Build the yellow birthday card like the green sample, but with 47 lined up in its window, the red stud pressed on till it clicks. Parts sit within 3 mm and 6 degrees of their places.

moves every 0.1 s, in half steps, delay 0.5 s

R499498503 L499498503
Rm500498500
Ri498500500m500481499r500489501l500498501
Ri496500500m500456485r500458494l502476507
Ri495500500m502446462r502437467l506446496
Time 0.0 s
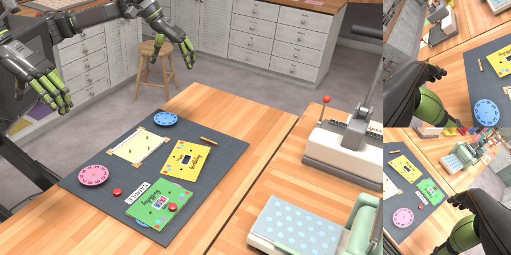C536 R423599416499600500597501477096t515488623i521606624m504606625r487607622l472604602e332575395 L490613501500600500403500523096t515512623i521394624m504394625r487393622l472396602e450593576

Rm502461457r503451448l507440467
Ri498500500m502484471l505464455
Rl501491466
Rm500499494l500501485
Rm500500495r500501495
hold
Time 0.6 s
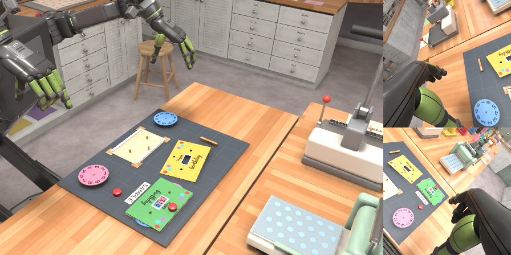C536 R423599416499600500597501477072t515488623i516604624m506545584r490540579l478540584e332575395 L490613501500600500403500523096t515512623i521394624m504394625r487393622l472396602e450593576

R499498507505502498500r500500498
R501500513514504496500r500500499
R504502518522506494500e494510496
R506504523532508492500e491514495
R510502531539510489500e490520492
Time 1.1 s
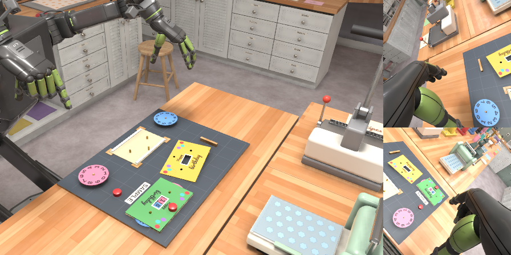C536 R423599416499600500597501477072t515488623i515606624m506543574r490540567l479539560e332574395 L490613501500600500403500523096t515512623i521394624m504394625r487393622l472396602e450593576

R512498536550514488500e490526487
R514494540560518488500e490530487
R517488543570520490500e489536485
R520478544579520490500e491540484
R522466543591522491500e490546483
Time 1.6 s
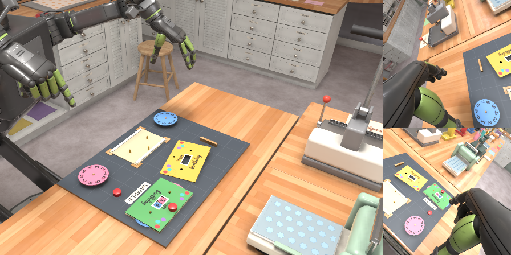C536 R425600422506597523596501471072t515488623i515606624m506543574r490540566l479539560e330578394 L489613501500600500403500523096t515512623i521394624m504394625r487393622l472396602e450593576

R521456537599524496500e494550483
R521448528609524503500e496554482
R525442515618522508500e504560480
R528440498625520513500e511560482
R533446481630518520500
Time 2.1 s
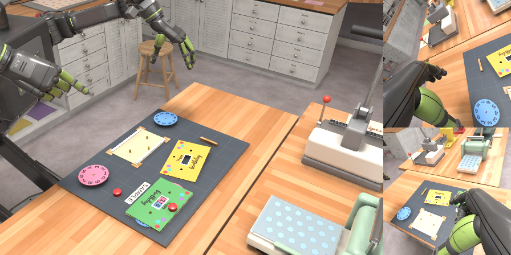C536 R432595435524560577590517459072t515488623i515606624m506543574r490540566l479539560e328588390 L490613501500600500403500523096t515512623i521394624m504394625r487393622l472396602e450593576

R537456465635514526500
R543476454640510533500 L497498503
R550498446645506539500
R557526447645502543500
R562558458644500551500
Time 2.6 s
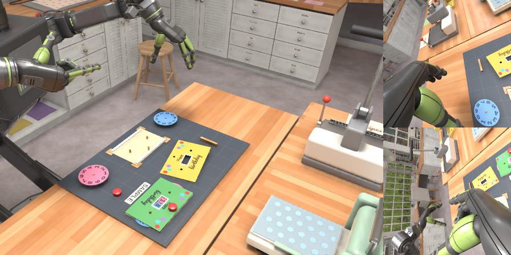C536 R440577437542465584578561487072t515488623i515606624m506543574r490540566l479539560e329602385 L490613501500600500403500523096t515512623i521394624m504394625r487393622l472396602e450593576

R563586475642498556500e555546495
R559610499638498560500e556536497
R550628519629500562500e557530500
R537630532621506563500e555522501
R518618534612514561500e549512502
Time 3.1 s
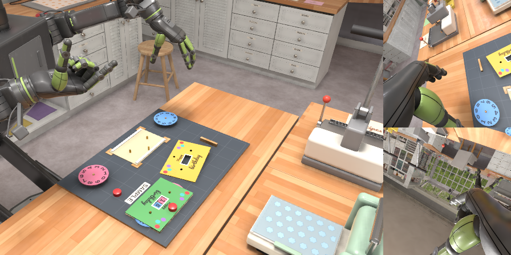C536 R457581419574434486551542575072t515488623i515606624m506543574r490540566l479539560e339618382 L489613501500600500403500523096t515512623i521394624m504394625r487393622l472396602e450593576

R501600526601522557500e544502504
R487578515590530551500e531494501
R477560508583538546500e529490502
R471548504574542541500e525488502
R468540502566544538500e523484503
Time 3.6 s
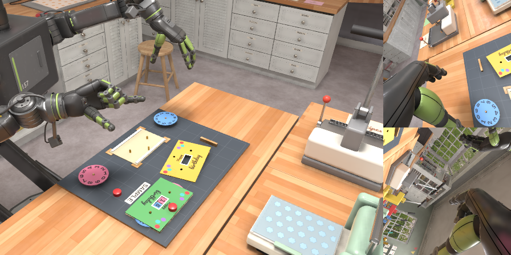C536 R468614423587516453550478584072t515488623i515606624m506543574r490540566l479539560e354625382 L489613501500600500403500523096t515512623i521394624m504394625r487393622l472396602e449593576

R463534501558544535500e519482502
R460528503550546532500e518488501
R458522504544546528500e516486501
R460516505538544525500e513484500
R462512504531540523500e517484503
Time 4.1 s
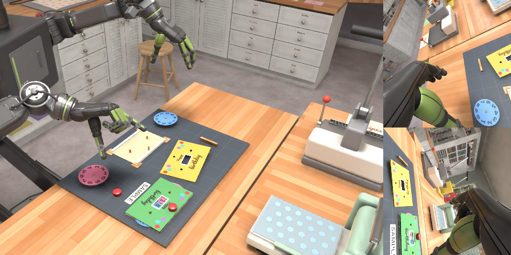C536 R460635425547582468588461528072t515488623i515606624m506543574r490540566l479539560e361622383 L489613501500600500403500523096t515512623i521394624m504394625r487393622l472396602e449593576

R462510504525538521500e517488503
R464508503520534519500e512488501
R468504502514530516500e512486501
R472502502510526513500
R477500502509520509500
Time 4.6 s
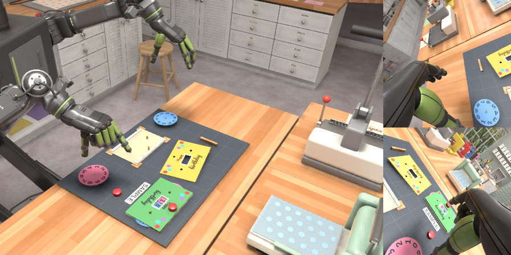C536 R450641426518598487597480484072t515488623i515606624m506543574r490540566l479539560e365618383 L489613501500600500403500523096t515512623i521394624m504394625r487393622l472396602e450593576

R483498501506516508500
R487498501502510505500
R494498501501506502500
hold
hold
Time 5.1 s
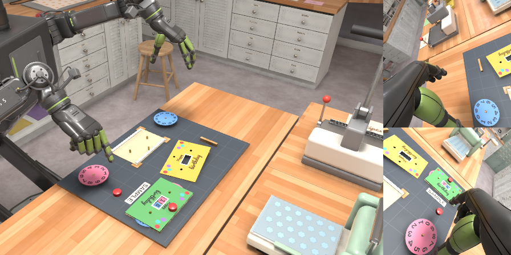C536 R441643426502600499590498456072t515488623i515606624m506543574r490540566l479539560e367616384 L489613501500600500403500523096t515512623i521394624m504394625r487393622l472396602e449593576

hold
hold
R497496503
R496496506
R498496505
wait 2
R502510508500498500500t500502501i500498501 L500498509500502500500
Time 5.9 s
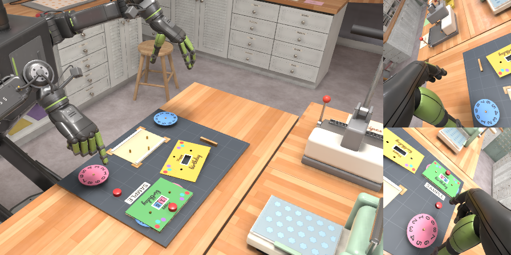C536 R440643426500600500588500452072t515488623i515606624m506543574r490540566l479539560e367616384 L489613501500600500403500523096t515512623i521394624m504394625r487393622l472396602e449593576

R503522512t500512502i500489502 L502498519500504500500
R502528510499498498500t500512501i500488501 L507498534500506500500
R500528504t500512501i500490500 L509498549498508501500
R497526503t500507500i500494499 L511498557498512501500
R497524503i500498499 L511498559499512498500
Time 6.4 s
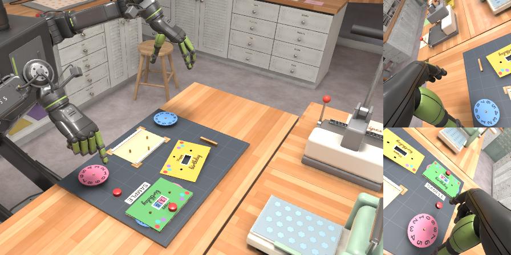C536 R440643427500600500588500452071t515488623i515605624m506543574r490540566l479539560e368616384 L489613501500600501403500523096t515512623i521394624m504394625r487393622l472396602e449593576

R498524501i500501500 L512496560500512500500
R498524501t500508501i500485500m500500499r500501499l500501498 L511498559500512500500
R498520501t500502500i500499500m501500500r500501500l500501499e496498500 L511498559500512500500
R498518501t500512500i500489500m500500499r500500499l500500499e498502501 L511498559500512500500
R499514503t500497499i500507499m500500501r500500501l500500501e497504499 L511498559500512500500
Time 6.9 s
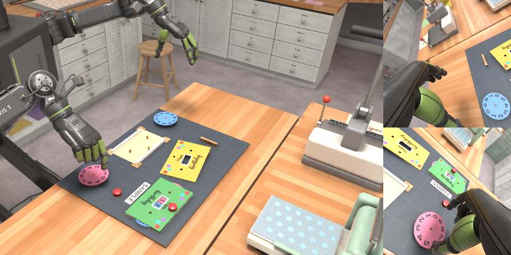C536 R440651428501600500588499453048t515504625i515589626m506543574r490540566l479539560e367619384 L492613513501600500405501532096t515512623i521394624m504394625r487393622l472396602e448596588

R497516503t500496499 L511500559500512500500
R498512501 L512496556498512501500
R498516501i500502500 L510500550498510501500
R498514501 L507498539500508500500
R498512501 L505496524
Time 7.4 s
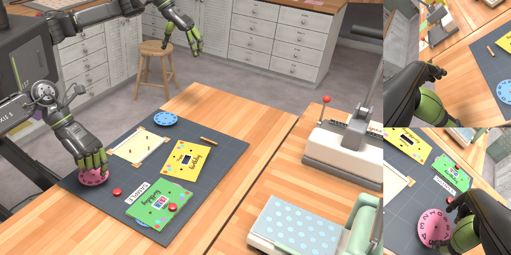C536 R440657428501600500588499453036t515511625i515581626m506543574r490540565l478539559e365620383 L496613528500600500409500542096t515512623i521394624m504394625r487393622l472396602e445600600

L501498511500502500500
hold
hold
R498504501
Rt500500501
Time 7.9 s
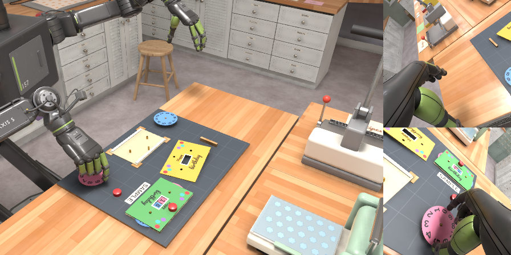C536 R440661428501600500588499453046t515505624i515588625m506543575r490540566l478539560e365621383 L499613540500600500413500549096t515512623i521394624m504394625r487393622l472396602e441602607

hold
L497496499
Rt500501500 L496494500
Rt500503500i500494501m500500499r500500499l501500499
Rt500510500i500487500m500500497r500500497l501500498
Rt501515499i501482499l501500497
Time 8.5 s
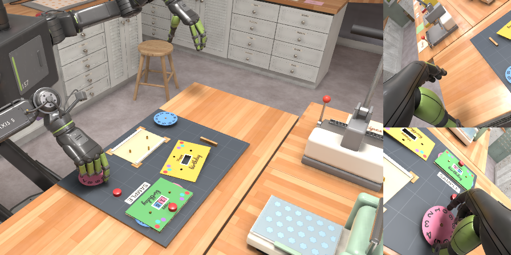C536 R440661428501600500588499453047t515504625i515590625m506543575r490540566l478539560e365621383 L499613540500600500413500550096t515512623i521394624m504394625r487393622l472396602e441602608

Rt500509500i501487500m500500497r500500497
R496496502498500495500t500491500i500511500m500500502r500500502l500500502
R494496501492500482500t499486500i499517500r500500502l500500502
R492496502492498482500
R495496502t500497500i500503500r500500501l500500501
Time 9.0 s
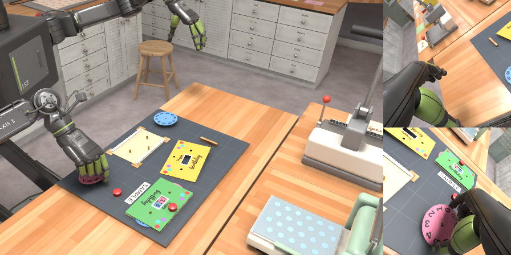C536 R440662428501600500588499453036t515511625i515582626m506544573r490540564l479539558e365621383 L498613540500600500413500550096t515512623i521394624m504394625r487393622l472396602e441602608

R499498503499500498500i500499500
Rt500501500
hold
hold
hold
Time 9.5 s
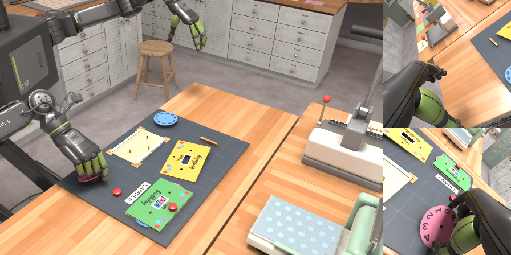C536 R440661428510599496588489454048t515504625i515590625m506544574r490540565l479539559e362622383 L498613540500600500413500550096t515512623i521394624m504394625r487393622l472396602e441602608

R498496501
R498488501
R498478501
R499472503
R499474503
R498484501
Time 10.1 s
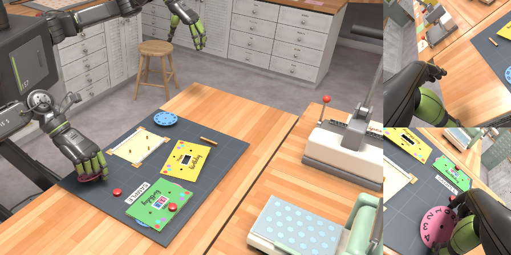C536 R440661428510599495588489454046t515505625i515588625m506544574r490540566l479539560e362622383 L498613540500600500413500550096t515512623i521394624m504394625r487393622l472396602e441602607

hold
R498496501
hold
hold
hold
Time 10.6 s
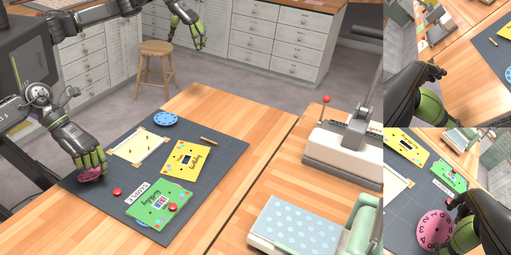C536 R440656428510599495588489454046t515505625i515588625m506544574r490540566l479539560e363621383 L498613540500600500413500550096t515512623i521394624m504394625r487393622l472396602e441602607

R496498502503508497500
R494498501503522492500
R492496502504540485500
R491496504507552481500
R491496504507550481500
R493496503502540486500
R495498502500534487500e542504514
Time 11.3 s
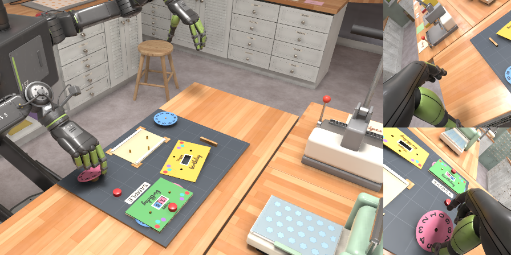C536 R440656428512599496586488450046t515505625i515588625m506544574r490540566l479539560e364621383 L498613540500600500413500550096t515512623i521394624m504394625r487393622l472396602e441602607

R495500504501532488500e541472512
R494498507501532488500e545428512
R494496507499532487500e549400521
R495496504499534487500e549398530
R495498502499534487500e549410539
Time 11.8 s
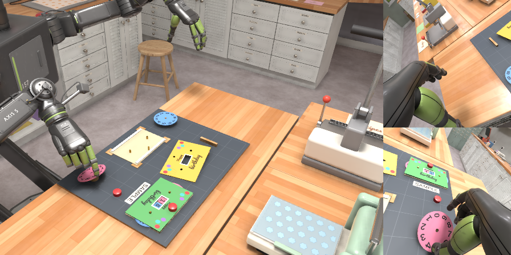C536 R438655429526596493554479419046t515505625i515588625m506544574r490540566l479539560e375624387 L498613540500600500413500550096t515512623i521394624m504394625r487393622l472396602e441602607

R493498503498530490500e542426540
R495496502498526490500e537444538
R496498502499516494500
R498498501499506498500
R497498499
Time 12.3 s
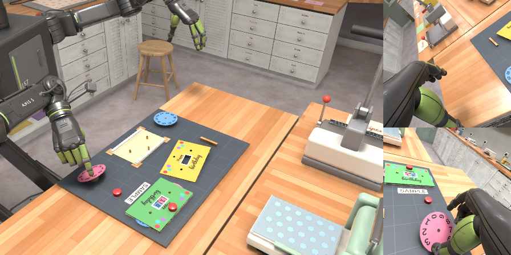C536 R438655430533593484528475407046t515505625i515588625m506544574r490540566l479539560e388602393 L498613540500600500413500550096t515512623i521394624m504394625r487393622l472396602e441602608

hold
hold
hold
hold
R497500499
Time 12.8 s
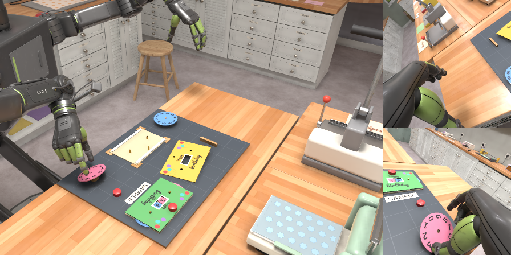C536 R437655430535591477512472405046t515505625i515588625m506544574r490540566l479539560e393595398 L498613540500600500413500550096t515512623i521394624m504394625r487393622l472396602e441602607

hold
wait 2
R496508502
R495520502e509504505
R495522502
R498518501
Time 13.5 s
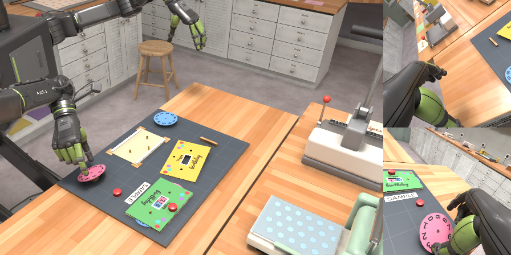C536 R437655429535591478512472405046t515505625i515588625m506544574r490540566l479539560e392595398 L498613540500600500413500550096t515512623i521394624m504394625r487393622l472396602e441602607

R497516499
R497512499
R498506501
hold
hold
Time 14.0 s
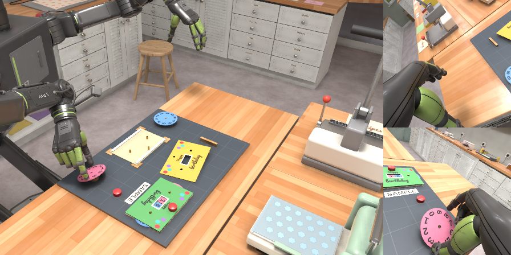C536 R437660430535591478512472405046t515505625i515588625m506544574r490540566l479539560e394597399 L498613540500600500413500550096t515512623i521394624m504394625r487393622l472396602e441602607

hold
Rt500504500i500493501
Rt500507500i500491500m500500498r500500498l500500498
Rm500500497r500500497
Rt501508500i501490500m500500497l500500497
Rt501511500i501490500m500500497r500500497
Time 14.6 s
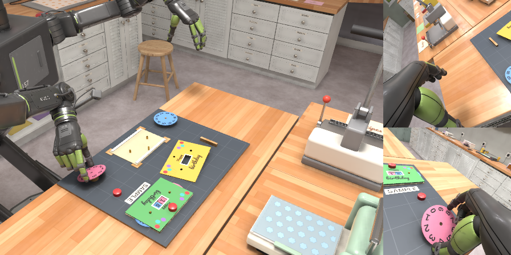C536 R437661430535591478512472405046t515505625i515590625m506544574r490540566l479539560e395597399 L498613540500600500413500550096t515512623i521394624m504394625r487393622l472396602e441602607

Rt501512500i501489500m500500497l501501498
Rt501513500i501488500m500500497r500501498l501501498
R499504498t500511499i501487499m500500497r500501498l500501498
R499502498
Rt501513499i502485499m500501498r499501498l500500498
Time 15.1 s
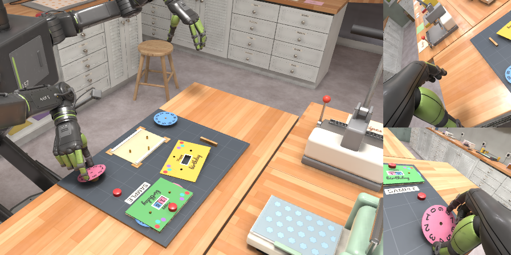C536 R437661430535591477512472405040t515509624i515584625m506544570r490540562l479539556e395597399 L498613540500600500413500550096t515512623i521394624m504394625r487393622l472396602e441602607

R499498498t501514499i502484499r499501498
R497492499t501516498i501483498m500501498r500501498l500501498
R497486499t501517498i501482498r500501498
R498480501t501519498i501481498m500500498r500501498l500501499
R498480501
hold
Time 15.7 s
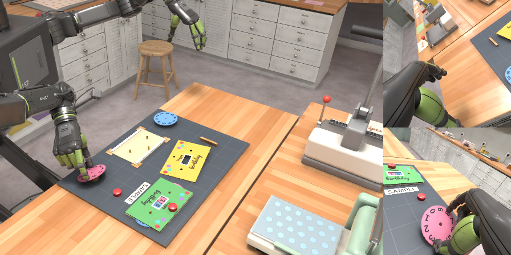C536 R437660430535591478512472405038t515511624i515584625m506544566r490542559l479541553e394597399 L498613540500600500413500550096t515512623i521394624m504394625r487393622l472396602e441602607

hold
hold
R502494504500496500500
R506492508503488501500
R515492519503472503500
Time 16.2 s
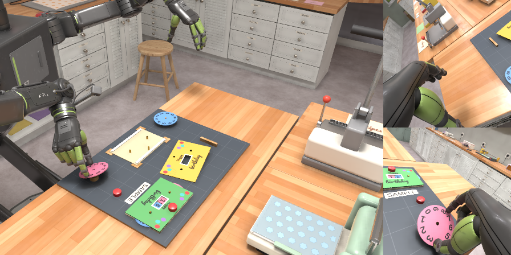C536 R437657430535591478512472405037t514511625i515582626m506545563r490543557l478542552e393596398 L498613540500600500413500550096t515512623i521394624m504394625r487393622l472396602e441602607

R526494532505456506500e480488489
R534494541504442509500e471486485
R541496547505434511500e465492481
R544498548505430511500e462498480
R547496549503430512500
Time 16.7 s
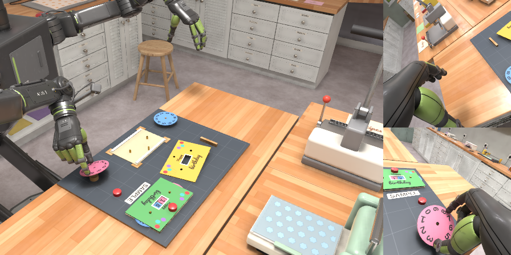C536 R438656431535592481518473405037t514511625i515581626m506545563r490543557l478542552e392595397 L498613540500600500413500550096t515512623i521394624m504394625r487393622l472396602e441602607

R546496552501428513500
R546496552499430512500
R546496554498430510500e502492504
R547496555497430512500
R547496555494430511500
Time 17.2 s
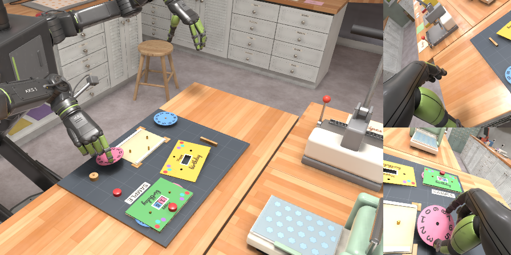C536 R450656445529596505573482434037t514511625i515581626m506545563r490543557l478542552e384593393 L498613540500600500413500550096t515512623i521394624m504394625r487393622l472396602e441602608

R545496554493430510500
R545498554493430510500
R544498553493434508500e551490540
R535500543495448502500e546502534
R521506532496462502500e538514525
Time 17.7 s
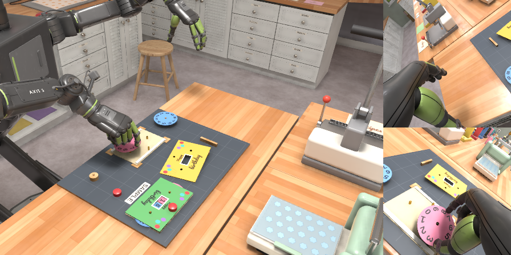C536 R460656458511598514599491486037t514511625i515581626m506545563r490543557l478542552e386591395 L498613540500600500413500550096t515512623i521394624m504394625r487393622l472396602e441602608

R509512516498480501500
R502516504497492499500
R497510499499498498500
hold
hold
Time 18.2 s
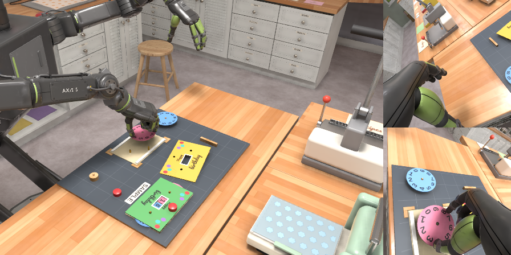C536 R471656471497599510591499541037t514511625i515581626m506545563r490543557l478542552e398590404 L498613540500600500413500550096t515512623i521394624m504394625r487393622l472396602e441602608

hold
R503502497500502500500
R507506492
R506506495
hold
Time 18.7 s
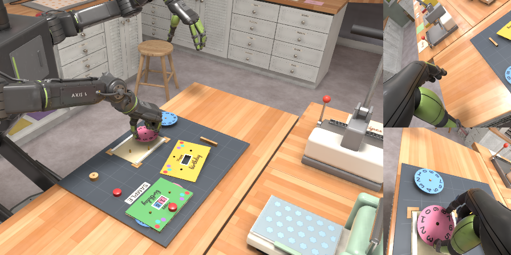C536 R472659472497600509588499547037t514511625i515581626m506545563r490543557l478542552e399591404 L498613540500600500413500550096t515512623i521394624m504394625r487393622l472396602e441602608

hold
hold
R497498499498500501500
R497500499
R497504499
R497506499
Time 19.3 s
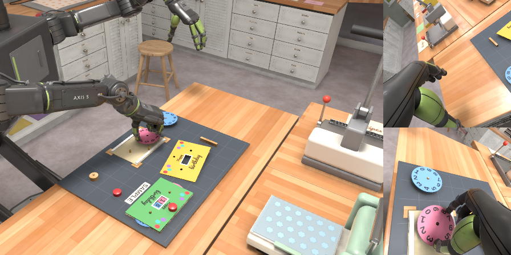C536 R473660472497600509589499546037t514511625i515581626m506545563r490543557l478542552e400592405 L498613540500600500413500550096t515512623i521394624m504394625r487393622l472396602e441602608

R498508501
R498508501
R497506499
hold
hold
hold
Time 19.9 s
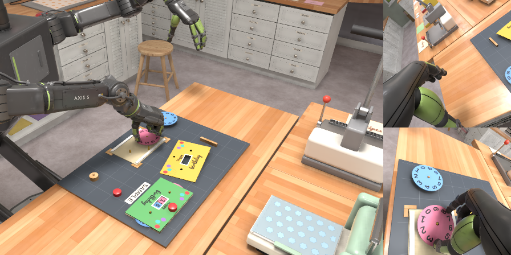C536 R473662471496600508589500546037t514511625i515581626m506545563r490543557l478542552e400593405 L498613540500600500413500550096t515512623i521394624m504394625r487393622l472396602e441602608

Rt502516498i502485498
Rt501507500i501493500m500499504r500499502l501498502
Rt501497500i500503500m500500506r500498507l501497504
Rt500494500i499507500m500498508r500498508l500499504
Rt500493500i500508500m500499507r500499506l500499503
Rt500496500i500504500m500500505r500499503
Rl500500502
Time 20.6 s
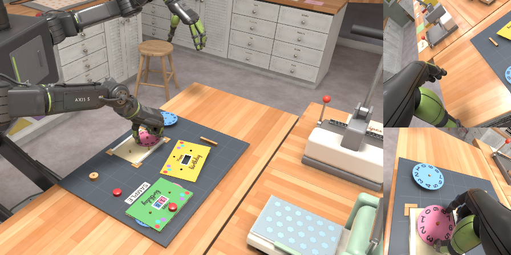C536 R473663471496600508589500546036t515511625i515581626m506544566r490542558l479540553e401593405 L498613540500600500413500550096t515512623i521394624m504394625r487393622l472396602e441602608

Rr500500501l500500502
R498492501
R496482502l501500502
R496472502500502500500
R499468503500504500500
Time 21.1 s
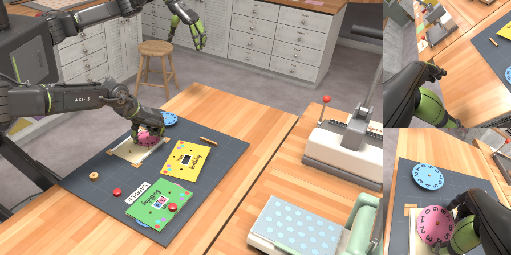C536 R473663471496600508589500546046t515505625i515588626m506544574r490540566l478539557e401593405 L498613540500600500413500550096t515512623i521394624m504394625r487393622l472396602e441602608

R502472508500514500500
R507482519497528499500e511462530
R510494531497544499500
R513498538496558500500
R515498542496564500500
R516496543495566498500
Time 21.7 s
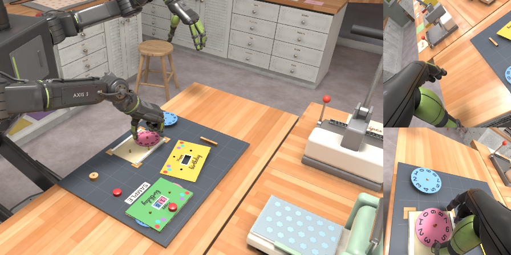C536 R474657472496600508590500544046t515505625i515588626m506544574r490540566l479539560e400590406 L498613540500600500413500550096t515512623i521394624m504394625r487393622l472396602e441602608

R516498543495566498500
R516498543496566500500e550506589
R516498543496566502500
R515500542496566502500
R516500539496564502500
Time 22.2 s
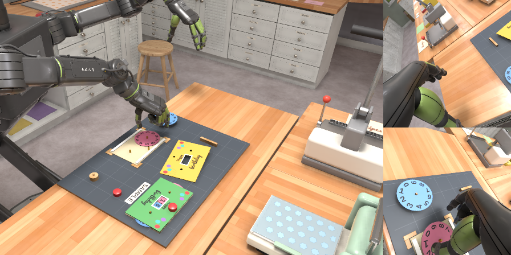C536 R477656481500600505600500499046t515505625i515588626m506544574r490540566l479539560e409580423 L498613540500600500413500550096t515512623i521394624m504394625r487393622l472396602e441602608

R515498537496560502500e535546587
R512498530496548502500e529558564
R506500517499534503500e521552541
R502500508500518500500e511530524
R498498501500506500500e505514511
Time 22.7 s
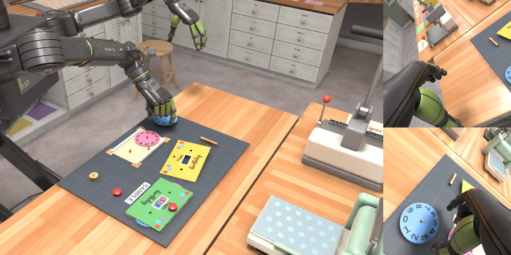C536 R482656492502600500581499441046t515505625i515588626m506544574r490540566l479539560e420583449 L498613540500600500413500550096t515512623i521394624m504394625r487393622l472396602e441602608

hold
hold
hold
hold
hold
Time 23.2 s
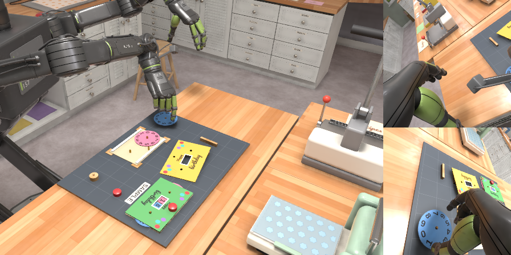C536 R485656499500600498557499418046t515505625i515588626m506544574r490540566l479539560e425593459 L499613540500600500413500550096t515512623i521394624m504394625r487393622l472396602e441602607

R498498496
hold
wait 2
R493506499
R491514500501500497500e506518495
R493518499e508526494
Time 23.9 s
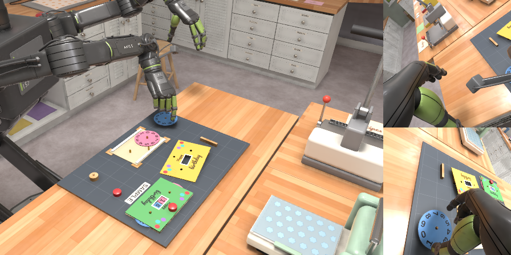C536 R485656498500600498558499418046t515505625i515588626m506544574r490540566l479539560e425593458 L498613540500600500413500550096t515512623i521394624m504394625r487393622l472396602e441602607

R497516497e506524495
R497514499e506524499
R497512499e504520500
Rt500501500i500499500e503512501
Rt500507500i500492500m500500498r500500498l500500499
Rt500508500i500492500m500500497r500500497l500500498
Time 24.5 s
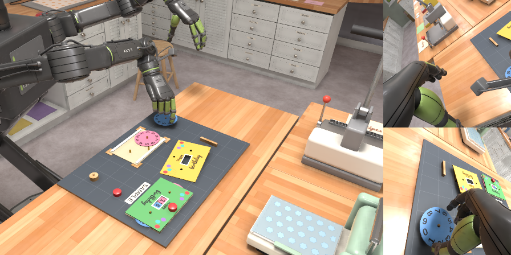C536 R484660499501600499558499418046t515505625i515588626m506544574r490540566l479539560e426597457 L498613540500600500413500550096t515512623i521394624m504394625r487393622l472396602e441602608

Rt500498500i500502500m500500501r500500501l500500501
Rm500500502r500500501l500500501
Ri500505500
R497498499i500501500
hold
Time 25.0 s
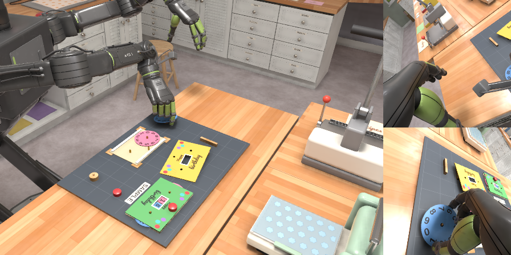C536 R484662498501600499558499418038t515511625i515584626m506544572r490540564l479539558e427599456 L498613540500600500413500550096t515512623i521394624m504394625r487393622l472396602e441602608

R497498499497500499500
R496496502488500492500e503512516
R494494505476498487500e505522526
R492494506473498484500e505522531
R494494505475498485500e504522529
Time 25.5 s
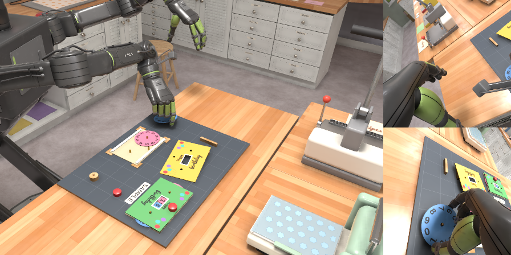C536 R484662499501600499558499418046t515505625i515589626m506544574r490540566l479539560e427599456 L498613540500600500413500550096t515512623i521394624m504394625r487393622l472396602e441602608

R495498502485498491500e503520516
R497500499
hold
hold
hold
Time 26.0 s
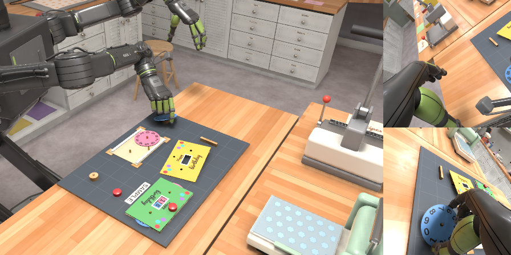C536 R484661499512597481557478421046t515505625i515589626m506544574r490540566l479539560e428603462 L498613540500600500413500550096t515512623i521394624m504394625r487393622l472396602e441602608

hold
R494498501493498490500e502514504
R489498505486494480500t500501500e502522504
R487500506485492476500t500501499e503526507
R489502505485492476500e503530507
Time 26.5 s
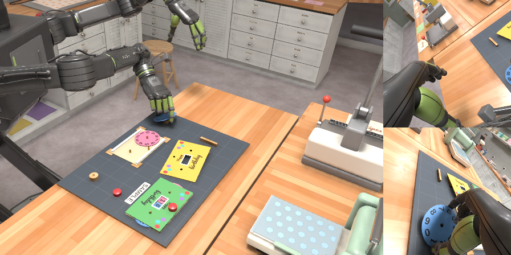C536 R484661500513597479558475422046t515505625i515589626m506544574r490540566l479539560e428605462 L498613540500600500413500550096t515512623i521394624m504394625r487393622l472396602e441602607

R493504503489494485500e502528505
R496506500e502522504
R498508496497500499500t499498500e501514502
Ri501498500e500510500
Rt499497501i501497500
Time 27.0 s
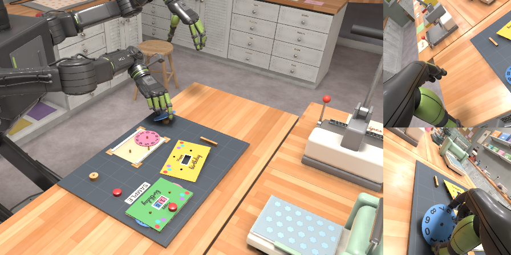C536 R483660501529591471556459428045t516506624i515589626m506544574r490540566l479539560e428609462 L498613540500600499413500550096t515512623i521394624m504394625r487393622l472396602e441602607

Rt499497501
hold
R498508496t498496500i499498499
R497508499493498494500
R494506501487496486500
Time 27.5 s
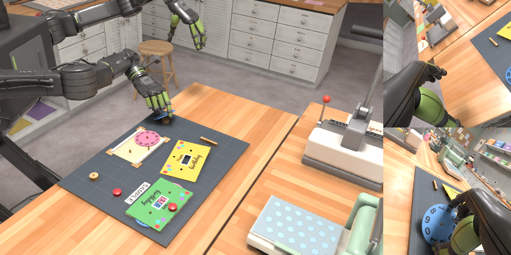C536 R482660501531590470556457429044t516507624i515589625m506544574r490540566l479539560e428612462 L498613540500600500413500550096t515512623i521394624m504394625r487393622l472396602e441602607

R490504502483496482500t498496500e498494521
R489504505482496480500t498495500i500499501e497482532
R493506503486496484500e497486528
Re499496516
Rt499493499
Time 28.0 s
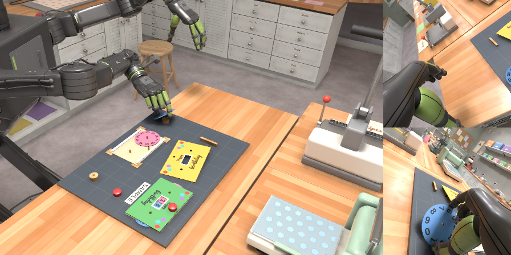C536 R482659501536588468555452431044t515507624i515588624m506544574r490540566l479539560e428611463 L498613540500600500413500550096t515512623i521394624m504394625r487393622l472396602e441602607

Ri501498500
Rt499492499
hold
Rt499492500i500498501
Rt500492500
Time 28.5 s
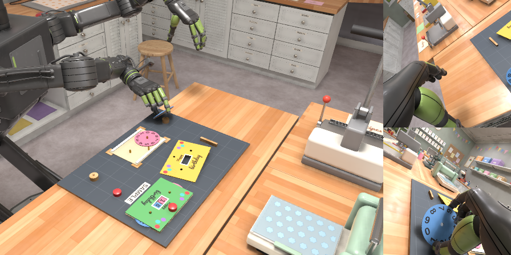C536 R481658502545580462551441437044t515507624i515589625m506544574r490540566l479539560e428608467 L498613540500600500413500550096t515512623i521394624m504394625r487393622l472396602e441602607

Rt501492500
R497506497i500498500
R497498497t501492500
R497492499t501492500
R498486501t501493499
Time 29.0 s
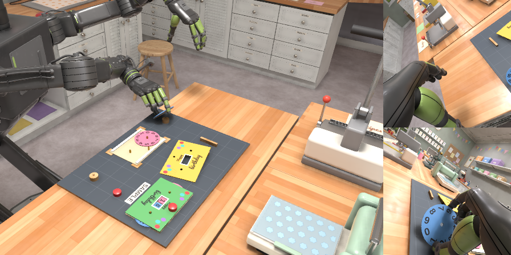C536 R481658502545580462551441437044t515507624i515588626m506544574r490540566l479539560e428608467 L498613540500600500413500550096t515512623i521394624m504394625r487393622l472396602e441602607

R496486502i500501500
Rt499502500e499490507
Rt498505501i500502500
Rt498505501
Rt499504500
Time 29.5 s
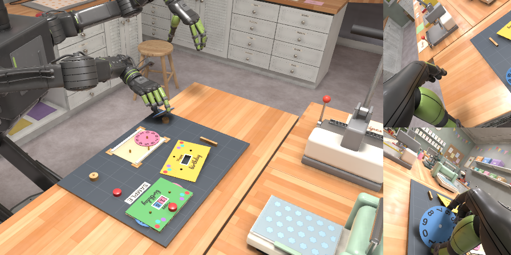C536 R482657502545580461551441437050t517500624i515587626m506544574r490540566l479539560e428607467 L499613540500600500413500550096t515512623i521394624m504394625r487393622l472396602e441602607

hold
Rt500501500
R497496497500498500500
R497496497500492504500e501504484
R498494496500482509500e503512463
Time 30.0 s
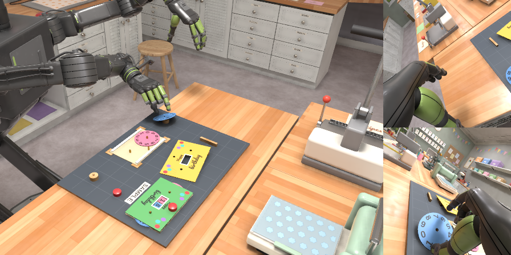C536 R481656502545580461551441437047t515504625i515588626m506544574r490540566l479539560e428605467 L498613540500600500413500550096t515512623i521394624m504394625r487393622l472396602e441602607

R499496494498464519500e502512437
R501494493495450527500e498516415
R501494493492442530500e492506411
R499494494487436530500
R500492496483434530500e482484422
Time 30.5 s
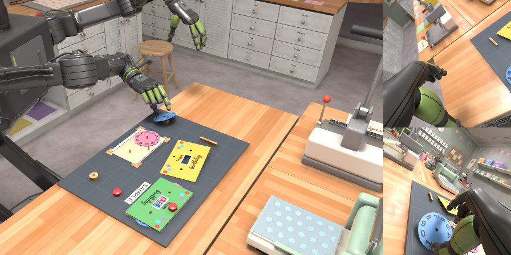C536 R481656502545582464557443441046t515505625i515588626m506544574r490540566l479539560e428606464 L498613540500600499413500550096t515512623i521394624m504394625r487393622l472396602e441602607

R501492497480434529500
R501496497479436525500
R499496498475436522500
R499496498473438519500e481474463
R497494499475446513500
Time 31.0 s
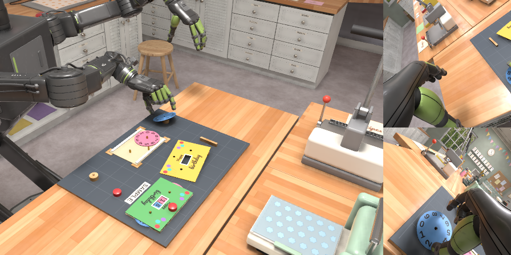C536 R482655501536591477592462493046t515505625i515588626m506544574r490540566l479539560e425606441 L498613540500600500413500550096t515512623i521394624m504394625r487393622l472396602e441602607

R497496499482460508500
R499498498489476505500
R499498498495488502500
R497498499
hold
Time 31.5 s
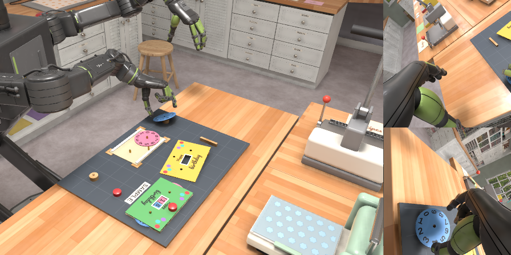C536 R482655501532591474586484549046t515505625i515588626m506544574r490540566l479539560e420600430 L498613540500600500413500550096t515512623i521394624m504394625r487393622l472396602e441602608

hold
R501508497497502503500
R504518498495502504500
R504522500497502503500
R502518499e504502509
R498514496e502502505
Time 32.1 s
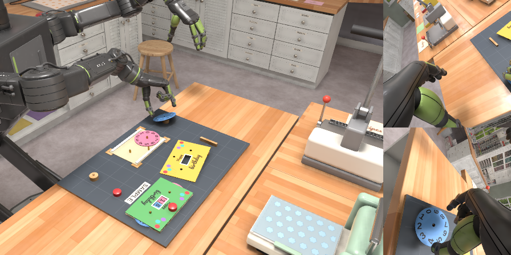C536 R482655501533590473582487556046t515505625i515588626m506544574r490540566l479539560e420599429 L498613540500600500413500550096t515512623i521394624m504394625r487393622l472396602e441602608

R497510497499500498500
hold
hold
Ri500498500
R497504497
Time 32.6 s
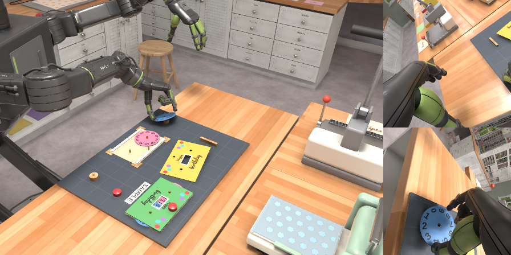C536 R483660501531591470583490555046t515505625i515589626m506544574r490540566l479539560e421600431 L498613540500600500413500550096t515512623i521394624m504394625r487393622l472396602e441602608

Ri500497500
R497502497
Ri501496500
hold
Rt502500500
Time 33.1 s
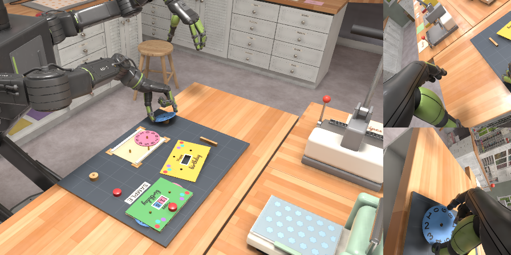C536 R483660501531590470583490556046t514505624i515590625m506544574r490540566l479539560e421600431 L498613540500600500413500550096t515512623i521394624m504394625r487393622l472396602e441602608

Ri501496500
hold
Ri501496500
hold
Ri501495501
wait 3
Ri500495500
hold
hold
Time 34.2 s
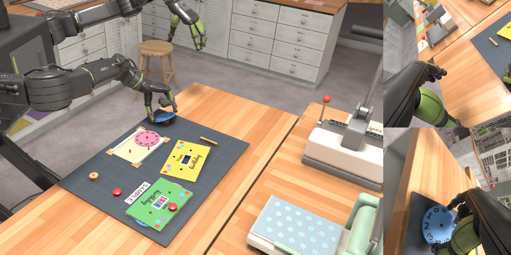C536 R483660501531590470583490556047t515505624i515589625m506544574r490540566l479539560e421601431 L498613540500600500413500550096t515512623i521394624m504394625r487393622l472396602e441602608

R497502497
hold
hold
Rt502502500i501495501
hold
hold
Rt502501499
hold
hold
Rt501501500
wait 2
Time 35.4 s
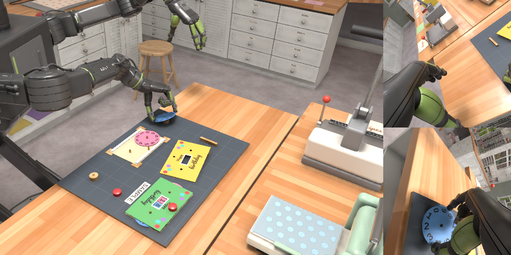C536 R483660501531590470583490556046t516505624i515589626m506544574r490540566l479539560e421600431 L498613540500600500413500550096t515512623i521394624m504394625r487393622l472396602e441602608

Rt501500501
hold
Rt502500501
hold
Ri500495500
Rt499501500i500500499
Rt498500500i500504499
Rt498500500
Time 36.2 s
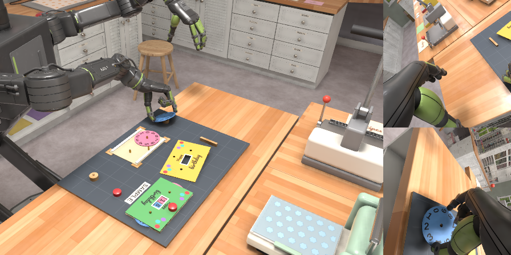C536 R483660501531590470583490556046t516505624i515588626m506544574r490540566l479539560e421600431 L498613540500600500413500550096t515512623i521394624m504394625r487393622l472396602e441602608

Rt498500500
hold
hold
hold
hold
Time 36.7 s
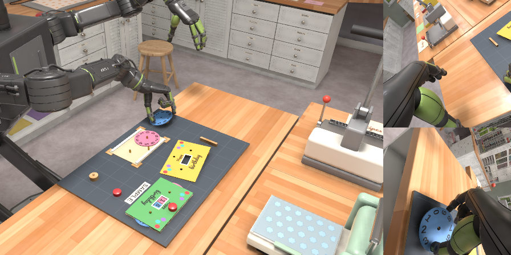C536 R483661501531590470583490555044t517506624i515586625m506544574r490540566l479539560e421601431 L498613540500600500413500550096t515512623i521394624m504394625r487393622l472396602e441602608

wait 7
R497496499
R497494499
R497492499
R497490499
R499486498
R499482498
R497480497
R497486497
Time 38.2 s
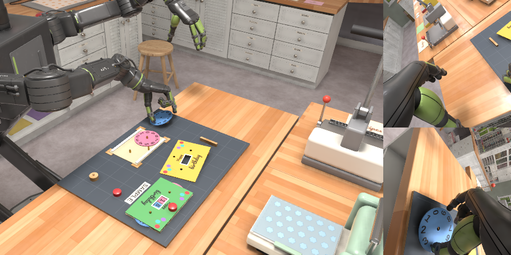C536 R483660501531590470583490555045t515506624i516588625m506544574r490540566l479539560e421600431 L498613540500600500413500550096t515512623i521394624m504394625r487393622l472396602e441602608

hold
hold
R497498499
hold
hold
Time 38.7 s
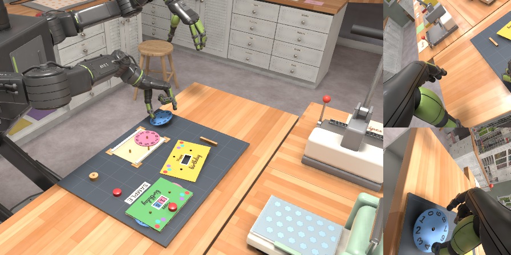C536 R483657501531590470583490555045t515506624i516588625m506544574r490540566l479539560e420599431 L498613540500600500413500550096t515512623i521394624m504394625r487393622l472396602e441602608

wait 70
R497496499
R497494499
R497492499
hold
R499494498
hold
hold
hold
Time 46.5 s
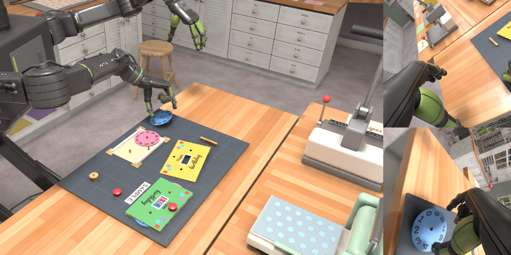C536 R483656501531590470583490555045t515506624i516588625m506544574r490540566l479539560e420598431 L498613540500600500413500550096t515512623i521394624m504394625r487393622l472396602e441602608

R497498497503510503500
R497498497509522505500
R497496497516538506500
R498496496523554507500
R497498493529566506500e512508525
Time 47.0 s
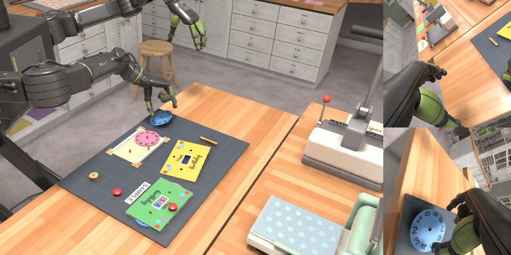C536 R483655501530590470583490555045t515506624i516588625m506544574r490540566l479539560e420598431 L498613540500600500413500550096t515512623i521394624m504394625r487393622l472396602e441602608

R495498494532570503500e511506528
R494496492530572497500
R494498492531572495500
R494496492531570490500
R492498493527570488500
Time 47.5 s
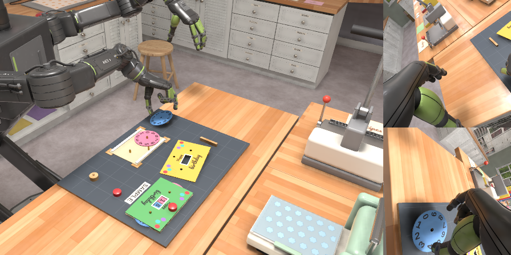C536 R482656500515596478598489517045t515506624i516588625m506544574r490540566l479539560e422600435 L498613540500600500413500550096t515512623i521394624m504394625r487393622l472396602e441602608

R490498493525572482500e510512531
R489500494523572478500
R489498496520568477500e509508533
R489498496517562479500e508494541
R492498497510546482500e505500531
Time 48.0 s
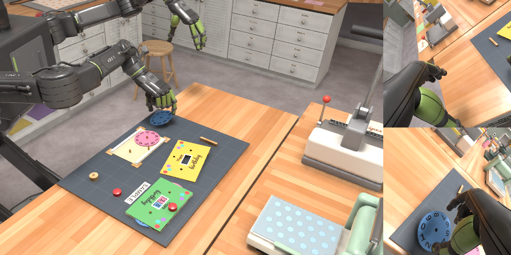C536 R481655499514599499582488445045t515506624i516588625m506544574r490540566l479539560e425604441 L498613540500600500413500550096t515512623i521394624m504394625r487393622l472396602e441602607

R495500498505530487500
R497498497504516494500
hold
R497498499500500500500
R497498499
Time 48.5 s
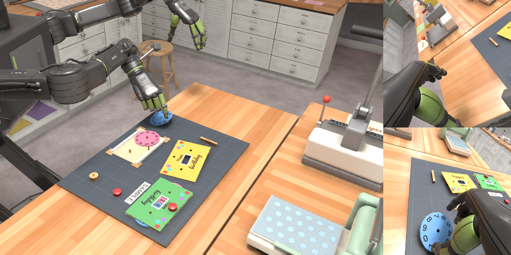C536 R480655499533594502540487409045t515506624i516588625m506544574r490540566l479539560e427605449 L498613540500600500413500550096t515512623i521394624m504394625r487393622l472396602e441602608

R497500499
R494510501
R490520502
R492522502
R496518500
R497516499
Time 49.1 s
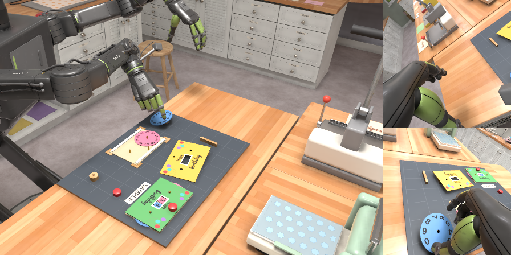C536 R480656499535594501536488407045t515506624i516588625m506544574r490540566l479539560e427607451 L498613540500600500413500550096t515512623i521394624m504394625r487393622l472396602e441602608

R497512499
R497506499
Ri499500501
R497504499500498500500
Rt500499500
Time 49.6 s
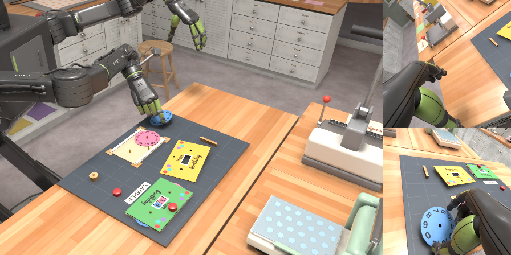C536 R479661499535594501536488408045t515506624i516588625m506544574r490540566l479539560e428610451 L498613540500600500413500550096t515512623i521394624m504394625r487393622l472396602e441602608

R499504498500500500500
Rt500504500i500497500
Rt500508500i501493500m500500498r500500498l500500498
Rm500500497
Rt500509500i500491500m500500497r500500497l500500497
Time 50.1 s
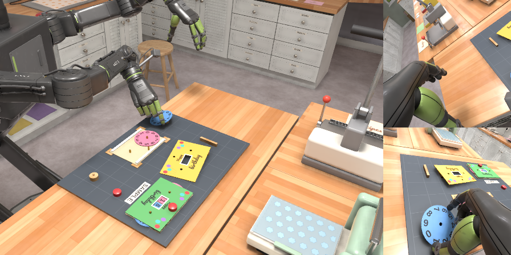C536 R479661500535594501537488408046t515506624i515589626m506544574r490540566l479539560e428610451 L498613540500600500413500550096t515512623i521394624m504394625r487393622l472396602e441602607

Rt500510500i500490500m500500497r500500497
R499504498t500511500i500488500m500500497l501501498
Rt501511499i501490499m500500497r500501498l501501498
R498504496t500512499i501488499m500500497r500501498
R498502496t501513498i502487499l500501498
Rt501515498i502486499m500500498r499501498
R499498498t501516498i501485499m500501498l500501498
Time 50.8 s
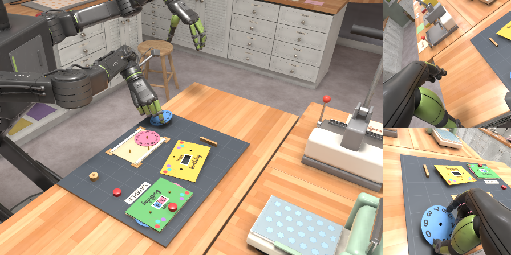C536 R479661500535594501536488408038t515511624i515584625m506544570r490540562l479539556e428610451 L498613540500600500413500550096t515512623i521394624m504394625r487393622l472396602e441602607

R499494498t501517499i501484499r500501498
R499488498t501518498i501482498m500500498r500501498
R497482497t501520498i501481498m500500498l500500499
R497478497
R497484499
hold
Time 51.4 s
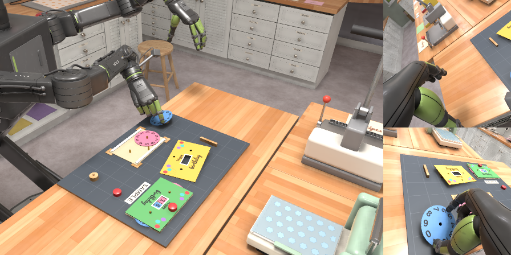C536 R479661500535594501536488408038t515511624i515584625m506545565r490542558l479541553e428610451 L498613540500600500413500550096t515512623i521394624m504394625r487393622l472396602e441602607

Rr500501499l500500499
hold
R497498497
R495492494500494500500
R492486486501488502500e494476477
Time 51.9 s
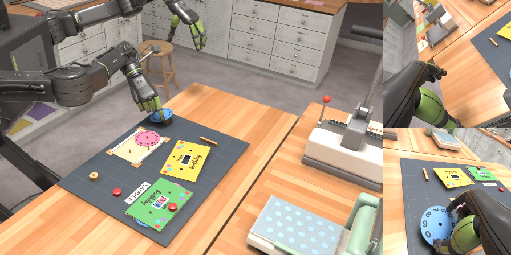C536 R479658499535594501536488408038t514511625i515584625m506545563r490543556l478541551e427608451 L498613540500600500413500550096t515512623i521394624m504394625r487393622l472396602e441602608

R486486465501470506500e483462439
R479490444500452509500e469468400
R474496428499440512500e454478376
R470498424499432512500e438498365
R470496424496428511500e425512365
R468496425494428511500e413510377
R470496424492428510500e404502392
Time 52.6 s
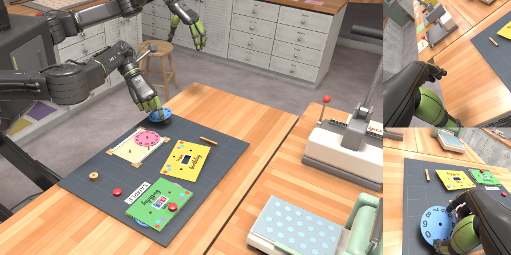C536 R476656493530595508556489418038t514511625i515584625m506545563r490543556l478541551e424603438 L498613540500600499413500550096t515512623i521394624m504394625r487393622l472396602e441602607

R469498426491426509500
R469496428490428507500
R470498430489432505500
R476502443490444502500
R483508462494460501500
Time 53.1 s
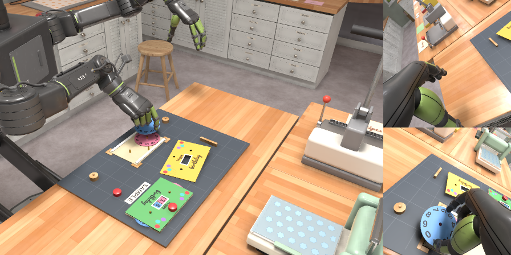C536 R468656473510598517595495469038t514511625i515584625m506545563r490543556l478541551e403603404 L498613540500600500413500550096t515512623i521394624m504394625r487393622l472396602e441602608

R491514480496478502500
R495518494
R497512499498498501500
R498504501
hold
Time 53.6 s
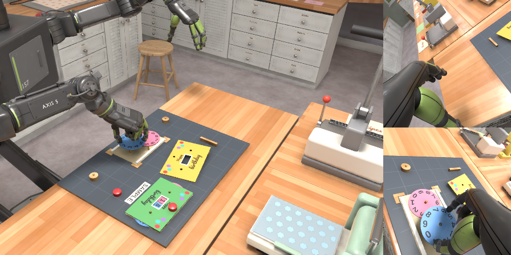C536 R461657457499599511597499523038t514511625i515584625m506545563r490543556l478541551e384606390 L498613540500600500413500550096t515512623i521394624m504394625r487393622l472396602e441602608

hold
hold
hold
hold
R499498503
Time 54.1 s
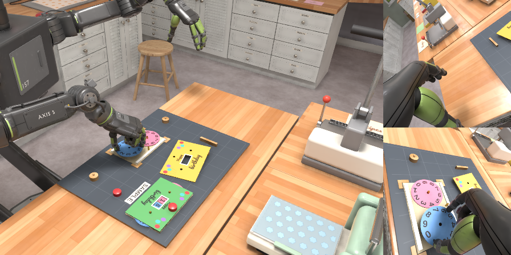C536 R461660456498600510597500526038t514511625i515584625m506545563r490543556l478541551e383607390 L498613540500600500413500550096t515512623i521394624m504394625r487393622l472396602e441602608

hold
hold
hold
R499500498
R500504496
R500502496
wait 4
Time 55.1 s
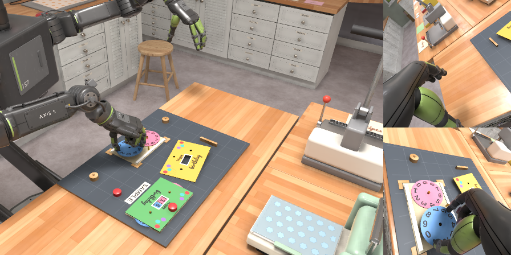C536 R461660456498600509596500526038t514511625i515584625m506545563r490543556l478541551e384607390 L498613540500600500413500550096t515512623i521394624m504394625r487393622l472396602e441602608

R500498500501500502500
R500500500
R498502501
R496506502e500496500
R496506502
R498506501
R498508501
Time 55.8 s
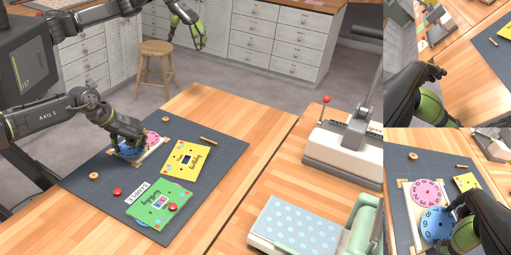C536 R461660455497599510597501526038t514511625i515584625m506545563r490543556l478541551e384608390 L498613540500600500413500550096t515512623i521394624m504394625r487393622l472396602e441602608

R497506499
hold
hold
R498498501
Rt502519497
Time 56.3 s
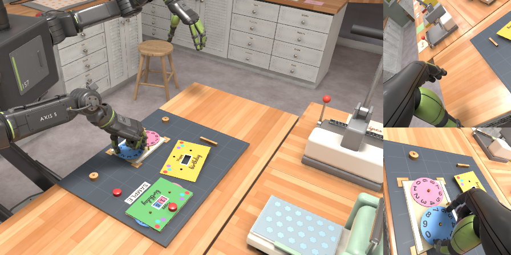C536 R461662456497599510596501526038t514511625i515584625m506545563r490543556l478541551e384608390 L498613540500600500413500550096t515512623i521394624m504394625r487393622l472396602e441602608

Rt501513498i501487499m500500502r500499502l501500501
Rt501502500i500497500m500499507r500496504l501498505
Rt501495500i500503500m500499508r500498508
Rt501494500i500505500m500500506r500499507l500499506
Rt500494500i500506500m500500505
Rt500497500r500500502l501499502
Rt500499500i500501500r500500501l501500501
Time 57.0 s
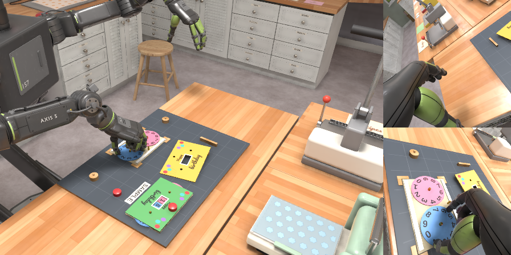C536 R461663455497599510596501526038t515511624i515584625m506544568r490540559l479540554e384608390 L498613540500600500413500550096t515512623i521394624m504394625r487393622l472396602e441602608

R498496501i500499500l500500501
R498488501l500500501
R498476501
R500468500499502498500
R502466499500508500500
R508476494498522501500
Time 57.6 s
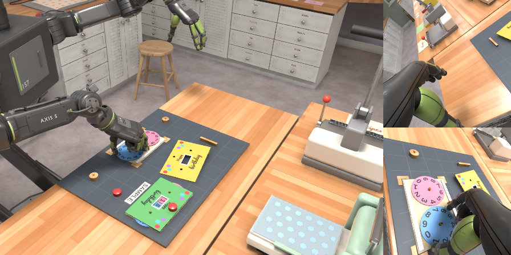C536 R461663455497599510597501526046t515505624i515589625m506544574r490540566l479539559e384608390 L498613540500600500413500550096t515512623i521394624m504394625r487393622l472396602e441602608

R516488491496536502500
R521496488497552503500
R525498487497562503500e538480525
R526498486496566502500
R528496485496566502500
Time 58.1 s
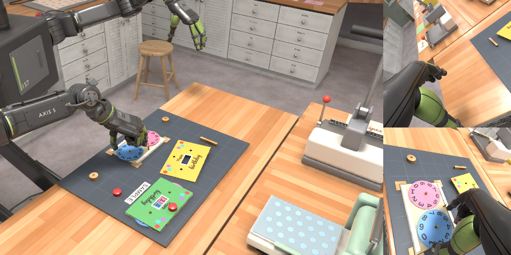C536 R462657455497599510598501522046t515505624i515589625m506544574r490540566l479539560e385605391 L498613540500600500413500550096t515512623i521394624m504394625r487393622l472396602e441602608

R528500485497566503500
R528500485498566505500
R528498485498566505500e550488547
R528498485500566504500e550490552
R526498484500566504500e549494554
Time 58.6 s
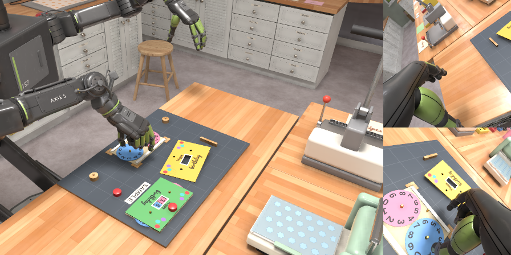C536 R469656451500600508596503471046t515505624i515589625m506544574r490540566l479539560e395601398 L498613540500600500413500550096t515512623i521394624m504394625r487393622l472396602e441602608

R526498484500566504500
R527498483500566504500
R528498485502566504500
R528498485502564504500
R526500484502564504500
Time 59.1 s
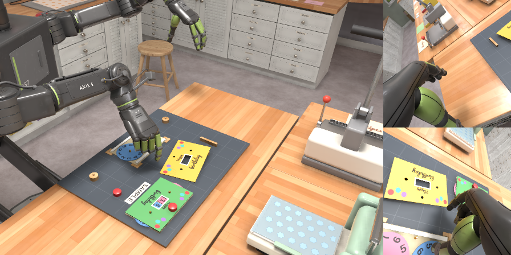C536 R477656447500600507561506421046t515505624i515589625m506544574r490540566l479539560e408599410 L498613540500600500413500550096t515512623i521394624m504394625r487393622l472396602e441602608

R523500483501560502500
R520500486501552502500
R513500490501536502500
R506502493500520500500
R502502495499510498500
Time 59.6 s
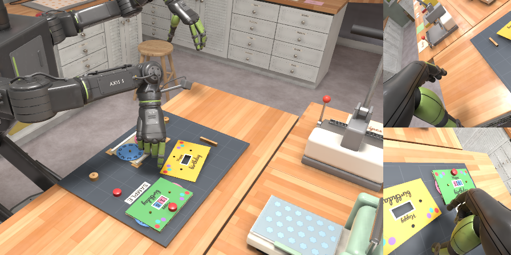C536 R485656443501600508504508400046t515505624i515589625m506544574r490540566l479539560e419602426 L498613540500600500413500550096t515512623i521394624m504394625r487393622l472396602e441602608

hold
R497498497500500500500
hold
B501500500
B507500500
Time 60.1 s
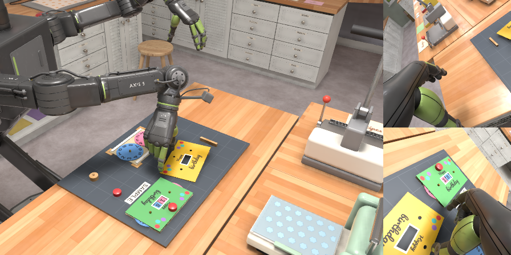C536 R489657441502600508469509405046t515505624i515589625m506544574r490540566l479539560e423605435 L498613540500600500413500550096t515512623i521394624m504394625r487393622l472396602e441602608

B518500500
B526500500
B525500500
B515500500
hold
hold
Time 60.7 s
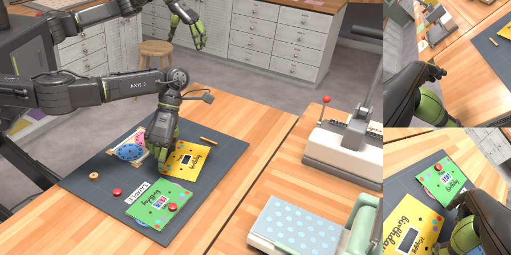C536 R491656440503600508468509406046t515505624i515589625m506544574r490540566l479539560e427605435 L500612540501600499413501550096t515512623i521394624m504394625r487393622l472396602e444602607

hold
hold
hold
hold
hold
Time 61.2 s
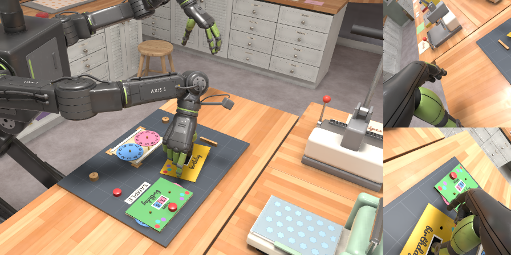C536 R500657438502600508468509406046t515505624i515589625m506544574r490540566l479539560e433605432 L508613538500600500413500550096t515512623i521394624m504394625r487393622l472396602e451602606

hold
hold
R493502494499500498500t500502500i500498500
R495508489498500496500t500512500i500488500
R498510490498500496500t501514500i501487500m500500499r500500499l500500499
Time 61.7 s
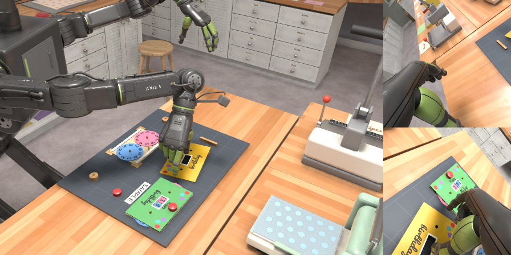C536 R500657438502600508468508406046t515505624i515589625m506544574r490540566l479539560e433605433 L509613538500600500413500550096t515512623i521394624m504394625r487393622l472396602e451602605

R498506496t500502500i500498500m499500500r500500501l501500500
R496506500t500502500i500498500m499500500r500500501l500500501
R496506500t500513498i501483497m500500499r500500499l500500499 L497498499
R497504499t502532492i504465490m501500497r500500497l500500497
R497504499t500498500i500504500m501500500r499500500l501500500
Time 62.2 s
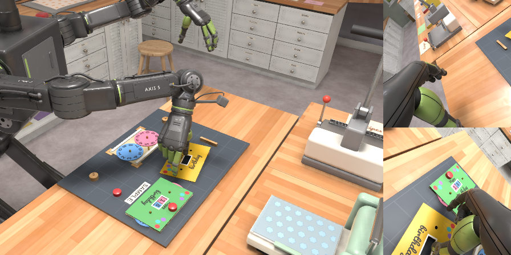C536 R499658437504600507468508406031t515515625i515578626m506544574r490540566l479539559e433606431 L508613538500600500413500550096t515512623i521394624m504394625r487393622l472396602e451602605

R497508499i498517503r500500501l500500501
R497512499
R497514497
R497512499
R497508499
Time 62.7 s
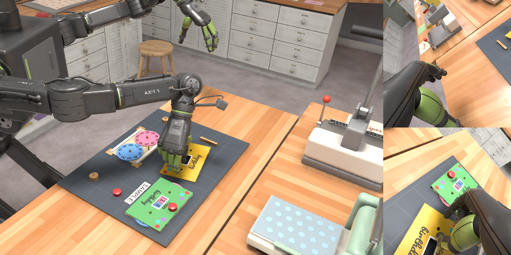C536 R499660437504600507468508406000t516535621i518554620m506544572r490540564l479539558e433607431 L508613538500600500413500550096t515512623i521394624m504394625r487393622l472396602e451602605

hold
R497504499500500500500
hold
Rt500505500i500496500
R497502499
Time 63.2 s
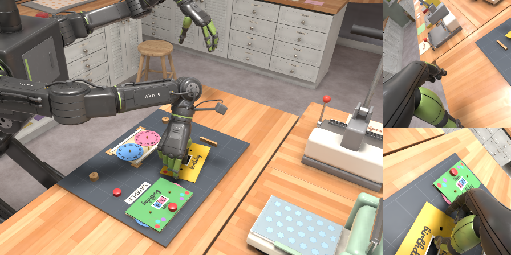C536 R499663437504600507468508406028t515517624i515576625m507543574r490540566l478539559e433608431 L508613538500600500413500550096t515512623i521394624m504394625r487393622l472396602e451602605

Rt500505500
Rt500505500i500496500
Ri500496500
Rt500504500i500496500
Rt500499500i500499500
Rt501513497i501488497m500500499r500500499
Rt503528492i504474492m500500497r500500497l501501498
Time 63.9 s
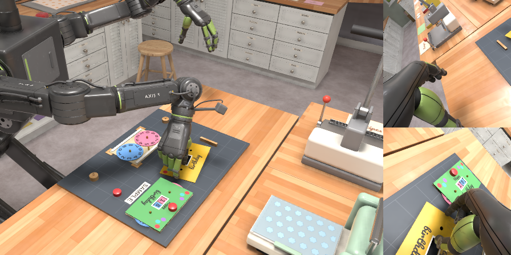C536 R499663437505600507468508406024t515520624i515573625m507543574r490540566l478539559e433608431 L508613538500600500413500550096t515512623i521394624m504394625r487393622l472396602e451602605

Rt504538486i506465486
Rm500500497r500500497l501501497
Rm500500497r500500497
Rm500500497r500500497l500500498
Rm500500497r500500497l500500498
hold
R496502500m500500497r500501497l500501498
R496500500
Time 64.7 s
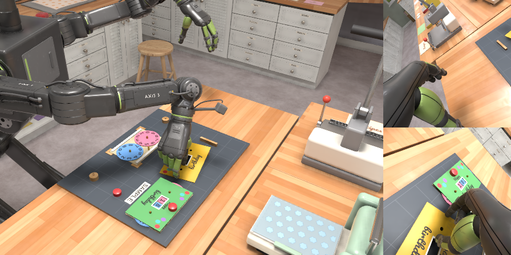C536 R499663437505600507468508406022t514520624i514572625m507544569r490540562l479540556e433608431 L508613538500600500413500550096t515512623i521394624m504394625r487393622l472396602e451602605

Rm500500497l500501498
R497498499
R497492499m500501499r499501499l500501498
R497486499
R496480500
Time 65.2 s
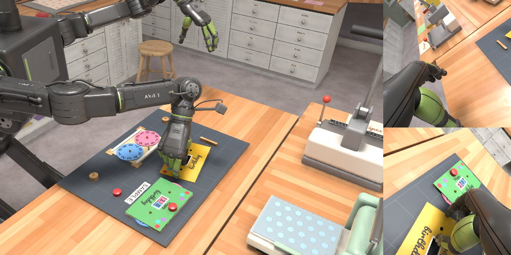C536 R499663437505600507468508405022t515521624i514572625m507544565r490541558l479541553e433608431 L508613538500600500413500550096t515512623i521394624m504394625r487393622l472396602e451602605

R496480500m500501499r500502499
R497484499
hold
hold
hold
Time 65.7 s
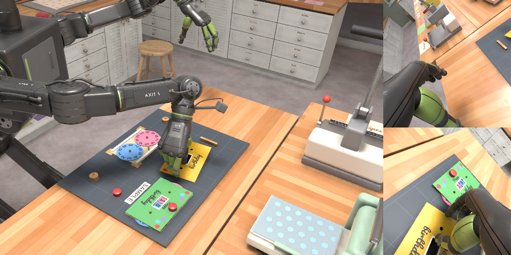C536 R499661437504600507468508406023t515521624i514572625m507544563r490542556l478542551e433607431 L508613538500600500413500550096t515512623i521394624m504394625r487393622l472396602e451602605

hold
hold
R497500497
R496500495
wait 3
R496486500
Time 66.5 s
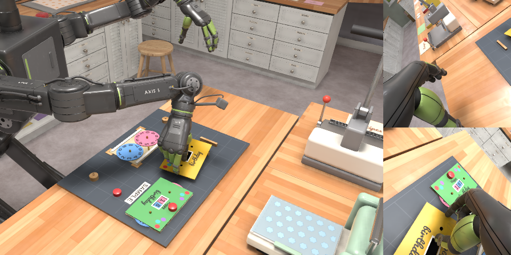C536 R499659437504600507468508406023t515521624i514572625m507545562r490543556l478542550e433607431 L508613538500600500413500550096t515512623i521394624m504394625r487393622l472396602e451602605

R496476500
R495472502500494500500
R494474505500486500500
R488482512499468498500e488468479
R483492521499452498500e478464466
R479498525500440500500e475474459
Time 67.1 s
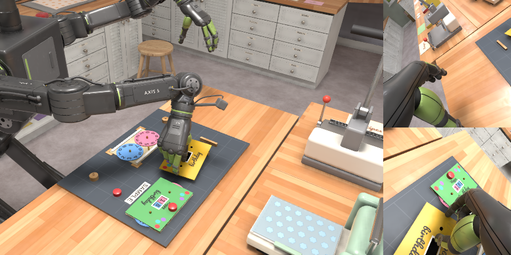C536 R499657437504600507468508406023t515521624i514572625m507545562r490543556l478542550e432606431 L508613538500600500413500550096t515512623i521394624m504394625r487393622l472396602e451602605

R478498528500434500500
R477496531499430498500
R477498531499430498500
R477498531499430498500
R477498531499432498500
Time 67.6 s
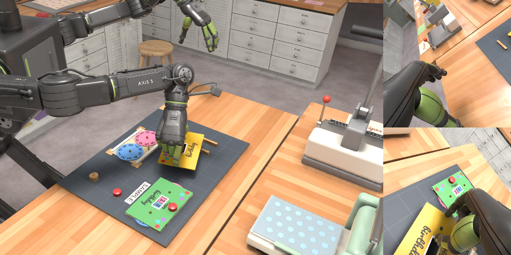C536 R496654441502600507501507400023t515521624i514572625m507545562r490543556l478542550e428599423 L508613538500600500413500550096t515512623i521394624m504394625r487393622l472396602e451602605

R477496531501432497500
R477496531501430497500
R477498531500430496500
R476500529501432497500
R478498528501432497500e471508469
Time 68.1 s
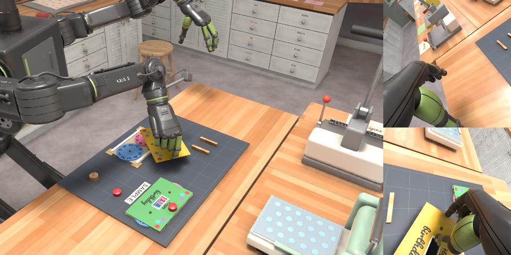C536 R491654449499600506557505418023t515521624i514572625m507545562r490543556l478542550e420597412 L508613538500600500413500550096t515512623i521394624m504394625r487393622l472396602e451602605

R478498530501430497500e472506473
R477498531501430497500
R475498531501430497500
R477498531501430497500
R477496531502430499500
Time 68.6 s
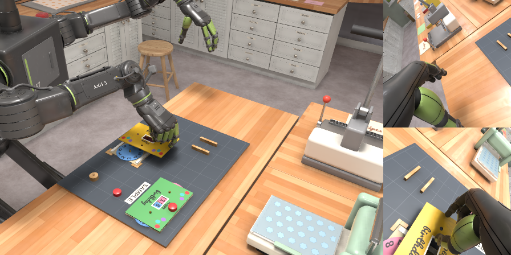C536 R485654457497600505595504468023t515521624i514572625m507545562r490543556l478542550e412600402 L508613538500600500413500550096t515512623i521394624m504394625r487393622l472396602e451602605

R477498531502430499500
R478498530504430498500e501516497
R478498530504432498500
R480498529501436497500
R481508522502450499500
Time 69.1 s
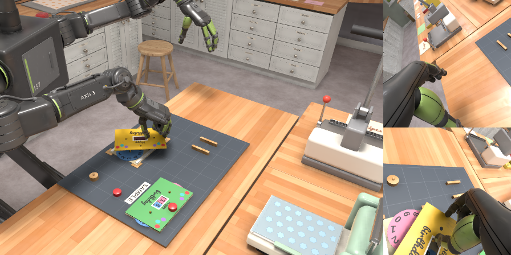C536 R479654465497600503595502532023t515521624i514572625m507545562r490543556l478542550e407604397 L508613538500600500413500550096t515512623i521394624m504394625r487393622l472396602e451602605

R487516515502466499500
R493520508500482500500
R496520502
R497512499
R497504499
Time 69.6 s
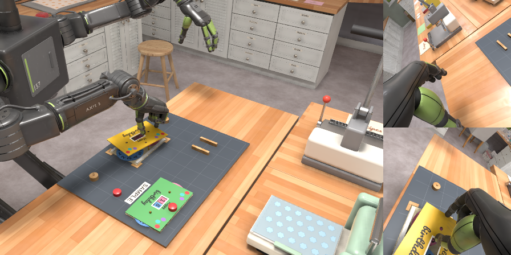C536 R474654473496600503560500580023t515521624i514572625m507545562r490543556l478542550e409609398 L508613538500600500413500550096t515512623i521394624m504394625r487393622l472396602e451602605

hold
hold
hold
hold
hold
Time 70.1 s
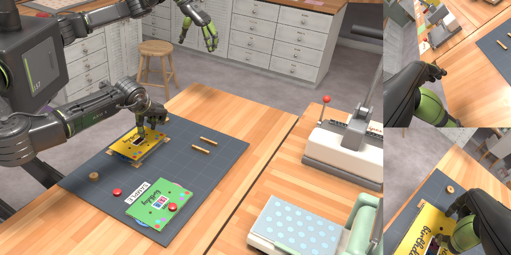C536 R472659475495600503550500587023t515521624i514572625m507545562r490543556l478542550e410612398 L508613538500600500413500550096t515512623i521394624m504394625r487393622l472396602e451602605

R500496500
hold
hold
hold
R495500504501500502500
R496502506503498503500
R496502506
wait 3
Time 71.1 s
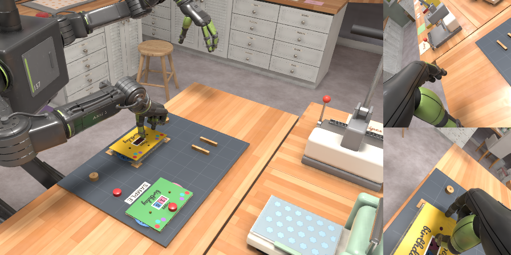C536 R473659475495600503550500587023t515521624i514572625m507545562r490543556l478542550e411612399 L508613538500600500413500550096t515512623i521394624m504394625r487393622l472396602e451602605

R499498498500502500500
hold
hold
R498502501
R498504501
R498506501
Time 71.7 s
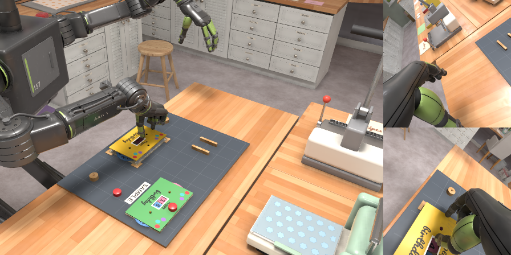C536 R472660476494600504550499587023t515521624i514572625m507545562r490543556l478542550e411613399 L508613538500600500413500550096t515512623i521394624m504394625r487393622l472396602e451602605

R497508499
R497510499
R497506499
hold
hold
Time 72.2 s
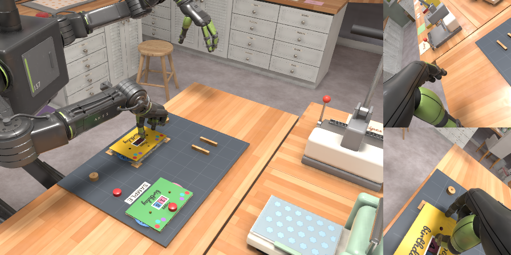C536 R473661476494600504550499587023t515521624i514572625m507545562r490543556l478542550e411613399 L508613538500600500413500550096t515512623i521394624m504394625r487393622l472396602e451602605

Rt503537487i506465487
Rt502528492i505474492m500499503r500499502l500499501
Rt500511498i501491498m500499506r500498505l501497504
Rt499498500i498503500m499499509r500496507l501497509
Rt499496500i498505500r500498507
Rt499495500i499506500m500500506
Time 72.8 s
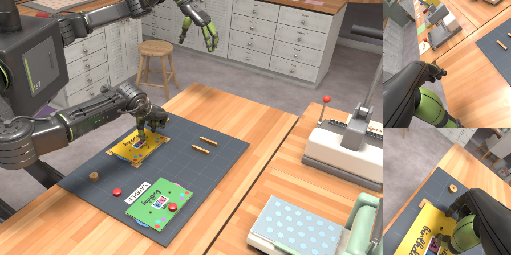C536 R473662476494600504550499587023t515521625i515572625m507545562r490543556l478542550e411614399 L508613538500600500413500550096t515512623i521394624m504394625r487393622l472396602e451602605

Ri500503500m500500503r500500502
Rt500499500r500500502
Ri500499500
R497488499
R497478499
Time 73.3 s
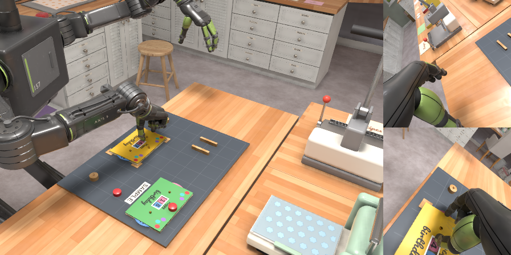C536 R473662476494600504550499586026t515519624i515576625m506544572r490540564l479539559e411614399 L508613538500600500413500550096t515512623i521394624m504394625r487393622l472396602e451602605

R495470494500502500500e497478499
R493470484500506500500e490478493
R488478459499514498500
R483490433499522498500
R476498410497530499500
R473500398497536497500
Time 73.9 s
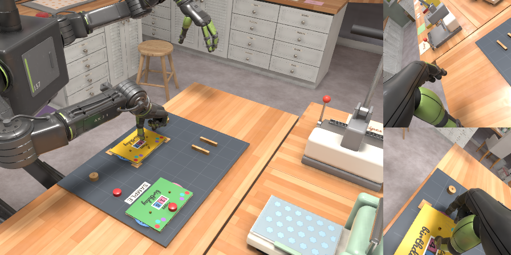C536 R472659475494600504551500586029t515517624i515577625m506544574r490540566l479539560e410612399 L508613538500600500413500550096t515512623i521394624m504394625r487393622l472396602e451602605

R471498394497538497500
R471498394497538497500e415500464
R471498394497536499500e416500470
R471498394497536499500e422500479
R472500396496536500500
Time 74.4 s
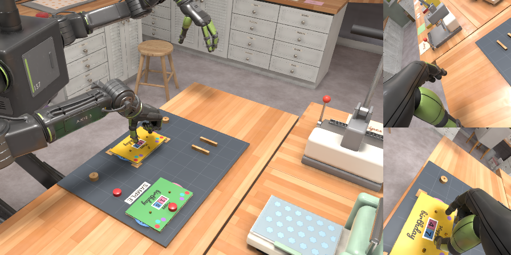C536 R469656459496600504566500575029t515517624i515577625m506544574r490540566l479539560e395611388 L508613538500600500413500550096t515512623i521394624m504394625r487393622l472396602e451602605

R476498403496534500500
R480502423496526500500
R486508449497518499500
R493512475497510499500
R497512493
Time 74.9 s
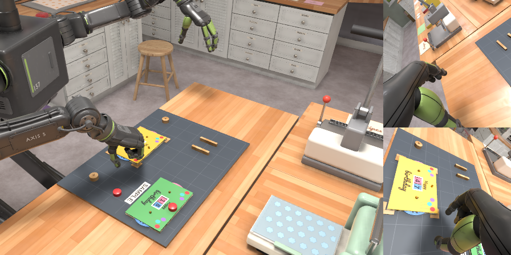C536 R462656430499600502588500548029t515517624i515577625m506544574r490540566l479539560e372611381 L508613538500600500413500550096t515512623i521394624m504394625r487393622l472396602e451602605

R498508501
hold
hold
hold
hold
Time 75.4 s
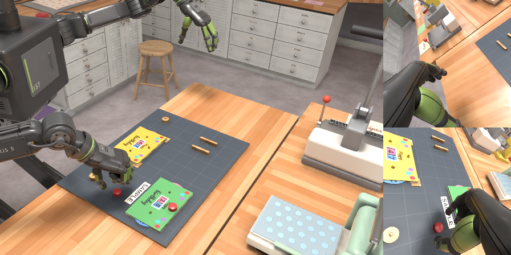C536 R458659415500600500595500531029t515517624i515577625m506544574r490540566l479539560e364613380 L508613537500600500413500550096t515512623i521394624m504394625r487393622l472396602e451602605

hold
R499496503
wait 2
R499498503
hold
Rt500505500i500495500
R498502501
R500508500t500505500i500495500
R500510500t500504500i500495500
R499508503t500505499i500494499r500500499
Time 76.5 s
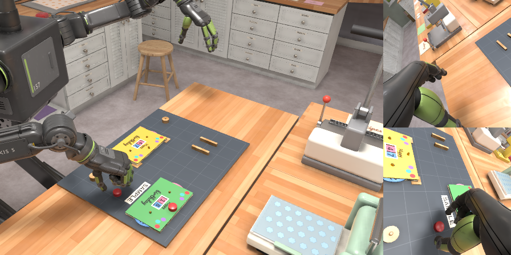C536 R458659415500600500595500532028t515517624i515577625m506544574r490540566l479539560e364613380 L508613538500600500413500550096t515512623i521394624m504394625r487393622l472396602e451602605

R499504503t501518495i502481495m500500498r500500498l500501498
R499504503t500505499i500495499m500499500r500501500l500500499
R498508501t501511497i502489497m500500498r500501498l500500498
R498512501t500491503i499510503m500500502r500500501l500500501
R498510501
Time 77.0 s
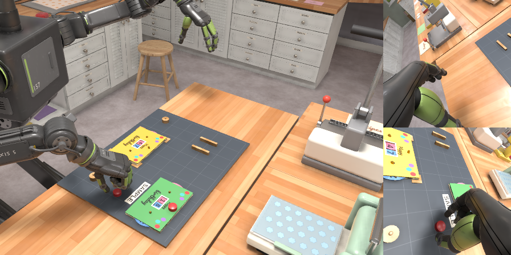C536 R458661415500600500595500532018t515524624i515569625m506544574r490540566l479539560e365614380 L508613537500600500413500550096t515512623i521394624m504394625r487393622l472396602e451602605

Rt499489503i498512503m500500502
R498504501t499494501i499504500
Rt499497500
Ri499503500
hold
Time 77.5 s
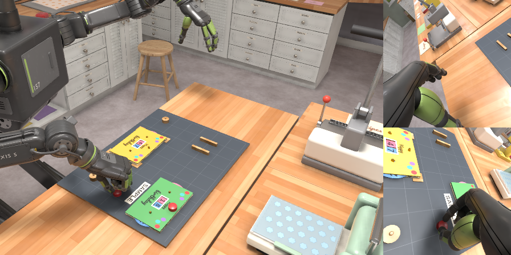C536 R458664415500600500595500532013t516527624i516566625m506543574r490540566l478539559e365614380 L508613538500600500413500550096t515512623i521394624m504394625r487393622l472396602e451602605

Rt500504500i500497500
Rt500505500i500496500
hold
Rt500506500i500495500
Rt500506499i500495500
Rt500507499i501495500
Rt500508499i501495500
Rt500503499i500498499
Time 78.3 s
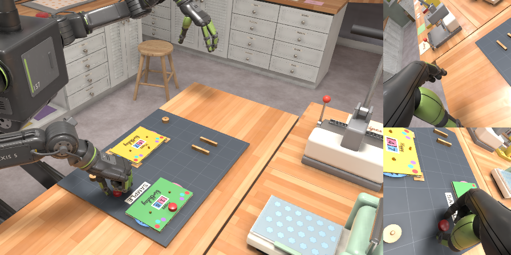C536 R458664415500600500595500532014t515526625i515567625m506543574r490540566l478539559e365614380 L508613538500600500413500550096t515512623i521394624m504394625r487393622l472396602e451602605

Rt500508498i500494498m500500498r500500498l501500499
R498502501t501509498i501493498m500500497r500500497l501500497
Rt501509498m500500497r500500497
Ri501493498m500500497r500500497l500500497
Rm500500497r500500497
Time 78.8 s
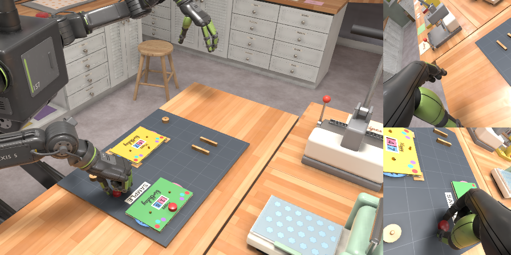C536 R458664415500600500595500532009t515529625i516562626m506543574r490540566l478539559e365614380 L508613538500600500413500550096t515512623i521394624m504394625r487393622l472396602e451602605

Rm500500497r500500497l500500498
Rm500500497r500501497l500501498
hold
Rm500500497l500501498
R498498501m500500497r500501499
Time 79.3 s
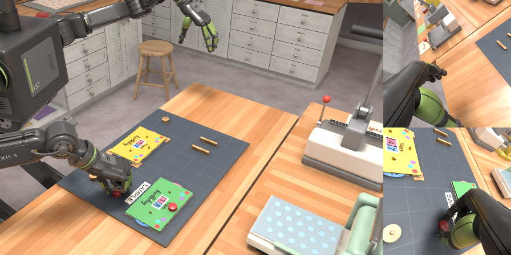C536 R458664415500600500595500532008t515529625i515561625m506544570r490540561l479539555e365614380 L508613538500600500413500550096t515512623i521394624m504394625r487393622l472396602e451602605

R498494501
R498488501
R498480501t501507499i501495499
Rt500506499i500496499m500500501r499500501l500500501
R497492503m500500502l500500502
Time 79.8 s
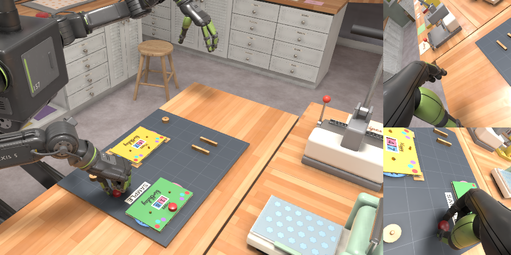C536 R458664415500600500595500532008t515529625i515561625m506544566r490541558l478541552e365614380 L508613538500600500413500550096t515512623i521394624m504394625r487393622l472396602e451602605

Rm500500503r500500502
hold
R500496500
R498488501
R499476503
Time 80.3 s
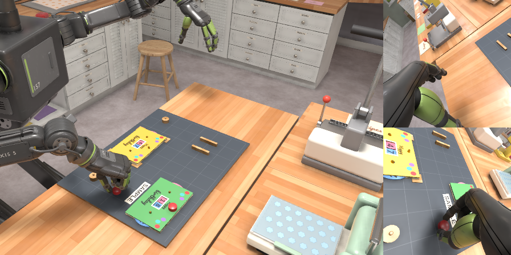C536 R458661415500600500595500532008t515530625i515562626m507544566r490541559l478541554e365614380 L508613538500600500413500550096t515512623i521394624m504394625r487393622l472396602e451602605

R500470509
R506472522
R515482548e535488504
R524492572e552484507
R532496593e569484512
R535498605e584486521
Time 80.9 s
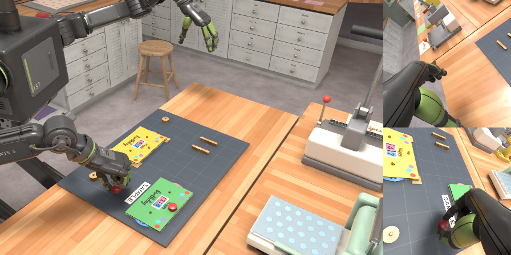C536 R458658415500600500595500532008t515530625i515562626m507544568r490542560l478541554e365613380 L508613537500600500413500550096t515512623i521394624m504394625r487393622l472396602e451602605

R535498609e589486527
R534500608e594488536
R533500601e589490541
R529504588e579492543
R519510560
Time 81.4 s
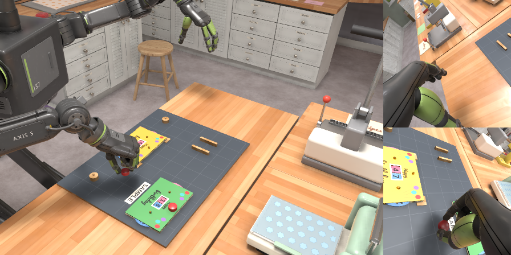C536 R465655433500600500595500532008t515530625i515562626m507544568r490542560l478541554e380609383 L508613537500600500413500550096t515512623i521394624m504394625r487393622l472396602e451602605

R509512533
R501510513
hold
hold
hold
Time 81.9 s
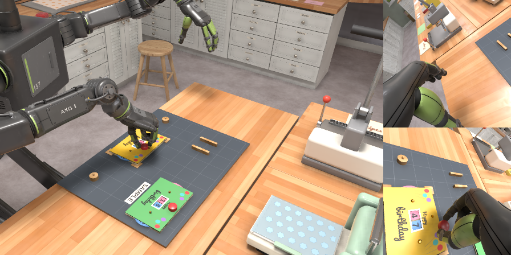C536 R473657459500600499595500532008t515530625i515562626m507544568r490542560l478541554e401607392 L508613538500600500413500550096t515512623i521394624m504394625r487393622l472396602e451602605

hold
hold
hold
R497498499
hold
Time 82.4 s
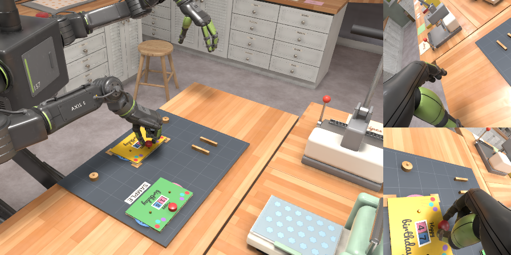C536 R474659461500600500595500532008t515530625i515562626m507544568r490542560l478541554e403608393 L508613538500600500413500550096t515512623i521394624m504394625r487393622l472396602e451602605

hold
R497502499
R497504499
R497504499
R498504501
R498504501
R498506501t502505499l501499501
hold
R497502499
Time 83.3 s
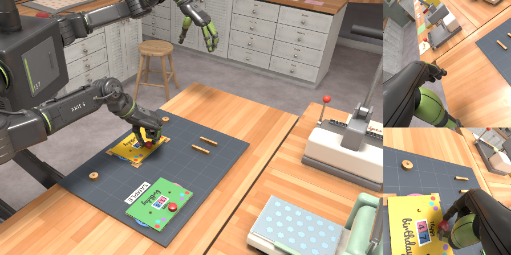C536 R474659461500600500595500532008t515530625i515562626m507544568r490542560l478541554e402608393 L508613538500600500413500550096t515512623i521394624m504394625r487393622l472396602e451602605

hold
hold
Rt499505498i501494498
hold
Rt500504499i501496499
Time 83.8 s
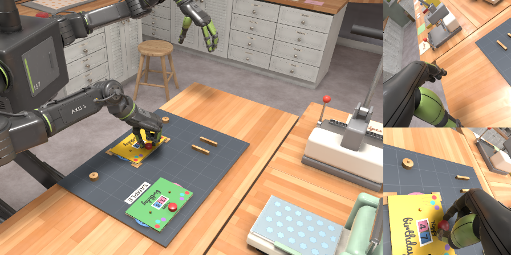C536 R474661461500600500595500532008t516530625i515562626m507544568r490541560l479540555e403609393 L508613538500600500413500550096t515512623i521394624m504394625r487393622l472396602e451602605

Rt501501500i500499500
Rt501499500i500501500
Rt500497500i499503500
Rt500495500i499505500
Rt500497500
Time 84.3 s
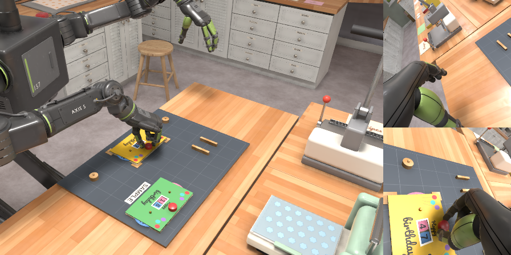C536 R474661461500600500595500532008t516529624i516562625m507544568r490541560l479540555e403609393 L508613538500600500413500550096t515512623i521394624m504394625r487393622l472396602e451602605

Rt500499500m500500502r500500502l500500502
hold
Rt499501500m500500502r500500503
Ri500499500m500500502l500500502
Rm500500502r500500502
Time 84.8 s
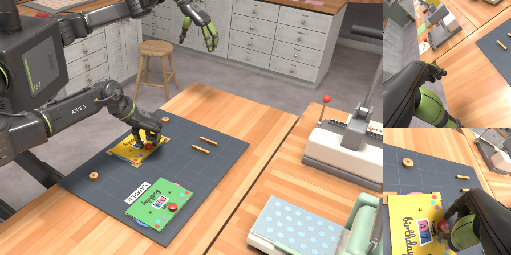C536 R474661461500600500595500532016t516525625i515568626m507544568r490541561l479540555e403609393 L508613538500600500413500550096t515512623i521394624m504394625r487393622l472396602e451602605

R496492502m500500502r500500502l500500502
R496486502m500500502
R498484501m499500502r500499501
R497484499m499500502l501499501
R489486494r500499501
R478488490m500500501
R475494489
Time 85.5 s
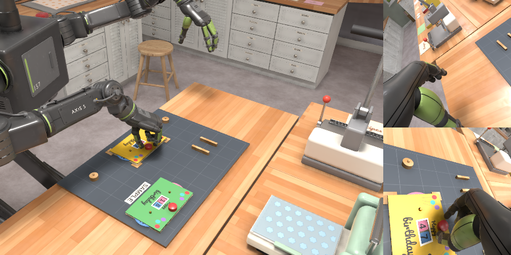C536 R474660461500600500595500532015t515526625i515568626m507543572r490541565l478540559e402608393 L508613538500600500413500550096t515512623i521394624m504394625r487393622l472396602e451602605

R479498492
R487504495
R495506498
R498510501
R498514501
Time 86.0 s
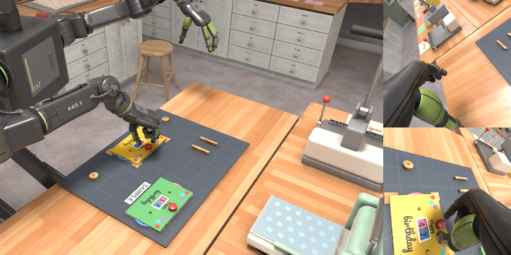C536 R471657460500600500595500532015t515526625i515568626m506543574r490540566l479539560e399608391 L508613538500600500413500550096t515512623i521394624m504394625r487393622l472396602e451602605

R497520499
R496528500501500502500i500501500
R496534500
R495540498i500503501
R492542497
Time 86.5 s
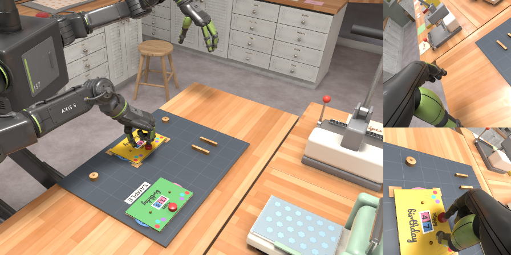C536 R470659459501600500595499532014t515526625i515566625m506543574r490540566l479539560e398609390 L508613538500600500413500550096t515512623i521394624m504394625r487393622l472396602e451602605

R490544498i500505502
Ri500506503
R490542498i500507503
R490528498i500508503e506496504
R490514498i499510503
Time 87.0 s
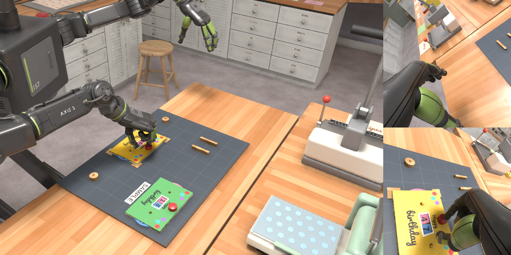C536 R471660459504600501595496532013t515526625i515563624m506543574r490540566l479539560e398610390 L508613538500600500413500550096t515512623i521394624m504394625r487393622l472396602e451602605

R491500500
R494490501i499508502
R498482501
R498476501i500499500
R496482502i500495499
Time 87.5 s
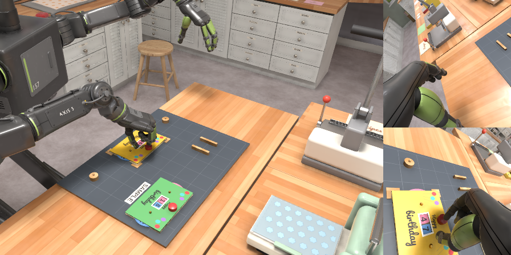C536 R470659459504600501595496532013t515526625i516565625m506543574r490540566l479539560e398609390 L508613538500600500413500550096t515512623i521394624m504394625r487393622l472396602e451602605

Ri500495498
hold
hold
R497492499
R496484500
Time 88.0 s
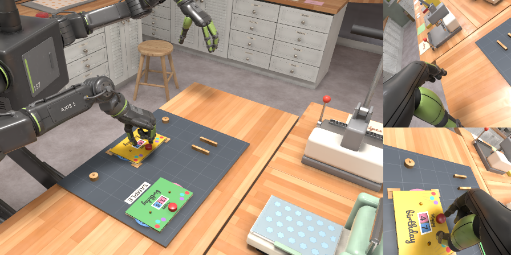C536 R469656459500600500595500532016t515526625i515570627m506543574r490540566l479539560e398607390 L508613538500600500413500550096t515512623i521394624m504394625r487393622l472396602e451602605

R496478502
R496476500
R488472492500504500500
R472466482500510500500
R448454469500520500500
R427446456500526500500
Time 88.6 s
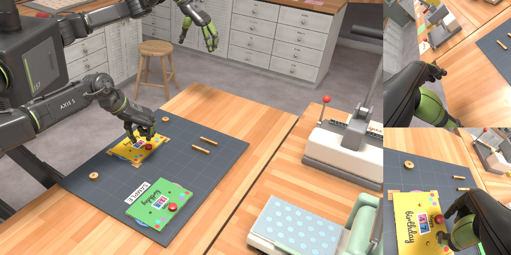C536 R469654459500600500595500532015t515526625i515567625m506543574r490540566l479539560e398606390 L508613538500600500413500550096t515512623i521394624m504394625r487393622l472396602e451602605

R418442452500528500500
R419444453501528502500e429484480
R438458465499522503500e448488487
R461472476499514503500e466490493
R482486489499508503500
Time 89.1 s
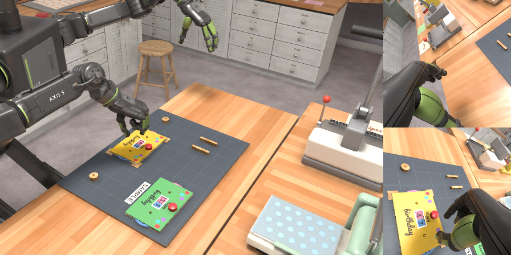C536 R462644454500600500598500521015t515526625i515567625m506543574r490540566l479539560e388602386 L508613538500600500413500550096t515512623i521394624m504394625r487393622l472396602e451602605

hold
R498500501500500500500
hold
hold
hold
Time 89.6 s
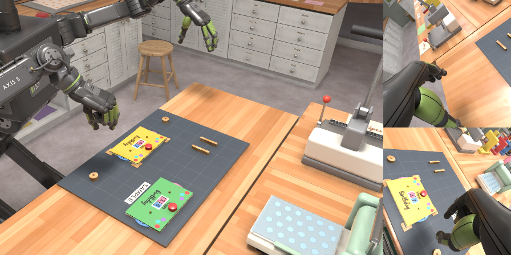C536 R446633444500600500600500502015t515526625i515567625m506543574r490540566l479539560e376600383 L508613538500600500413500550096t515512623i521394624m504394625r487393622l472396602e451602605

hold
hold
hold
hold
hold
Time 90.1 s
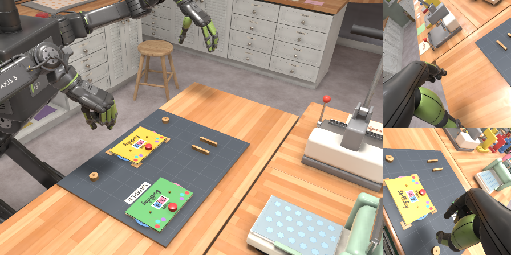C536 R446633444500600500600500502015t515526625i515567625m506543574r490540566l479539560e375600383 L508613538500600500413500550096t515512623i521394624m504394625r487393622l472396602e451602605

hold
hold
hold
hold
hold
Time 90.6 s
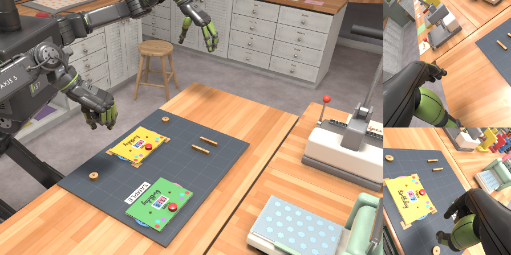C536 R446633444500600500600500502015t515526625i515567625m506543574r490540566l479539560e375600383 L508613538500600500413500550096t515512623i521394624m504394625r487393622l472396602e451602605

done
